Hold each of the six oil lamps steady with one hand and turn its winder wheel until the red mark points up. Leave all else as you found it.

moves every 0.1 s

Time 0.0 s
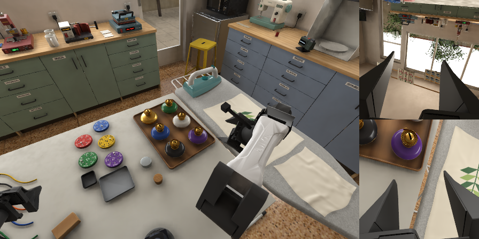C546 R547625358475578557543456579075 L385630306484524596401495485075

hold
R499500500501498499500
R499501501502494497500
R498502503503489494500
R497502504505485492500
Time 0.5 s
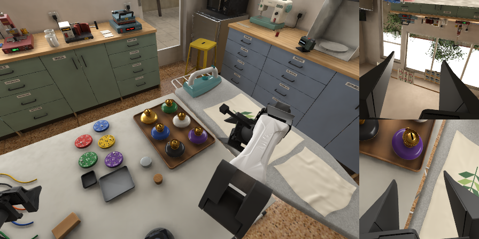C546 R546625359473578557533452581075 L385630306484524596401495485075

R497502505506481490500
R497502505507477488500
R495503505508474486500
R495504505509473485500
R495505505509472485500
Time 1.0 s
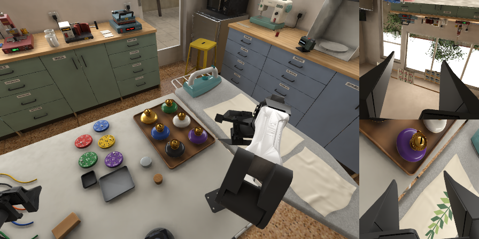C546 R544627361467577555488439578075 L385630306484524596401495485075

R496505505509472485500
R496504505509472485500
R496504505508472485500
R495505505508472485500
R495505505509472485500
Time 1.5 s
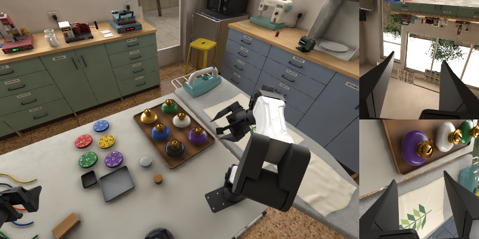C546 R541629363462578549441438552075 L385630306484524596401495485075

R496505505509472485500
R497504505508472485500
R496504505508472485500
R495504505509473486500
R495505505509472486500
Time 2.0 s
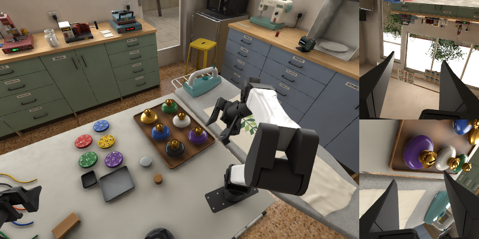C546 R539632366460581542413452509075 L385630306484524596401495485075

R496505505508472485500
R496505505508472485500
R496505505509473485500
R496505505509474486500
R496503506508475487500
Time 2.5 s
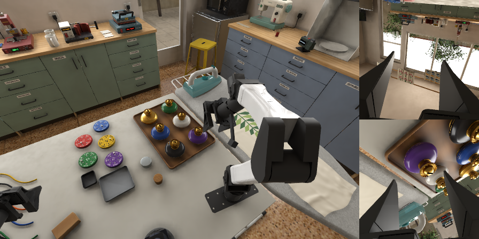C546 R536635368462585536410476463075 L385630306484524596401495485075

R497502506507477488500
R497502505506479489500
R498502504505482490500
R498502504505484492500
R498501503504487493500
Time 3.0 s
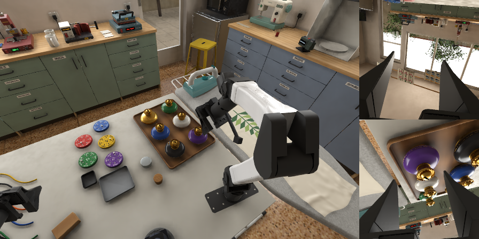C546 R535636370466588533425495435075 L385630306484524596401495485075

R498501503503490494500
R499501502502493496500
hold
R500500501
hold
hold
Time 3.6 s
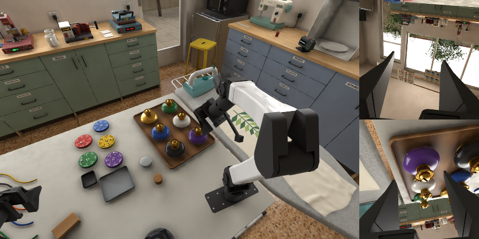C546 R535636370467589532430499429075 L385630306484524596401495485075

R495502504501500499500
R487505508503500498500
R480510513503500498500
R477515516503500498500
R479519516503500498500
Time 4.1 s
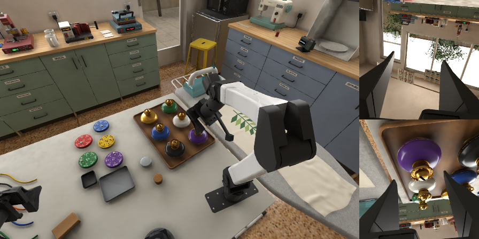C546 R527640376469588536429504429075 L385630306484524596401495485075

R483521513502500498500
R489520509
R494517506
R497512503
hold
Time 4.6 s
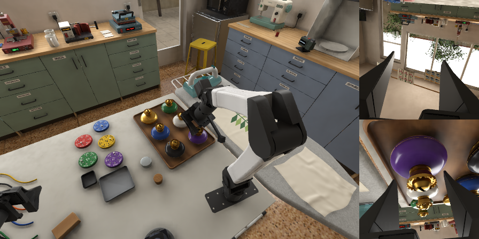C546 R522647380470588537430506429075 L385630306484524596401495485075

hold
hold
R500502499500500500460 L500500500500500500460
R500502499500500500460 L500500500500500500460
R500501499500500500460 L500500500500500500460
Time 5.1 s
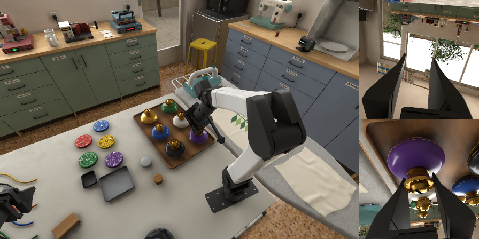C546 R522648380470588537430506429041 L385630306484524596401495485035

R500500500500500499460 L500500500500500500478
hold
hold
hold
hold
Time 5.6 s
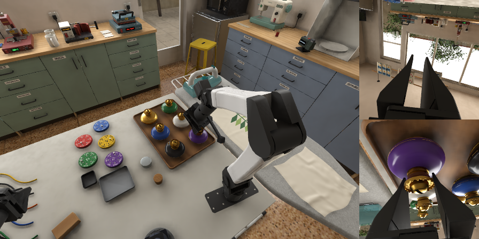C546 R522648380470588537430506429041 L385630306484524596401495485019

R500499500 L501500501500501500500
R501493500500499500500 L508499505501504499500
R501484500499497500500 L516498510501509499500
R499470502500494500500 L526497516502514498500
R497459503502492500500 L533497520503517498500
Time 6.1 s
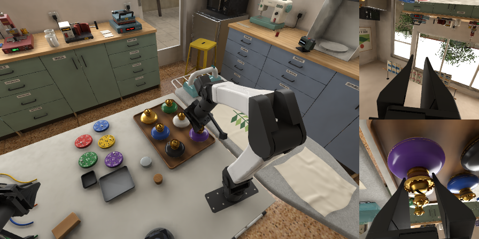C546 R523642379470589533434505425041 L393629310498522597400497499019

R490452499502488500500 L542496524503521497500
R481451493502484500500 L547496526504523497500
R465460484501480501500 L549494527504525496500
R453472477500477501500 L549494527504526496500
R447484472499477500500 L550494527503526496500
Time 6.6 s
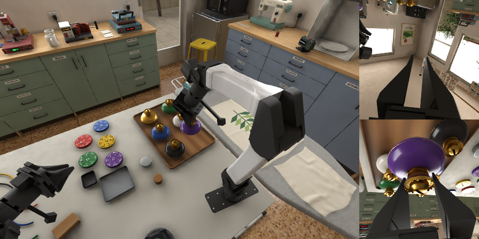C546 R508625372462590522459505409041 L416625323541514590409501541019

R449490472500478500500 L551495527503525497500
R452492473501480500500 L552495528503525497500
R456492475501482500500 L551493529504525497500
R460492478500484500500 L548492528504524497500
R466493480500486500500 L543494525503522497500
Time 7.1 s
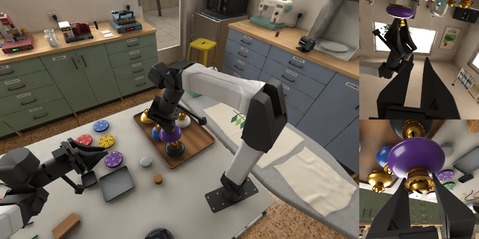C546 R487622359458590509489505401041 L441622336575506565434502575019

R471494484500488500500 L537495521503520497500
R476495487500490501500 L532497518503518497500
R479496489500492501500 L528498515502516498500
R484496491501494501500 L525498512501514499500
R489496495501496501500 L520497509502511499500
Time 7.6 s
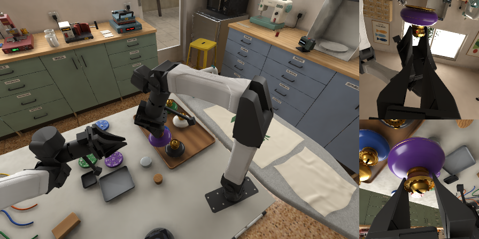C546 R477622353458591503502504400041 L455620344591501542458501591019

L515497507502508499500
L509498504501505499500
hold
hold
L502500501501500501500
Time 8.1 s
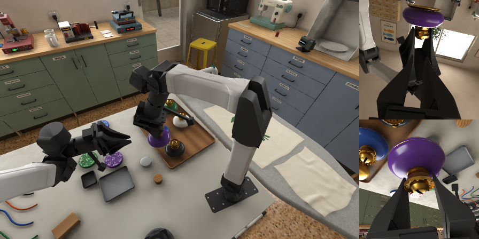C546 R477622353458591503503504400041 L458620345593500537463500593019

L505502502508500503500
L510503503517500506500
L514505503526500509500
L517507504529499511500
L520507506529499511500
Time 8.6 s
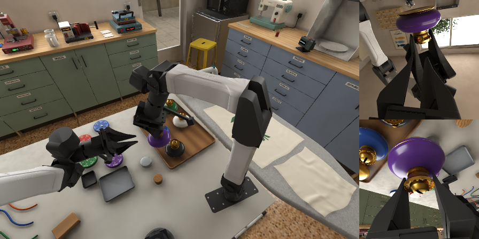C546 R477622353458591503503504400041 L464621347593499538464462586019

L522504507526499509500
L520502507521500507500
L517502506516500506500
L510501505
L505499503504500501500
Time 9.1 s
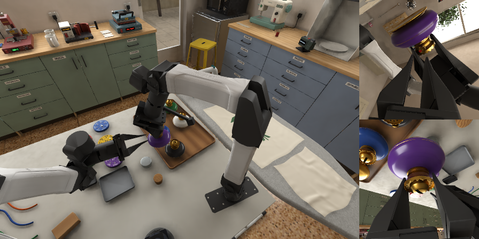C546 R477622353458591503503504400041 L472622350593498538469438572019

hold
hold
L505501505
L509503508
L510503508
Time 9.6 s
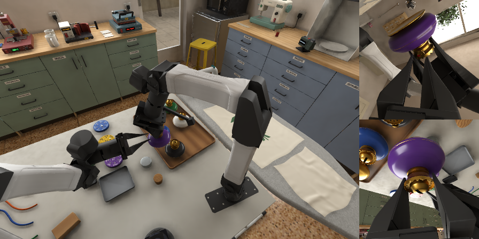C546 R477622353458591503503504400041 L474623352593497537469437572019

L508501505
hold
L502499502
hold
hold
L501499501501499500481
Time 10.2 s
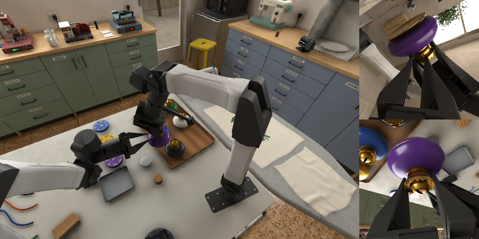C546 R477622353458591503503504400041 L475623352593497537469437572019

hold
hold
hold
L501500500499501500500
L501500500493501497500
L502500500484501494500
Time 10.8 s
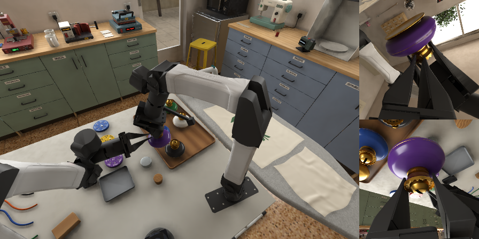C546 R477622353459591502503504400041 L475623353592497538467442574011

L502500500474501490500
L502500500466502486500
R496496501 L502500499462502484500
L501500499461502484500
L501500500462501485500
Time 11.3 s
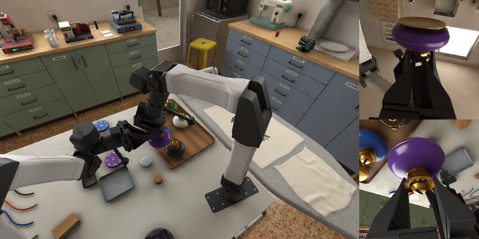C546 R477622353459591502504504400041 L475623353592497538462501593011

L501500500462501485500
L501500500461501484500
L502500500462502484500
L502501501468501487500
L501501501476501491500
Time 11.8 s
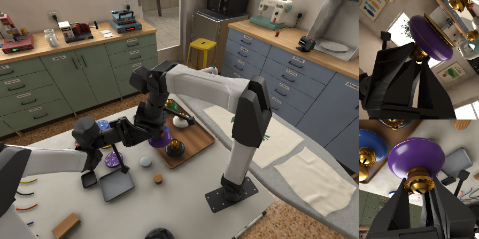C546 R477622353459591502504504400041 L475623353593497538472561574011

L501501501487500495500
hold
hold
L500501501499500500510
L500501501499500500508
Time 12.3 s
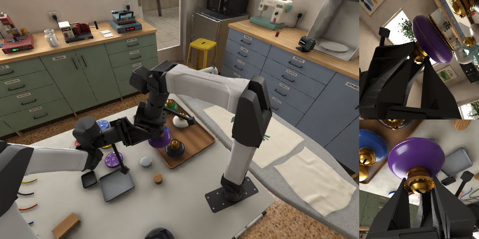C546 R477622353459591502504504400041 L475623353593497538474567570019

L500501500
L495501499
R496496503 L489501496501500500500
R502496507501504503500 L486501494506500503500
R510497510501507502500 L488499493513500506500
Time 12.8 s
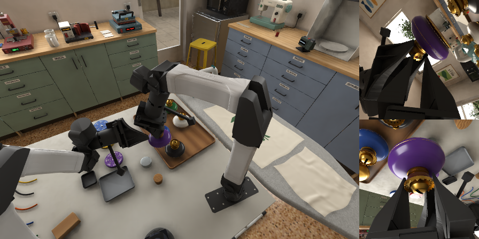C546 R478622354458591503501504400041 L471624351593498538472563573019

R521498516501511502500 L492497494519500508500
R528498520502513503500 L493498495522500509500
R539498524502516503500 L494499496522499509500
R547497527502519503500 L496500497521499509500
R552498530502522502500 L497500498519499508500
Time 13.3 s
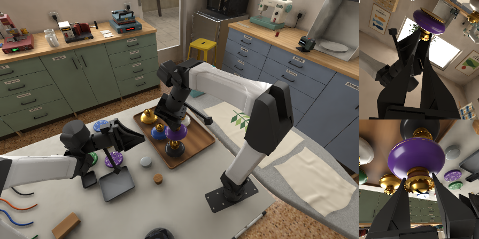C546 R497622365460590515475505403041 L469623350593498538464528589019

R552499530502522502500 L497500499517500507500
R551506530502523503500 L498500498515500507500
R547514528503522503500 L499500498513500506500
R536525522503520502500 L499499497511500505500
R525533517502518502500 L499500498508500503500
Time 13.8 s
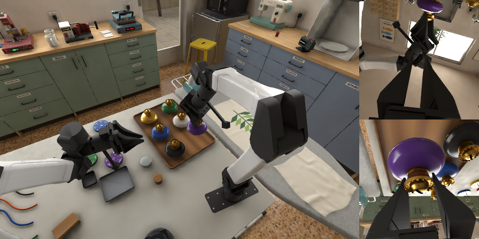C546 R520631377467589530442506418041 L468623349593499537463503593019

R513535510502514502500 L499500499505500502500
R505531506502510502500
R501527504502507502500
R499522504502506501500
R499516504
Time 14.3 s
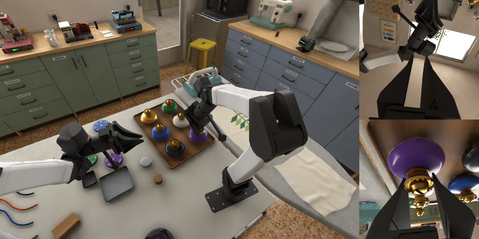C546 R522646379470589536431506428041 L468623349593499537463500593019

R500511504501504501500
R499506503501502501500
L500499499
hold
hold
R499500503501501500534
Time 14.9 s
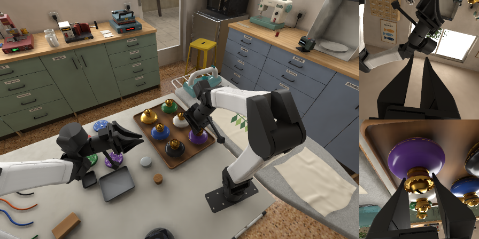C546 R522648379471589536430506429041 L467623349593499537463500593019

hold
hold
hold
R500498503
R501490501
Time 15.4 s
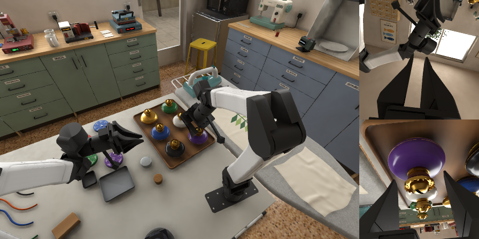C546 R522648379471589536429506430075 L467623349593499537463500593019

R502480499
R499469500502505501500
R494466504503512501500
R486475511503521501500
R477486515503528502500
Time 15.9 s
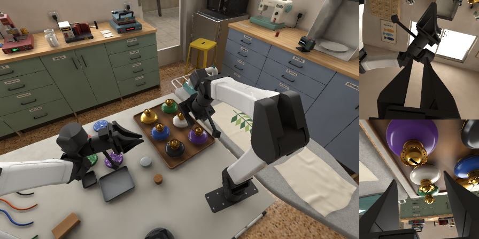C546 R519636381478587544416507445075 L468623349593499537463500593019

R473495517502530502500
R474498517502529502500
R476498517502527502500
R478497515503524502500
R481498513502521501500
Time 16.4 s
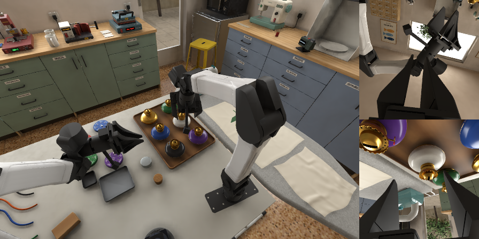C546 R507634389498584554401504489075 L467623349593499537463500593019

R485499511501518501500
R489499509501514501500
R491498506501511500500
hold
R498500501500503500500
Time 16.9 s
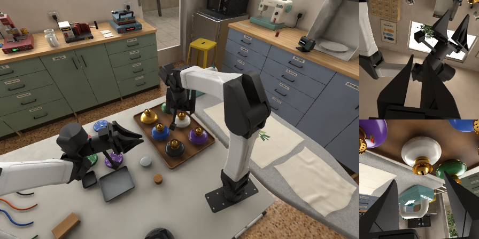C546 R503634392507584554400503508075 L468623349593499537463500593019

R500500500500501500500
R499500500
R500502502
R499507507500500500500
R498512513500499501500
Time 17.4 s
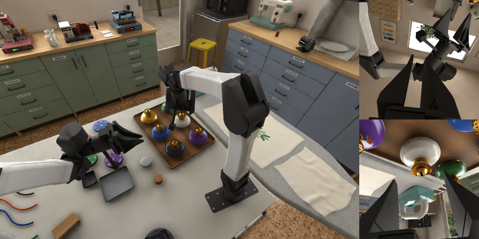C546 R502635394507584554400503509075 L467623349593499537463500593019

R498518518500499502500
R499522520500499502500
R500522518
R500520514
R501516510
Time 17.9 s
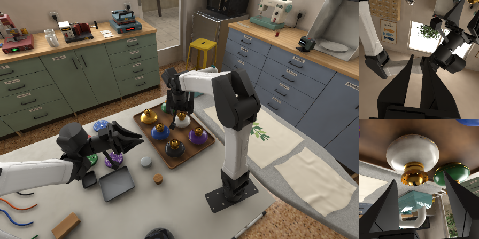C546 R501644402504583555400500507075 L467623349593499537463500593019

R502513506
R502509503
R501505501499499500500
hold
hold
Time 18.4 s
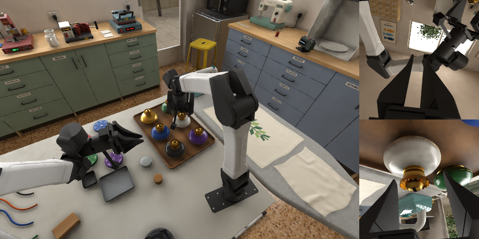C546 R502646404504584555400500507075 L467623349593499537463500593019

R504504499
R507504498
R506503498
hold
hold
R500498500501500501460
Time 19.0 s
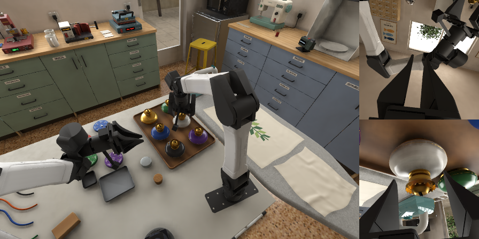C546 R504648403504584554400501507075 L467623349593499537463500593019

R500498501501500501460
R500498500500500501460
R500498500500500501460
R500498500500500500490
R500499500500500500490
R501497501500500500490
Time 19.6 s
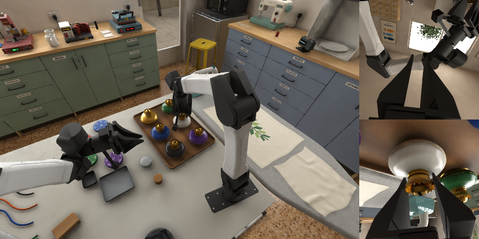C546 R504648403504584554400501507041 L467623349593499537463500593019

R500490501501496500500
R499480501501491500500
R498467502501486501500
R497456502502481501500
R494452499503476501500
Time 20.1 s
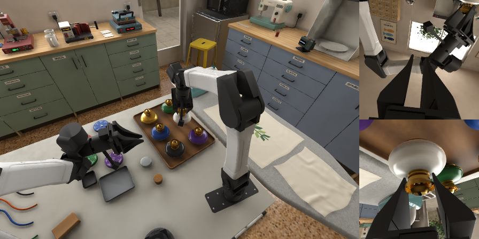C546 R504638402494585552401502485041 L467623349593499537463500593019

R491453493503472500500
R489462487502469500500
R488471482502469500500
R484479476502468500500
R480484472502467500500
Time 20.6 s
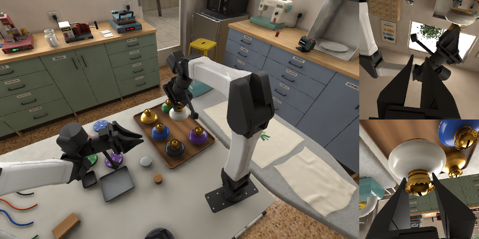C546 R498625393470586542422504437041 L467623349593499537463500593019

R479488469502467500500
R479492467502467500500
R478494466501467500500
R477495465501467500500
R477495464501467500500
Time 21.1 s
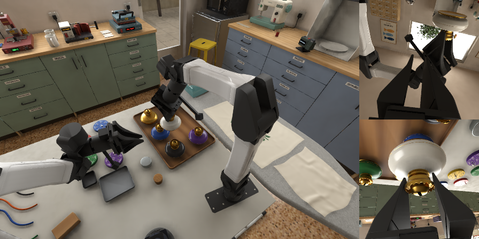C546 R488624376455587519468504405041 L468623349593499537463500593019

R478494464501468500500
R481494466501470500500
R482492469501472501500
R483492473501475501500
R484493477501478501500
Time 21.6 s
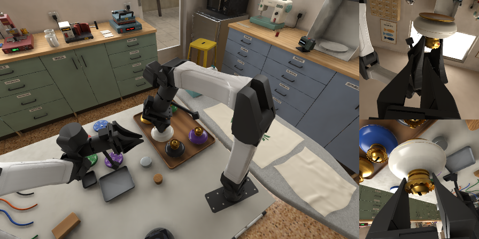C546 R479623360453588497514504401041 L467623349593499537463500593019

R487496481501481501500
R490497484501484501500
R493498487500487501500
R494497490500490501500
R495496494
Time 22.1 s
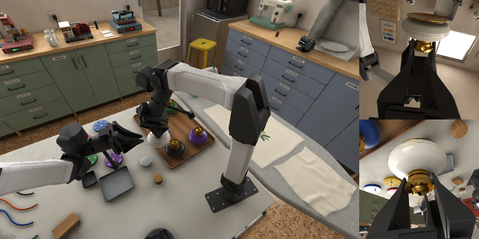C546 R477623353455588486536504407041 L468623349593499537463500593019

hold
hold
hold
L501500500491500497500
L501500502482500493500
L503498503474501489500
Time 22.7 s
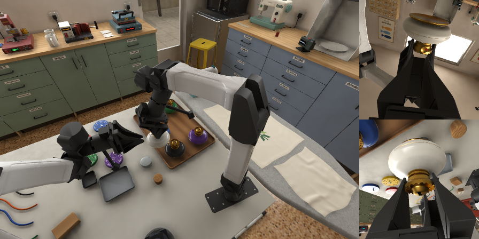C546 R476623353455588486536504407041 L468623349593499537463512592019

L502498505469501487500
L502499505466501486500
L502499505466501486500
L503500504468502486500
L503500504472502488500
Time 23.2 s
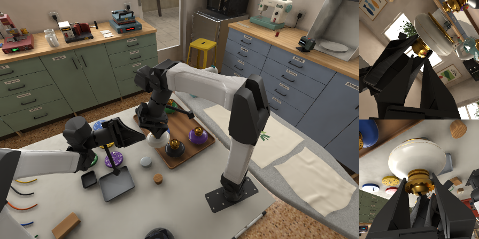C546 R476623353455588486536504407041 L469622351593498536474566570019

L503500504477501491500
L502499503483500493500
L501499502490500496500
L500501501496500498500
hold
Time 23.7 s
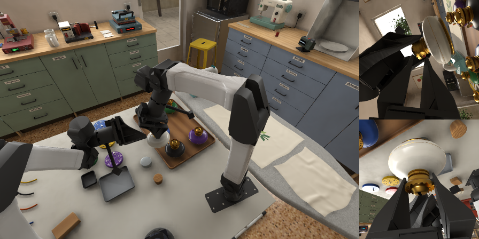C546 R476623353455588486536504407041 L470622352593497536483584551019

hold
L504502504
L508503507
L510503508
L510501505
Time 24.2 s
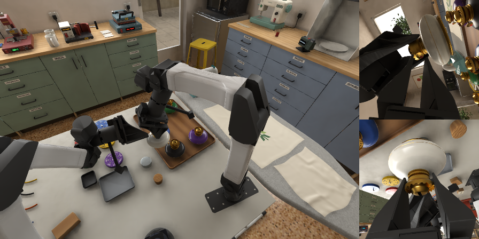C546 R476623353455588486536504407041 L472623354593497536483584551019

L507500503
hold
hold
hold
L501501501500500500481
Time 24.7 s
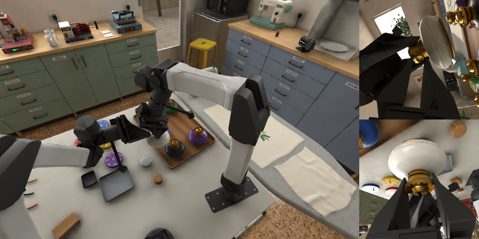C546 R476623353455588486536504407041 L474623354593497536483584551018

hold
hold
hold
L501501501504500502500
L501502501511500504500
R497497500500499502500 L501502500520499508500
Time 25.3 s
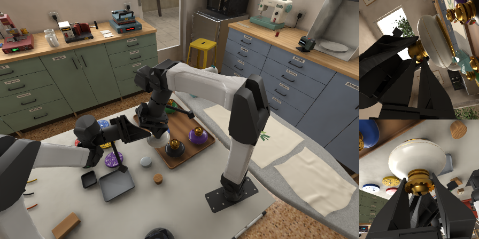C546 R477623353456589487536504407041 L474623354593496536480578559011

L500503499529499512500
R496496498 L500503499536498515500
L500503499537498515500
L500503499537498515500
L499503499538498515500
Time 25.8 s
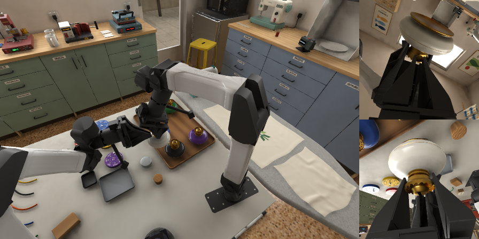C546 R477623353456589487537504407041 L475623354593496536466522591011

L499503499537498515500
L499503500537498515500
L499503500538498516500
L499503500538498516500
L499503500538498515500
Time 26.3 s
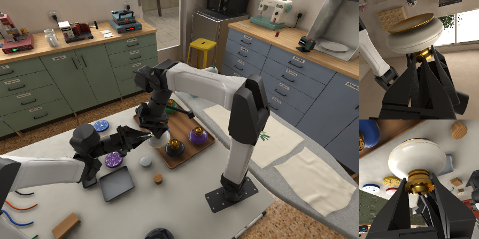C546 R477623353456589487536504407041 L475623354593497536467454582011

L499504500537498515500
L499503500534499514500
L499503500527499511500
L499503500518499507500
hold
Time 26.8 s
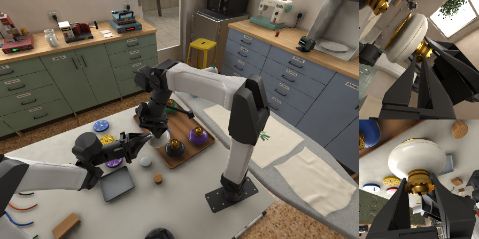C546 R476623354455589487536505407041 L474624354593497536478417550011

hold
hold
L500502500500500501510
L500503500500500501509
hold
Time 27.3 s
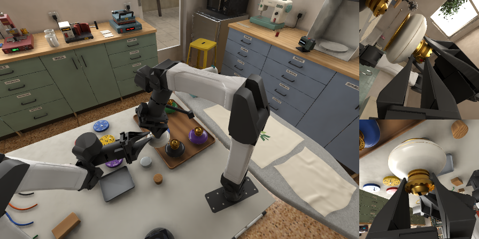C546 R476623354455589487536505407041 L474624354593497536478416549020

L500502499499500500500
L496502498
L491503495498500500500
R499496500499501502500 L487502493494500498500
R501496504500504502500 L488501494488500496500
R503496509500509502500 L491499496482500493500
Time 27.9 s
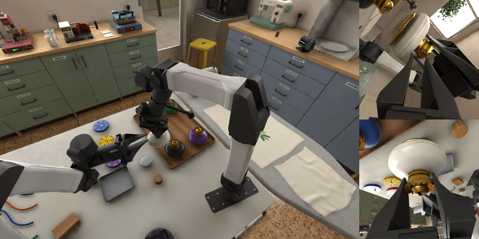C546 R477623354455588488534504406041 L470625352593497536476421556020

R506496516500515503500 L493498497478501491500
R509496523500520503500 L494498498476501490500
R512496528501524503500 L495497498475500491500
R514496531502527503500 L496497498475500491500
R516496534502530503500 L497496498476501490500
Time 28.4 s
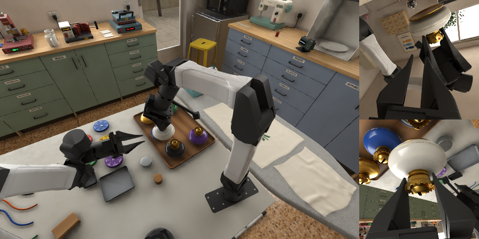C546 R482623365452588504500505400041 L468625351593498537466454582020

R516496535501531504500 L497497499478501491500
R517495535501531504500 L497498499480500492500
R517495535502531503500 L498499499482500493500
R516495534502530503500 L499500499484500494500
R515497535502530503500 L499500501487501495500
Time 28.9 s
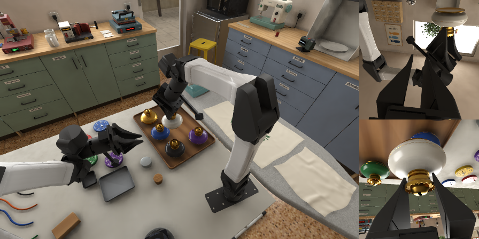C546 R492623381459587528450504414041 L467624350593498537463489592020

R516498535502531503500 L499500501490501496500
R516500535502531503500 L499501501493500497500
R516501534503531503500 L500500500496500499500
R513505532503530503500
R510510527503529503500
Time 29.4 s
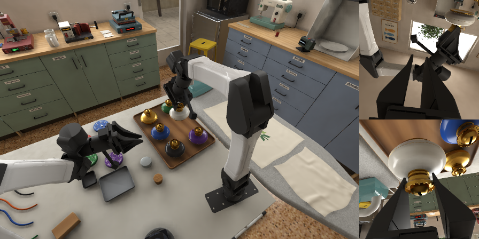C546 R500626396477586546413504451041 L467624350593498536464500593020

R508515521502527503500
R506520515502525503500
R505524511502522502500
R504526508502519502500
R503525506502517502500
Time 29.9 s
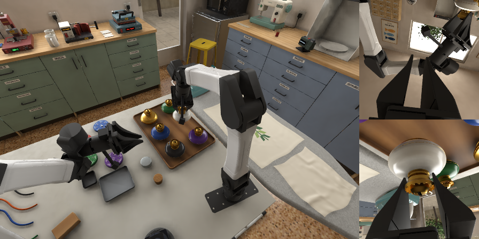C546 R504638402495585553401501488041 L466624350593498537463500593020

R502523504502514501500
R500518504502511501500
R498513504502508501500
R497507503502505501500
R498502503
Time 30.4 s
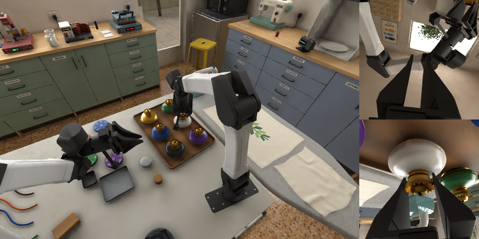C546 R504648403504585553400501506041 L466624350593498537463500593020

hold
hold
hold
R499498503502501500534
hold
hold
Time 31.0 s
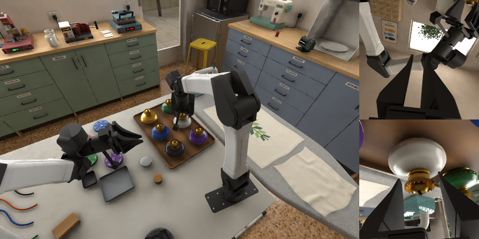C546 R504648403504584553400501507070 L466624350593498537463500593020

R499499502501500501500
R498494501
R497486496
R497475496501499500500
R492465498501497500500
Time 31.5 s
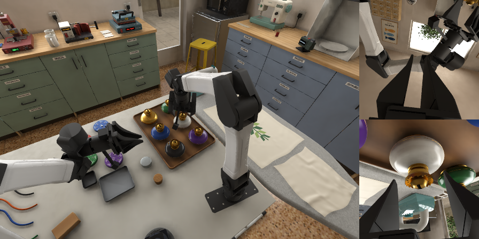C546 R504644402504584553400501506075 L466624350593498537463500593020

R484466508502494500500
R476477519503490500500
R473490527502488500500
R475498528501488499500
R478500523501490499500
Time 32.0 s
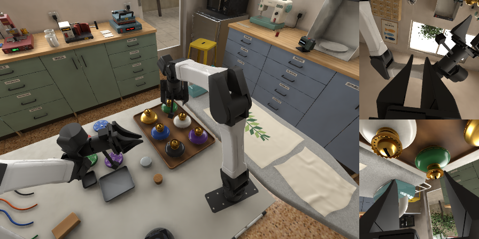C546 R493634411495582557400500491075 L466624350593498537463500593020

R483500518500492499500
R488501511500495499500
hold
R498502500499499500500
R500501500
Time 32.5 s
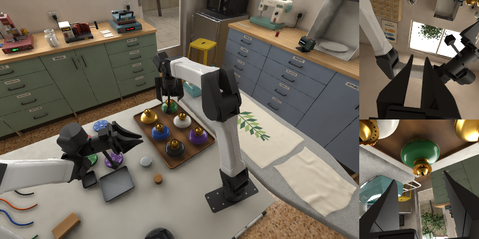C546 R488633416492581557401501484075 L466624350593498537463500593020

hold
R498505504
R497510512
R496516519
R497519524
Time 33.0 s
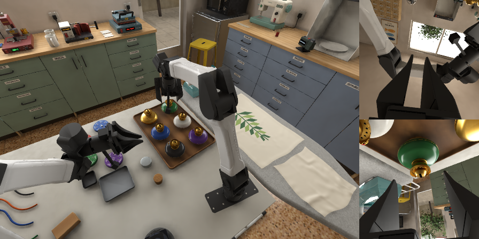C546 R487637420491582557401501483075 L466624350593498537463500593020

R497520523500500501500
R497518520
R497516514
R498513510
R499510506
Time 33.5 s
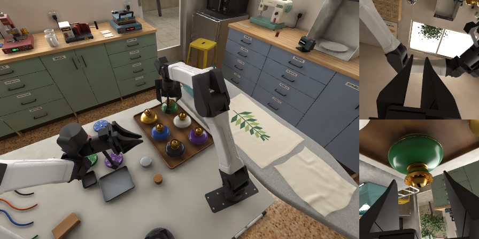C546 R486645428491582557401500483075 L466624350593498537463500593020

hold
R500503502
hold
hold
R500501502500499500460
R500501502500499500460
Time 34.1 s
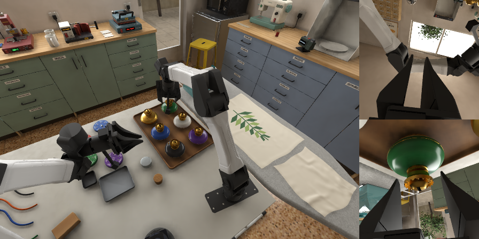C546 R486646429490582557401500483054 L466624350593498537463500593020

R500502502500500500460
R500502501499500500460
R500502502499500500490
R500501501500500500490
R500497501500498500490
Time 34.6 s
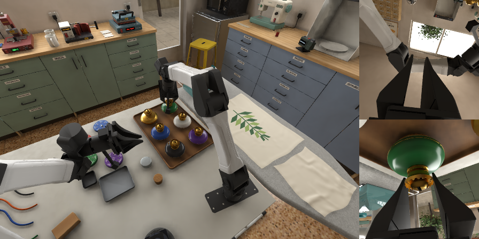C546 R486645429491582557402501483041 L466624350593498537463500593020

R502489500500494500500
R501476497500489500500
R500459496502484500500
R498446492503479501500
R497442485504474502500
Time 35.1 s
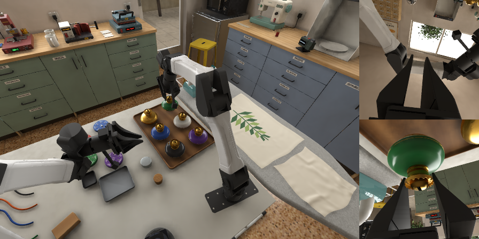C546 R487634425479584550409502458041 L466624350593498537463500593020

R496448475504471502500
R494460465503469501500
R494474458503468500500
R490486449502468500500
R488493444502467500500
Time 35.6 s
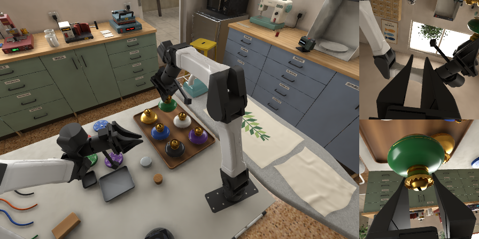C546 R484622404457584533443503418041 L466624350593498537463500593020

R487494445502467500500
R488494445502468500500
R489492445502468501500
R490491445502469501500
R491492449502471501500
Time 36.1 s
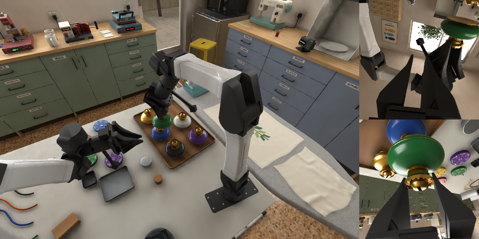C546 R479622376448585506494504400041 L466624350593498537463500593020

R492493455502474501500
R494494460501477501500
R495494465501480501500
R496495470501482501500
R497496475501485501500
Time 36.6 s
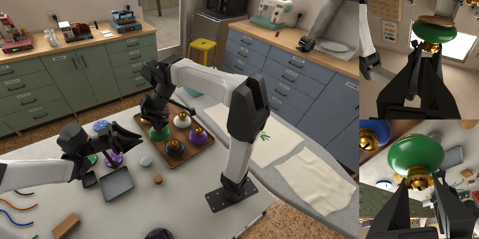C546 R477621359450586489529504404041 L466624350593498537463500593020

R497497479501489502500
R498497485500493502500
R498497492500496502500
hold
hold
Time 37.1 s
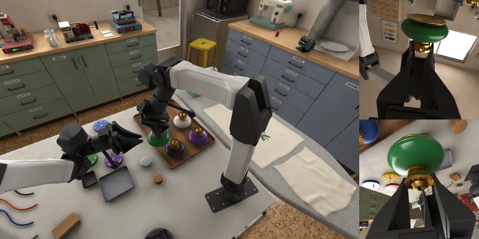C546 R477621354451586484537504407041 L466624350593498537463500593020

L501499501510500503500
L502499502520499507500
L503500503529499511500
L505500503534499514500
L505499504536500515500
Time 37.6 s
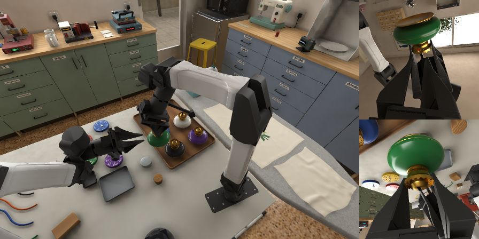C546 R477621354451586484537504407041 L468624351593498537466457584020

L505498504536500514500
L505498503534499513500
L506500502531499512500
L505501502525499510500
L504502502518500508500
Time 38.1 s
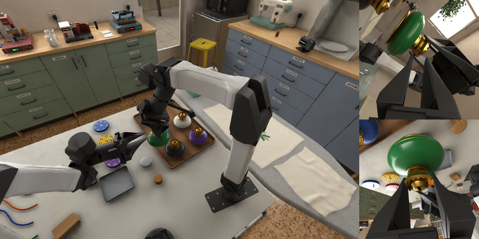C546 R477621354451586484537504407041 L470623353593498537479416550020

L502502500510500504500
L501501500504500502500
hold
hold
L507502501
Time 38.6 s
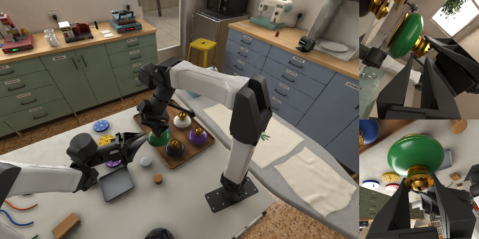C546 R477621354451586484537504407041 L471624353593499536481413545020

L512503502
L514502503
L511500504
L508500503
hold
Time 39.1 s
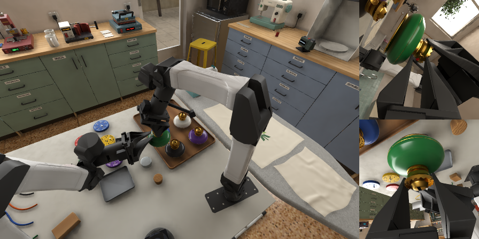C546 R477621354452586485536504407041 L475624354593498537481412544020

hold
hold
L502502500500500500480
hold
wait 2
L501501500495500499500
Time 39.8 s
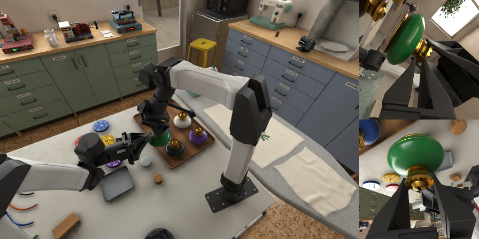C546 R477622354452586485536504407041 L476624354593498537481412544011

L501501500488500496500
L502501500478501492500
L502501500468501488500
R496495498 L502500500461501485500
L502501500458501484500
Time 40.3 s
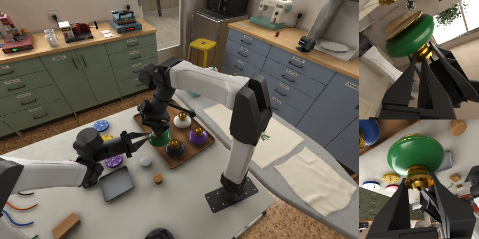C546 R477622354452587485536504407041 L475624354593498537469440574011

L501501500458501484500
L501500500459501484500
L501500501459502484500
L501500501459502484500
L501500501459501484500
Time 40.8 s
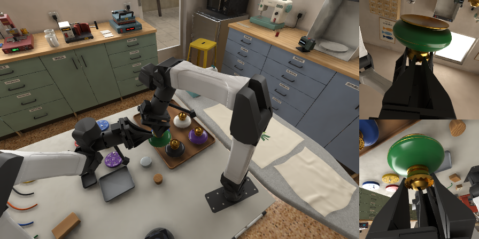C546 R477622354452587485537503407041 L475623355593498537464511593011

L501500500460501485500
L501500501459501484500
L501500501459501484500
L501499501464501486500
L501499500471501489500
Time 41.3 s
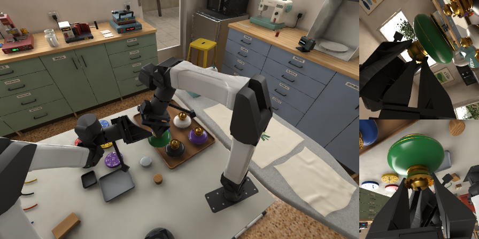C546 R477622354452586484537503407041 L475623355593498537477574563011

L501499500481500493500
L502499501491500496500
L502499501
L501499501
hold
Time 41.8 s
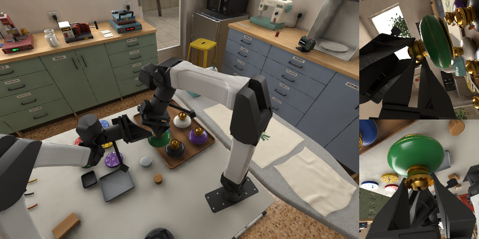C546 R477622354452586484537503407041 L475623355593499537482585549011

L501499501500500500510
L501499501500500500508
hold
hold
L497499499
L490499496501500500500
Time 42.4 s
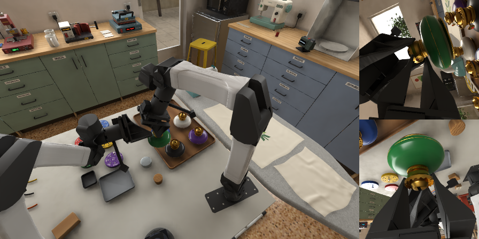C546 R477622354452586484537503407041 L475623355593499537482585549019

R496495504501502503500 L487500493505500502500
R497495510501505503500 L487500494512500504500
R498495518501510503500 L490499496519500507500
R500496528501515502500 L492499497523500509500
R501497537501520503500 L494499497525499510500
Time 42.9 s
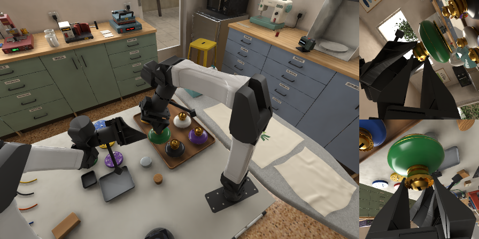C546 R478621360449586490525504403041 L470624353593499536475570566019

R503497545501524503500 L495500497526499510500
R504497550501527503500 L495500497526499510500
R502496555501529503500 L495500498525499510500
R501495557501530503500 L495500499523499509500
R502495558502531503500 L497500499521500508500
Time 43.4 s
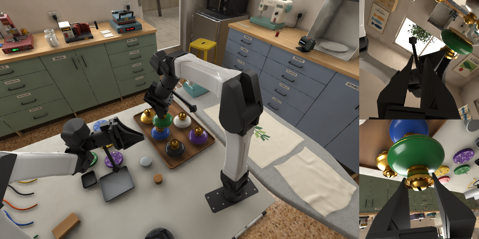C546 R480622383449585514480504402041 L468624352593498537465531588019

R504496558502531503500 L498500498518500507500
R506496558501531503500 L498499498516500506500
R507496558501531503500 L498498498514500505500
R508497556502531503500 L499499499512500504500
R508502550502530503500 L500499499508500503500
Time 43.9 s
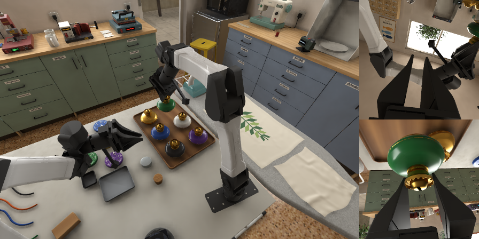C546 R484623411461584539433503425041 L467624351593498537464504593019

R506508544501529503500
R504516536501527503500
R502521527502524502500
R500524520502521502500
R500527516502519502500
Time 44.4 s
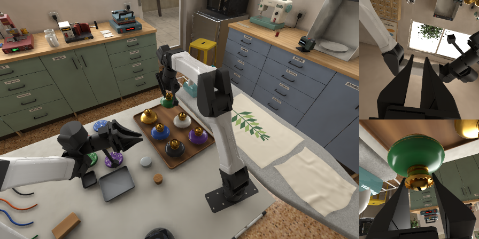C546 R486633425479583552408502460041 L466624351593498536464501593019

R499527511502516502500
R499525508501513501500
R498519506501510501500
R497513506502508502500
R497507505
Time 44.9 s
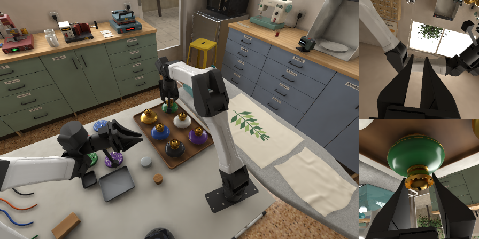C546 R486646428490583555402501481041 L466624351593498536464501593019

R498503504502502501500
hold
hold
R499503500500501500534
hold
hold
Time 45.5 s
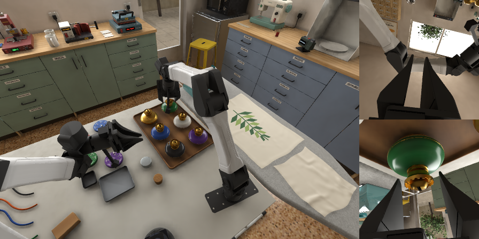C546 R486646429490582557401500483072 L466624351593498536464501593019

hold
R500498498
R500489495
R499478489500499500500
R495467481500498500500
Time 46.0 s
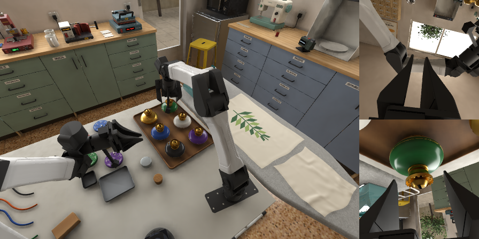C546 R486643427491583556402500483075 L466624351593498536464501593019

R487466472501495500500
R476474463502492500500
R469485459502490500500
R469495459501490500500
R474499463500491500500
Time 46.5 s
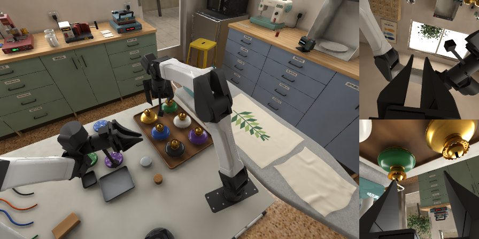C546 R474633410483582555405501470075 L466624351593498536464501593019

R478500466500492500500
R481498471501493500500
R484497478501495500500
R489497486501497500500
hold
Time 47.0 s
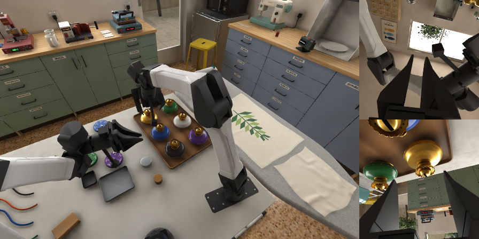C546 R465634397478582552408502460075 L466624351593498536464501593019

hold
R500497499
hold
R499501504
R495507511
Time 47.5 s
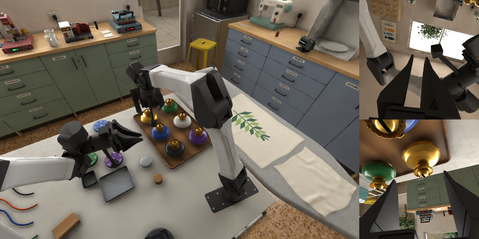C546 R465634397478582552409501460075 L466624351593498536464501593019

R490513517500500501500
R488518523
R489521523
R491521521
R493519516
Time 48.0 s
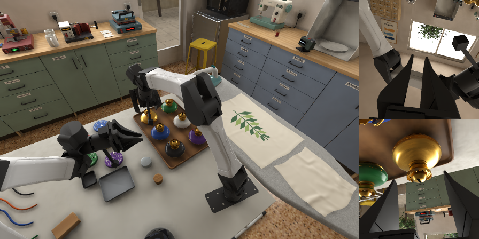C546 R460642406477582553409501460075 L466624351593498536464501593019

R495515511
R497510507
R498506503
R499503502
hold
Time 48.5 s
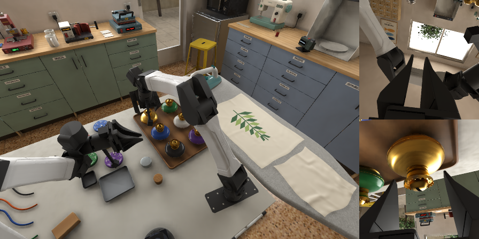C546 R459646409478582553408501460075 L466624351593498536464501593019

R499501501
R499501501500500500460
R499502501500500500460
R500502501500500500460
R501502502500500500460
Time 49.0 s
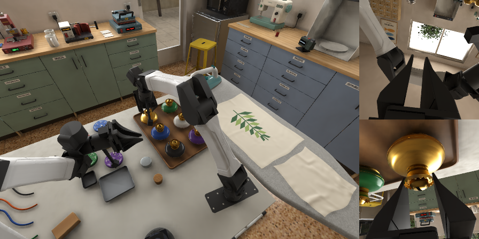C546 R459646409477582553409501460041 L466624351593498536464501593019

R499503500499499500490
R499503500499500500490
R499498499500498500490
R501490498500496500500
R504479496500493500500
R505465493500489501500
R506452489502484502500
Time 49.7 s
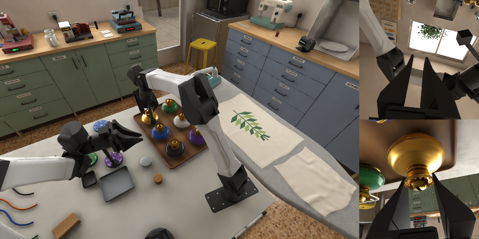C546 R461642407475584548413502451041 L466624351593498536464501593019

R507442484503479502500
R508445475504475502500
R509457467503472502500
R511471460502471501500
R511483454502470500500
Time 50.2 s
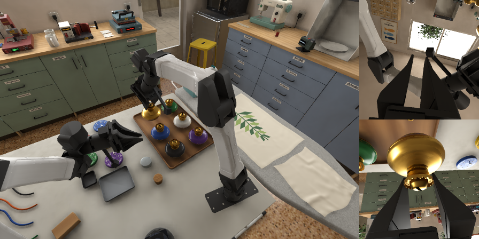C546 R465623393457584535440503420041 L466624351593498536464501593019

R510489451502470500500
R509491451501470501500
R509492456501472501500
R509493459502474501500
R510494464502477502500
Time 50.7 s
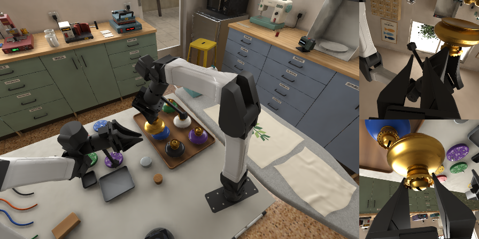C546 R471621370448585511485504401041 L466624351593498536464501593019

R509495467502479502500
R508496471501482501500
R505496475501484501500
R504496481501487502500
R503496485501490502500
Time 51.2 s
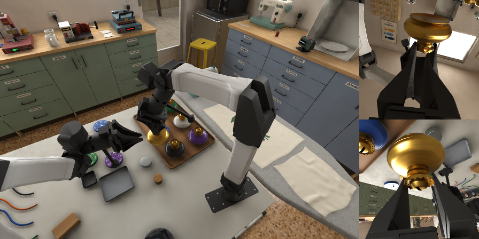C546 R475621356448585496514504401041 L466624351593498536464501593019

R501495490501493502500
R499495494
hold
hold
hold
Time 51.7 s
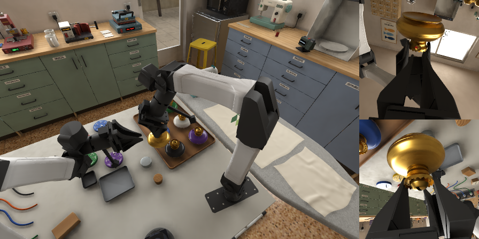C546 R476621354448585493520504402041 L466624351593498536464501593019

L501499499509499504500
L503499499517499507500
L504499500525500510500
L505499501529500512500
L505499500532500513500
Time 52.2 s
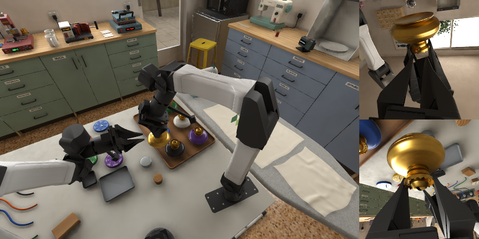C546 R476621354448585493520504402041 L468624351593499536466463586019

L505499500532500512500
L505500501529499511500
L506500501525499510500
L505500501521500509500
L504501501516500507500
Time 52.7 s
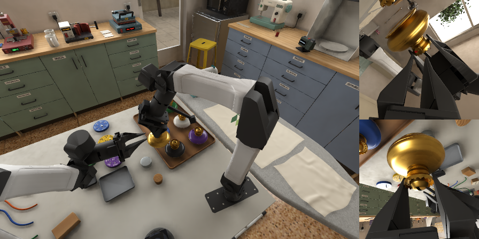C546 R476621354448585493520504402041 L470623352593499536476425561019

L502502501509500504500
hold
hold
hold
L505503501
L509504504
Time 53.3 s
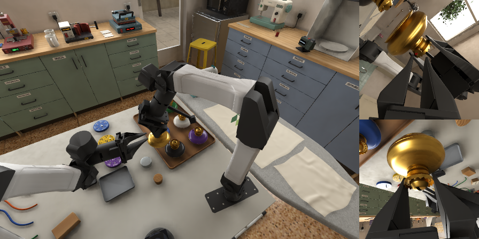C546 R476621354448585493520504402041 L472624352593499536477421557019

L510503505
L508500505
L505499503
L503499502
hold
hold
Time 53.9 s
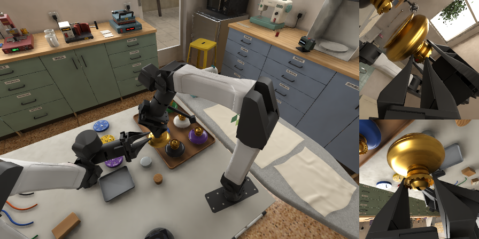C546 R476621354448585493520504402041 L474624354593499536477421557019

L501501501500500500481
hold
hold
hold
L501500500499500499500
L501500500492500497500
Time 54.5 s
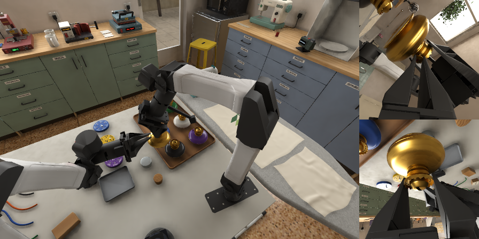C546 R476621354448585493520504402041 L474624354593499536477422558011

L501500500484500493500
L502500500473500489500
L502499500464501486500
L502499501459501485500
L502499500458501484500
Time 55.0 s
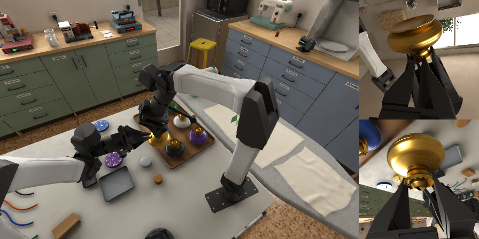C546 R477622354449586493519504402041 L474624354593499537465469588011

L502499500458501484500
L502499501459501483500
L501498501459501484500
L501498501459501484500
L501498501459500484500
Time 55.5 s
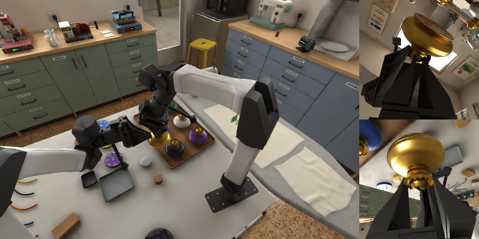C546 R477622354449586493519504402041 L474624354593499536468544584011

L501499502460500484500
L501499502467500487500
L501500502475500490500
L501500502487500494500
L501500502
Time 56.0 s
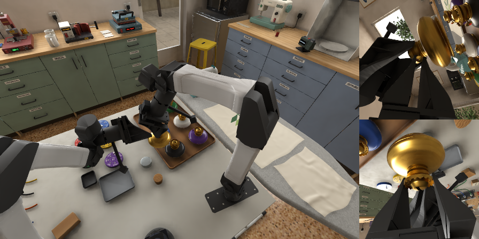C546 R477622354449586494520504402041 L474624354593499536479580556011

hold
L501500501500500500500
hold
L499500502
L499500502500500500510
L501500501500500500508
L500500501
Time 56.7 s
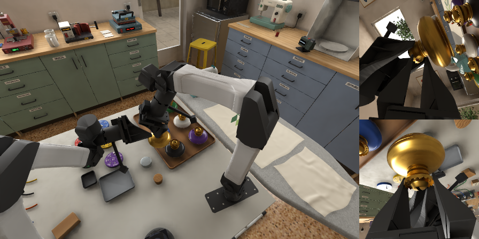C546 R477622354449586494519504402041 L475624354593499536479580556019

L493500499
R495495500 L489500496502500501500
R493494505500503503500 L487500495507500503500
R492495512500507503500 L488499495514500505500
R490496522501513503500 L491498495519500507500
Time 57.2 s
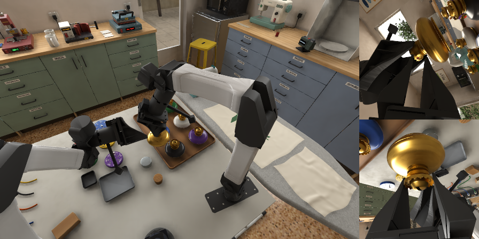C546 R475622356448585496513504401041 L470624353593499536475571565019

R489496531501518503500 L493499495522500508500
R486495539501523503500 L494499496524500509500
R483495546501526504500 L495499497524499510500
R482496550501529504500 L496499498523499509500
R483498552501531503500 L497499499522499508500
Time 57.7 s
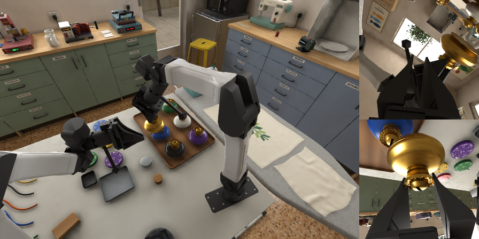C546 R470622376449584518471503404041 L468624351593499536466536587019

R485499553501532503500 L498500499520500508500
R487499553501531503500 L499499498518500507500
R486504550501530503500 L499499498516500506500
R485511545501529503500 L499500498514500505500
R486520538501527503500 L499500499512500504500
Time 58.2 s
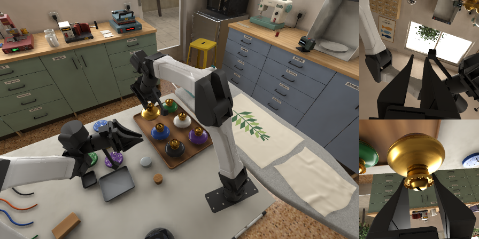C546 R464627399463583541428502431041 L467624351593499536464507593019

R488526532501524503500 L500499499509499503500
R489529525501519503500 L500498499505499502500
R490528519502515502500 L501498499503500501500
R491523514502512502500
R494519511502510502500
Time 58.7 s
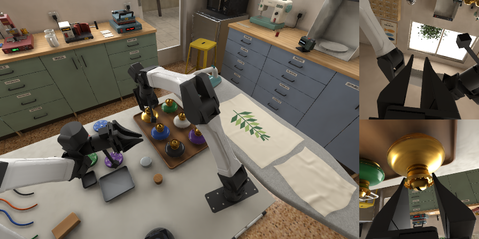C546 R460643408475583550411501454041 L467624351593498536464500593019

R495515507502507502500
R496511505501505501500
R496505504501503501500
hold
hold
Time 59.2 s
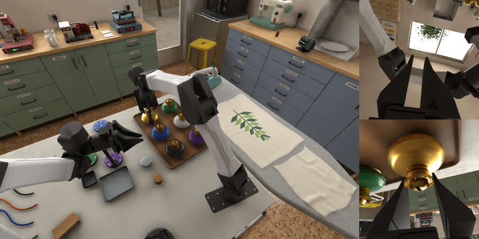C546 R459646409477582552409501459041 L467624351593498537463500593019

R497504502501500501534
hold
R497504500500500500500
hold
R499500500
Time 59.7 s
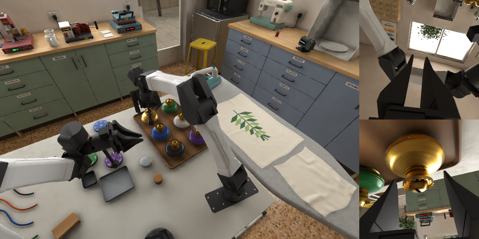C546 R459646410477582552409500459075 L467624351593498537463500593019

R501492497
R502484494
R506474488
R509468482500499500500
R516471470500497500500
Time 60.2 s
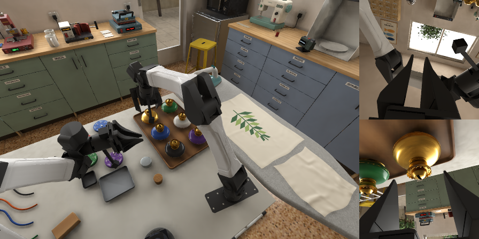C546 R461637404477583551409501458075 L467624351593498537463500593019

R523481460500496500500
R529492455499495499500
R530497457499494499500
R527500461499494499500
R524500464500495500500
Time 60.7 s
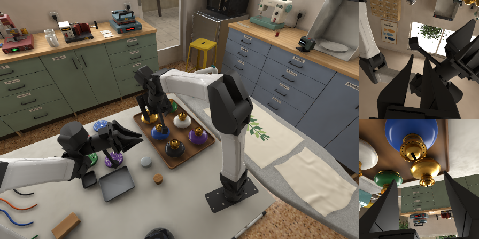C546 R475633384474584548413501450075 L467624351593498537463500593019

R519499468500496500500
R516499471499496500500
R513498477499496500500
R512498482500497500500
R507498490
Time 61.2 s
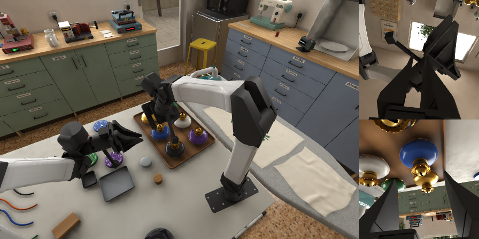C546 R482633372472584546416501446075 L467624351593498537463500593019

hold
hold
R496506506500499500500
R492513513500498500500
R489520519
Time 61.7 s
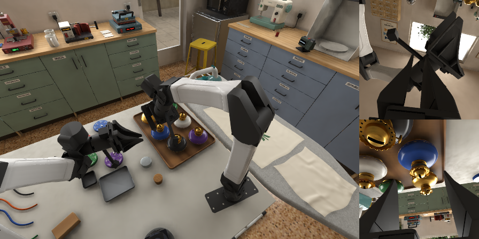C546 R480636375471584545417501445075 L467624351593498537463500593019

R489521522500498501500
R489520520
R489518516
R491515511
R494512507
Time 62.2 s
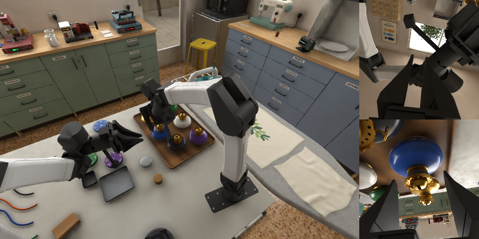C546 R476645382470584545417501444075 L467624351593498537463500593019

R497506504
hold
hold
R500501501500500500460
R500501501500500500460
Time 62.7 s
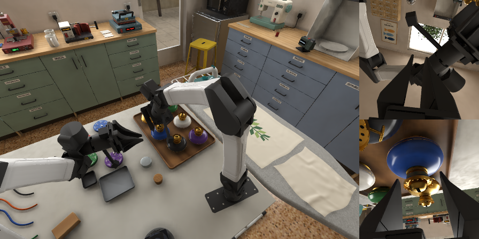C546 R475646383470584546417501444052 L467624351593498537463500593019

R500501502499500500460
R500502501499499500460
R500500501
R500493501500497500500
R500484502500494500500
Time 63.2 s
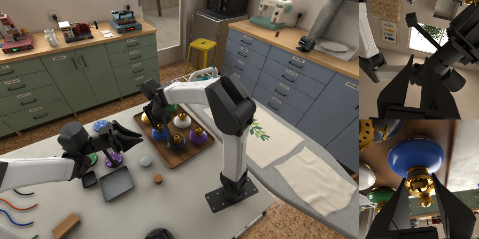C546 R476646383470585543419501442041 L467624351593498537463500593019

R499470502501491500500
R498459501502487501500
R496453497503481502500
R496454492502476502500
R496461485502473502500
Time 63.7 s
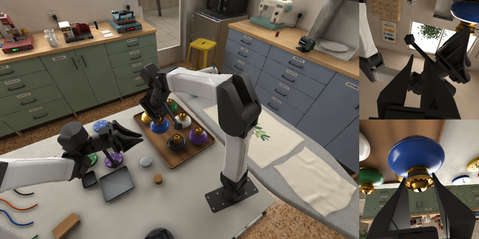C546 R476630380460586532440502420041 L467624351593498537463500593019

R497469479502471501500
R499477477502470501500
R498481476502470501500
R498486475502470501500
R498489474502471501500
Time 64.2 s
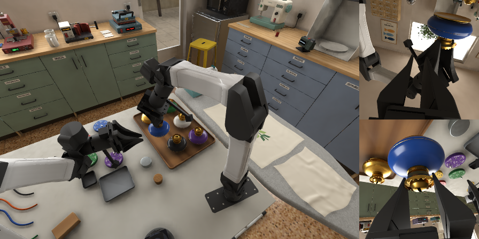C546 R476623368451587509486503401041 L467624351593498537463500593019

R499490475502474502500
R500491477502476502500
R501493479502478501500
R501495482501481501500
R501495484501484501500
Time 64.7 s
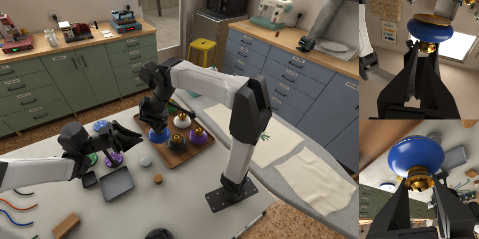C546 R477622358451587492523504403041 L467624351593498537463500593019

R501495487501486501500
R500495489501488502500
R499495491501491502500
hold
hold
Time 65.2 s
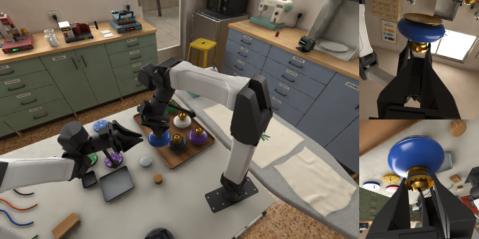C546 R477622354453587486536504407041 L467624351593498537463500593019

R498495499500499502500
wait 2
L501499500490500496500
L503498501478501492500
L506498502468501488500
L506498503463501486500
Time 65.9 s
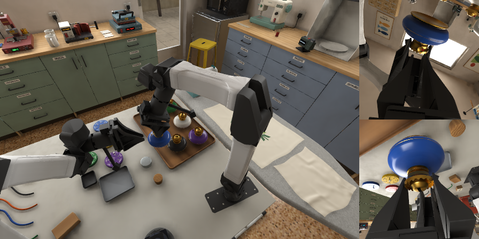C546 R477622354453587485537504407041 L468623351593499536465527590019

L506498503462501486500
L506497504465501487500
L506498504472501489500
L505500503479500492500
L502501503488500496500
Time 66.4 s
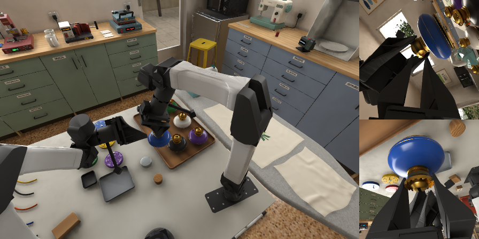C546 R477622354453587485537504407041 L471623352594499535477575562019

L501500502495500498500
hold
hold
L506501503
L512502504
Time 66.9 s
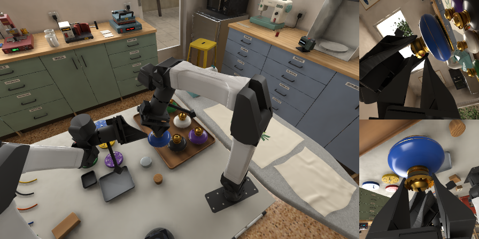C546 R477622354453587485537504407041 L472622353593499535478578559019

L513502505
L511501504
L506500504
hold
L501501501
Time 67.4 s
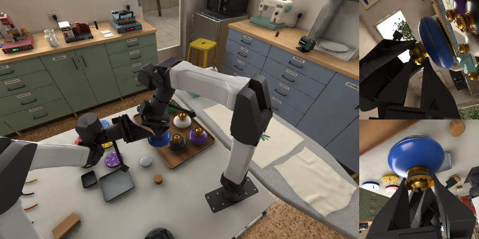C546 R477622354453587485537504407041 L476623354594499535479578559019

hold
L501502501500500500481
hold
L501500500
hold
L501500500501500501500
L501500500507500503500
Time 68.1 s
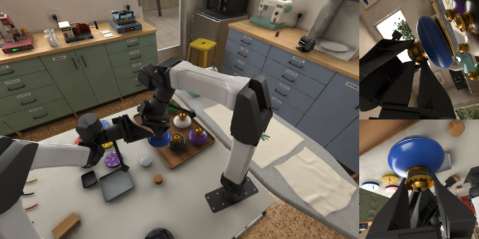C546 R478622353453587485537504407041 L476623354593499536478577560011

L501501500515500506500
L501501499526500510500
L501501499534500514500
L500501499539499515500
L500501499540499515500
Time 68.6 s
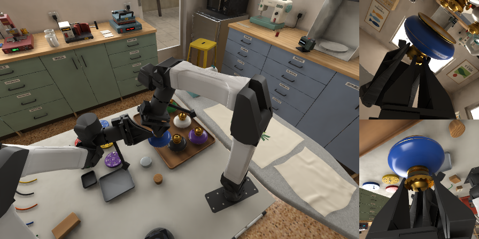C546 R478622354454587485537504407041 L476623354594499535468538587011

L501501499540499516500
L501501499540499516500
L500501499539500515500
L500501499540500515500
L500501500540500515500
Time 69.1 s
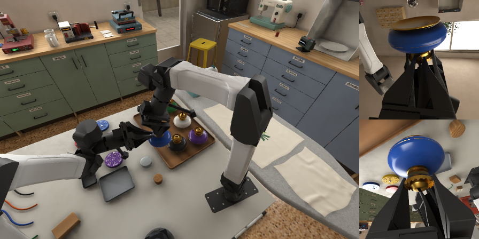C546 R478622354454587486536504407041 L476623354594499535467466588011

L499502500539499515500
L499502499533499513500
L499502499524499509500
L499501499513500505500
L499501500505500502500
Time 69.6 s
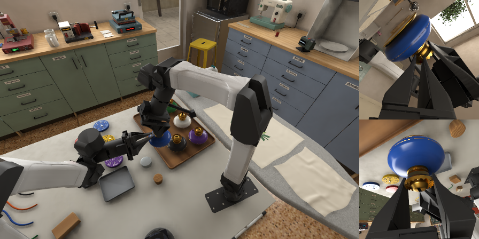C546 R478622354453587486536504407041 L476624354593499536476423560011

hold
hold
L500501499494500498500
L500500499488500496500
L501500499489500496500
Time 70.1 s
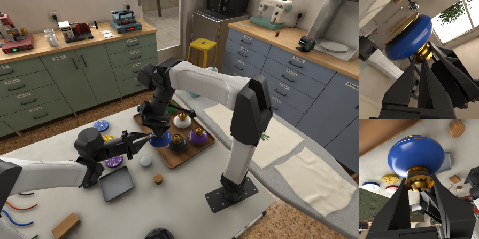C546 R478622354454587485537504407041 L476623354593499536474430566011

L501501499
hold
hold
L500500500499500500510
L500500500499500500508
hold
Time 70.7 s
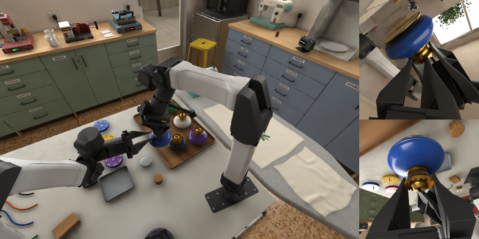C546 R478622353454587485537504407041 L476623354593499536473431567020

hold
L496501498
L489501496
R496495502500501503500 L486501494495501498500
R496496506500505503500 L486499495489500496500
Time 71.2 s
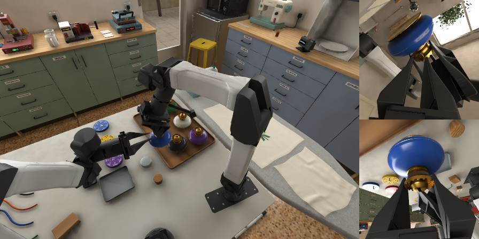C546 R478622354453587486536504407041 L473624353593499535473433569019

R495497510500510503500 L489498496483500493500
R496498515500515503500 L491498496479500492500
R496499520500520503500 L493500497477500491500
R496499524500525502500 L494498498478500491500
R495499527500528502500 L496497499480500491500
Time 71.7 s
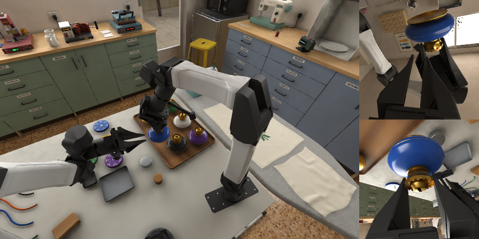C546 R477622361449586499509504400041 L469624351593499536466465587019

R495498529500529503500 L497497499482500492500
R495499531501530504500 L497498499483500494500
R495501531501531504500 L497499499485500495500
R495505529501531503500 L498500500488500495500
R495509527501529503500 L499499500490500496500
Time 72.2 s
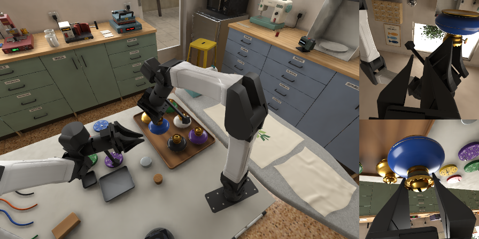C546 R476625375454586524458503409041 L468624350593499536464493593019

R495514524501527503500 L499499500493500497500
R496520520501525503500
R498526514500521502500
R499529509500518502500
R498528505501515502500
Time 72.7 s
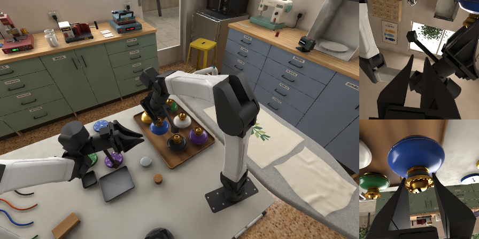C546 R475637382465585539427501432041 L467623350593499536464500593019

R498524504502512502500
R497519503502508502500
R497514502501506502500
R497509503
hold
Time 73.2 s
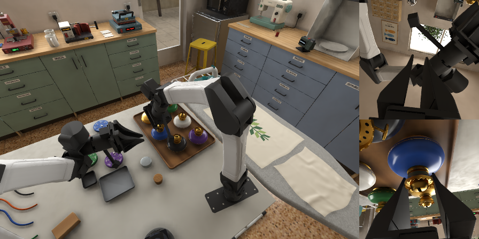C546 R475646383470584544418500443041 L467623350593499536464500593019

R499503501
hold
hold
R499503499500501500534
R500503500
hold
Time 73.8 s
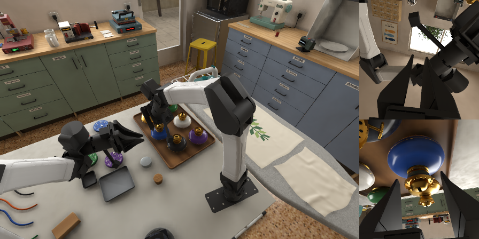C546 R475646383470584545417500444074 L467623350593499536464500593019

hold
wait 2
R501498499
R502491497
R505481494500499499500
R508470491501498500500
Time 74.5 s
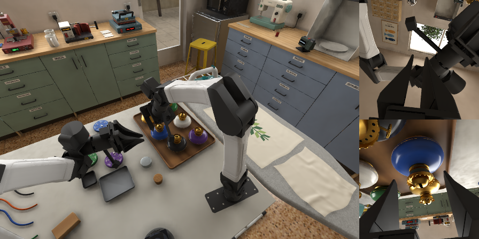C546 R477642381470585544418501443075 L467623350593499536464500593019

R515469483501493500500
R527476473501486500500
R534487466500481499500
R536496464499479498500
R533499468499479497500
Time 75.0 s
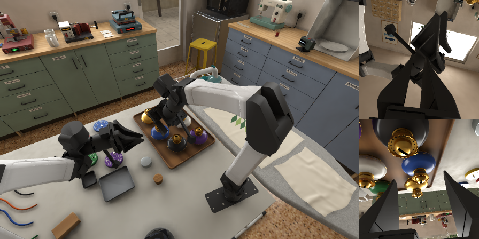C546 R490634367461585535436502423075 L467623350593499536464500593019

R531500471500481498500
R527499474500483498500
R524500477500485499500
R519500480499488499500
R517500483499490499500
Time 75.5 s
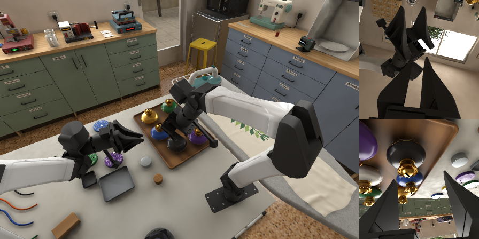C546 R502633356456586524457503410075 L467623350593499536464500593019

R512500489500493499500
hold
R502501498
hold
R501500499
R498504504
R494510513
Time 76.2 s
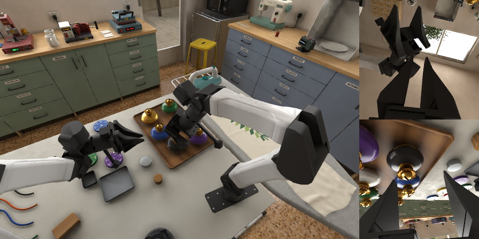C546 R504633355455586522461504408075 L467623350593499536464500593019

R488516522
R485521528
R483522527
R483522521
R486518514
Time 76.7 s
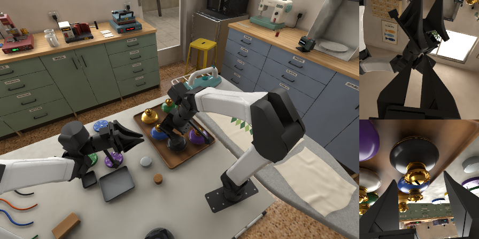C546 R497643366455587522462503408075 L467623350593499536464500593019

R489515509500501500500
R493510505
hold
R499503500
hold
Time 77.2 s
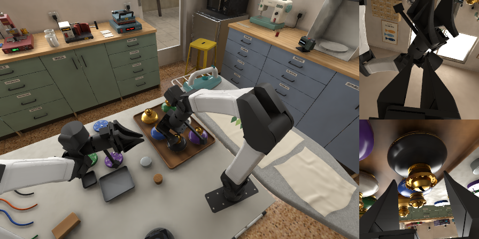C546 R494648368455586522461504408075 L467623350593499536464500593019

hold
R503501496
R505501493
R505501494
hold
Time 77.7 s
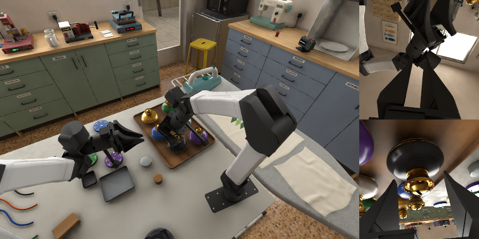C546 R495648367455587522461503408075 L467623350593499536464500593019

hold
hold
R500500500500500500460
R500500500500500500460
R500500499500500500460
R500500499500500500460
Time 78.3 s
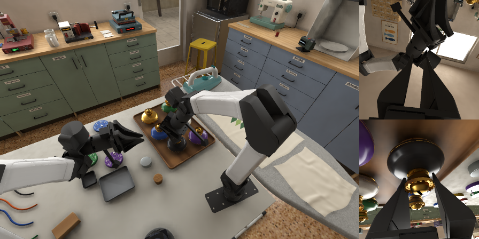C546 R495648367455587522461503408041 L467623350593499536464500593019

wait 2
R500496500
R500488500500498500500
R499477500501496501500
R496464500502495502500
R492454499502491502500
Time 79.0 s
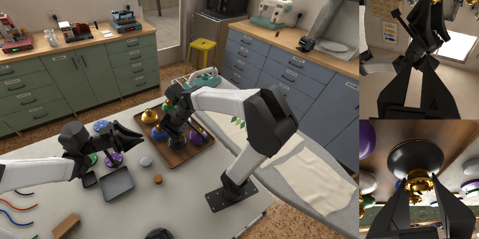C546 R496642365456588519465503406041 L467623350593499536464500593019

R488448496502486501500
R482453489502481501500
R476464483501479501500
R473477481500479500500
R473487483501480500500
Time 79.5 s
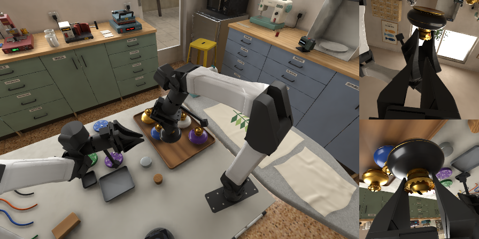C546 R487624360453588506494504400041 L467623350593499536464500593019

R475492485501482501500
R478494488501485501500
R481494490501488501500
R484495492501490501500
R489495494500493501500
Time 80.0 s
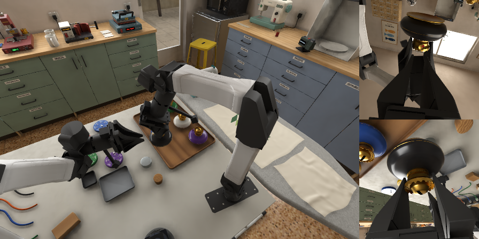C546 R478623354453588496517505402041 L467623350593499536464500593019

hold
hold
R497496499
hold
L500500501495501498500
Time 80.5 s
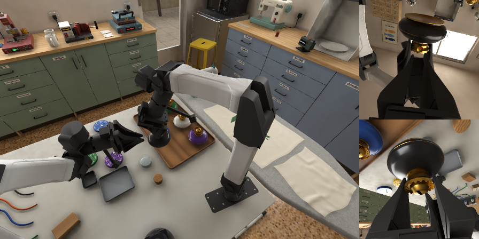C546 R477622353454589494520504402041 L467623350593499536464500593019

L501499502487501495500
L502499502478500492500
L503498502471500489500
L503499502467500487500
L503499502466500486500
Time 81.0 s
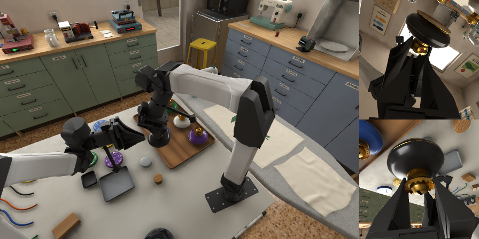C546 R477622353454589494520504402041 L469623351593499536467540586019

L503499502466500487500
L503499502466501487500
L503498503468501487500
L504499502471500488500
L504499502476500490500
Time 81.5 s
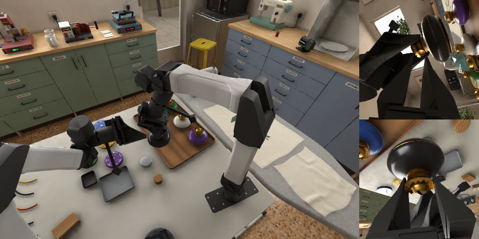C546 R477622353454589494520504402041 L471622351593499536482585550019

L502500503480500492500
L501500503486500495500
hold
hold
hold
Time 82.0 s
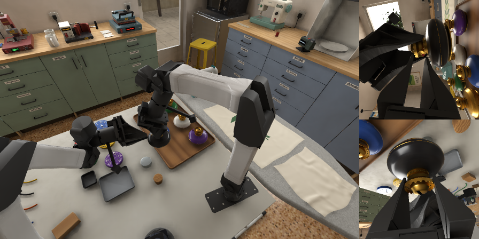C546 R477622353454589494520504402041 L471622352593499536489594532019

L506502503
L511503504
L512503505
L510501504
L507500504
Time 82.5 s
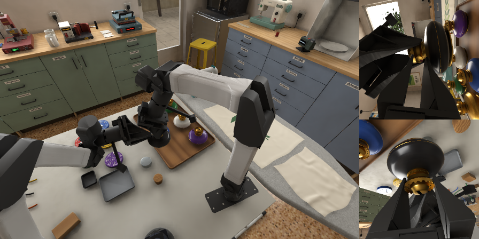C546 R477622353454589494520504402041 L475623353593499536489594532019

hold
L501500501
hold
L502501500500500500481
hold
hold
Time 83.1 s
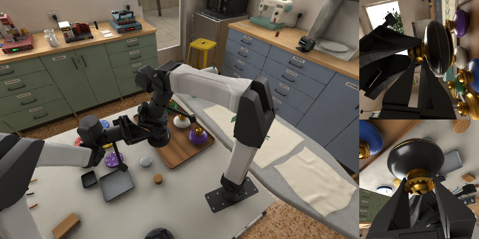C546 R477622353454589494520504402041 L476623354593499536489594532011

hold
L501500500501500500500
L501500500507500503500
L501500500516500506500
L501500500528500511500
L501501500536499514500
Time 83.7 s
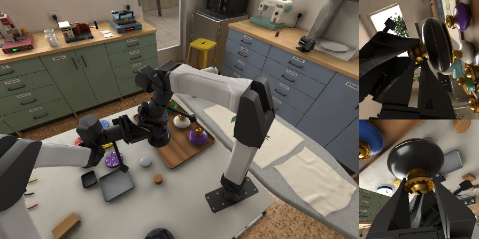C546 R477622353454589495520504402041 L476623354593499536482584550011

L501501499540499516500
R496496499500499503500 L500501499541499516500
L500501499542499517500
L500501499542499517500
L500501499541499516500
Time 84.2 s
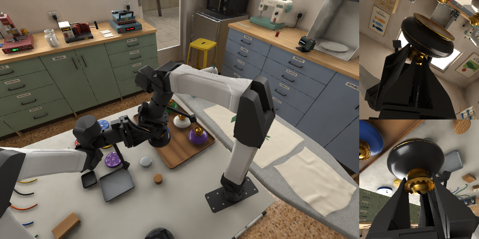C546 R477623353454589495520504402041 L476623354593499536465524590011

L501501499541500516500
L500501499541500516500
L500501499542500517500
L500501499542500517500
L500501499541500516500
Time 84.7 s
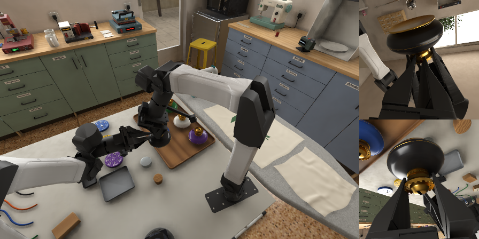C546 R477623353454589495519504402041 L476624354593499536468450581011

L500501499541500516500
L500501499541500516500
L500500499534500513500
L500500499525500510500
L500500499514500505500
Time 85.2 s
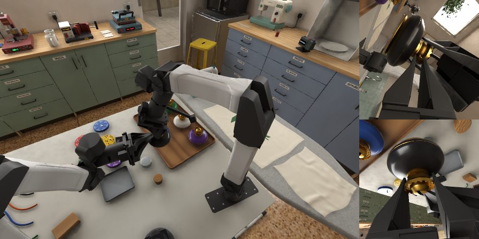C546 R477623353454589495519504402041 L476624354593499537485408537011

L500500499506500502500
hold
hold
L500500499501501500510
L501500499501501500508
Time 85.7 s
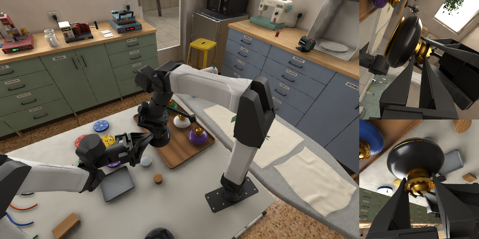C546 R477623353454589495519504402041 L476623354593499537486406532021

L500502498
L492502498
R498496499500499502500 L487503494498500500500
R502496503500502502500 L482501493492500497500
R508497506500507503500 L481499492486500494500
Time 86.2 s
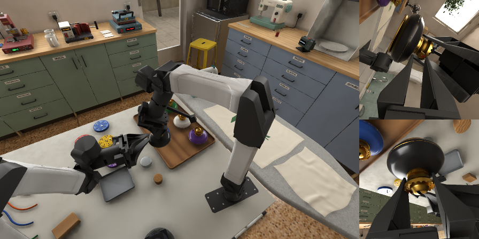C546 R478623354454589495518504402041 L472625352593499536485408536019

R515498512500513503500 L482498493480500492500
R521499517500517503500 L485499494476500491500
R526502521501521503500 L487499495474501490500
R530508522501524503500 L488499495473501489500
R527520519501524503500 L488498496473500489500
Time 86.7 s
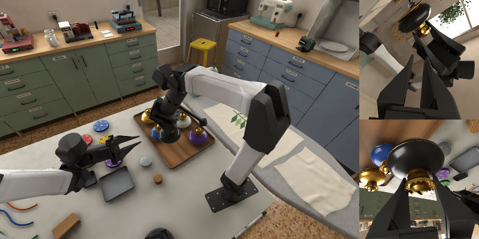C546 R490625362453588509488503401041 L464624349593499536473433569019

R520530516501521502500 L489497496475500490500
R511536512501515502500 L489496496475501490500
R504534508501510502500 L489497496476501490500
R499527504501507502500 L489497496478500491500
R499522503501505502500 L491498496480500492500
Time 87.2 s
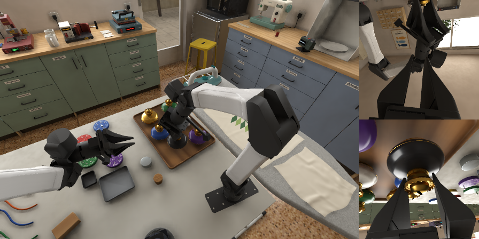C546 R496642366456587520465503407041 L459624347593499536465473589019

R500517503501504502500 L493498497483500494500
R499514501 L493498497486501495500
R498508502501501501500 L494498498488501495500
L496498499490500496500
L498499500
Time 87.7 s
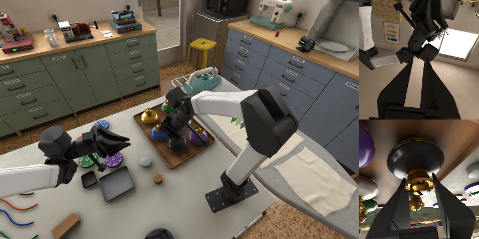C546 R496648366455587521461503408041 L456623346593499536464498593019

L499500500498500499500
hold
hold
R499499502501501501534 L499500500500500500540
L499500500500500500540
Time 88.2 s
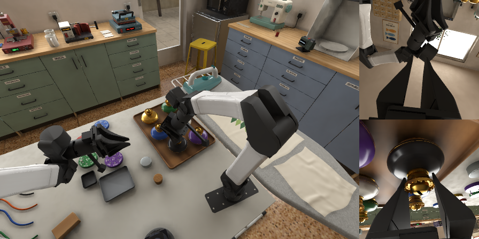C546 R496648366455587522461503408045 L456623346593499536464500593030

L500500500499500500540
L500500500499500500522
hold
hold
R500498501
R501492499
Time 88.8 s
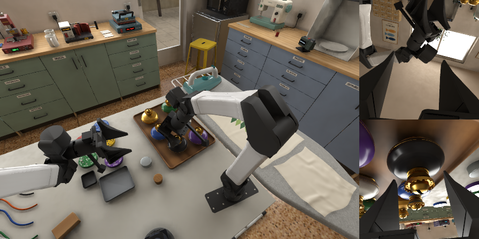C546 R496648366455587522461503408075 L456624346593499536464501593075

R503485498500500500500
R507474498
R509465497
R510461496
R509461496
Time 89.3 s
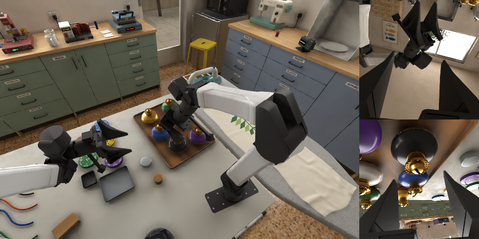C546 R499635365455587522461503408075 L456624346593499536464501593075

R509466496
R508471496
R507477497
R506481498
R504488499
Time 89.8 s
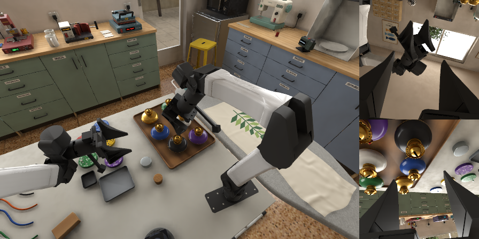C546 R503622363455587522461503408075 L456624346593499536464501593075

hold
hold
hold
hold
hold
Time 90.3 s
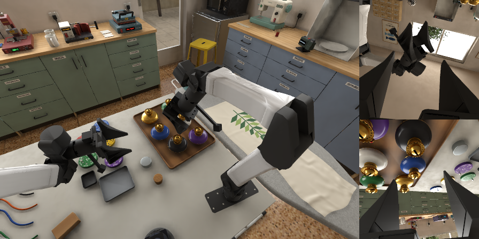C546 R503622363456587522461503408075 L456624346593499536464501593075

hold
hold
hold
hold
hold
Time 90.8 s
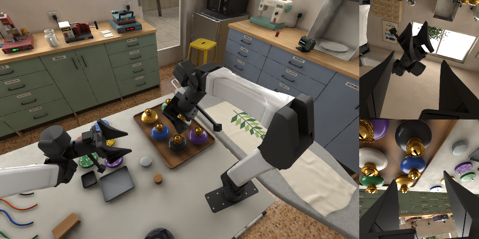C546 R503622363456587522461503408075 L456623346593499536464501593075

done
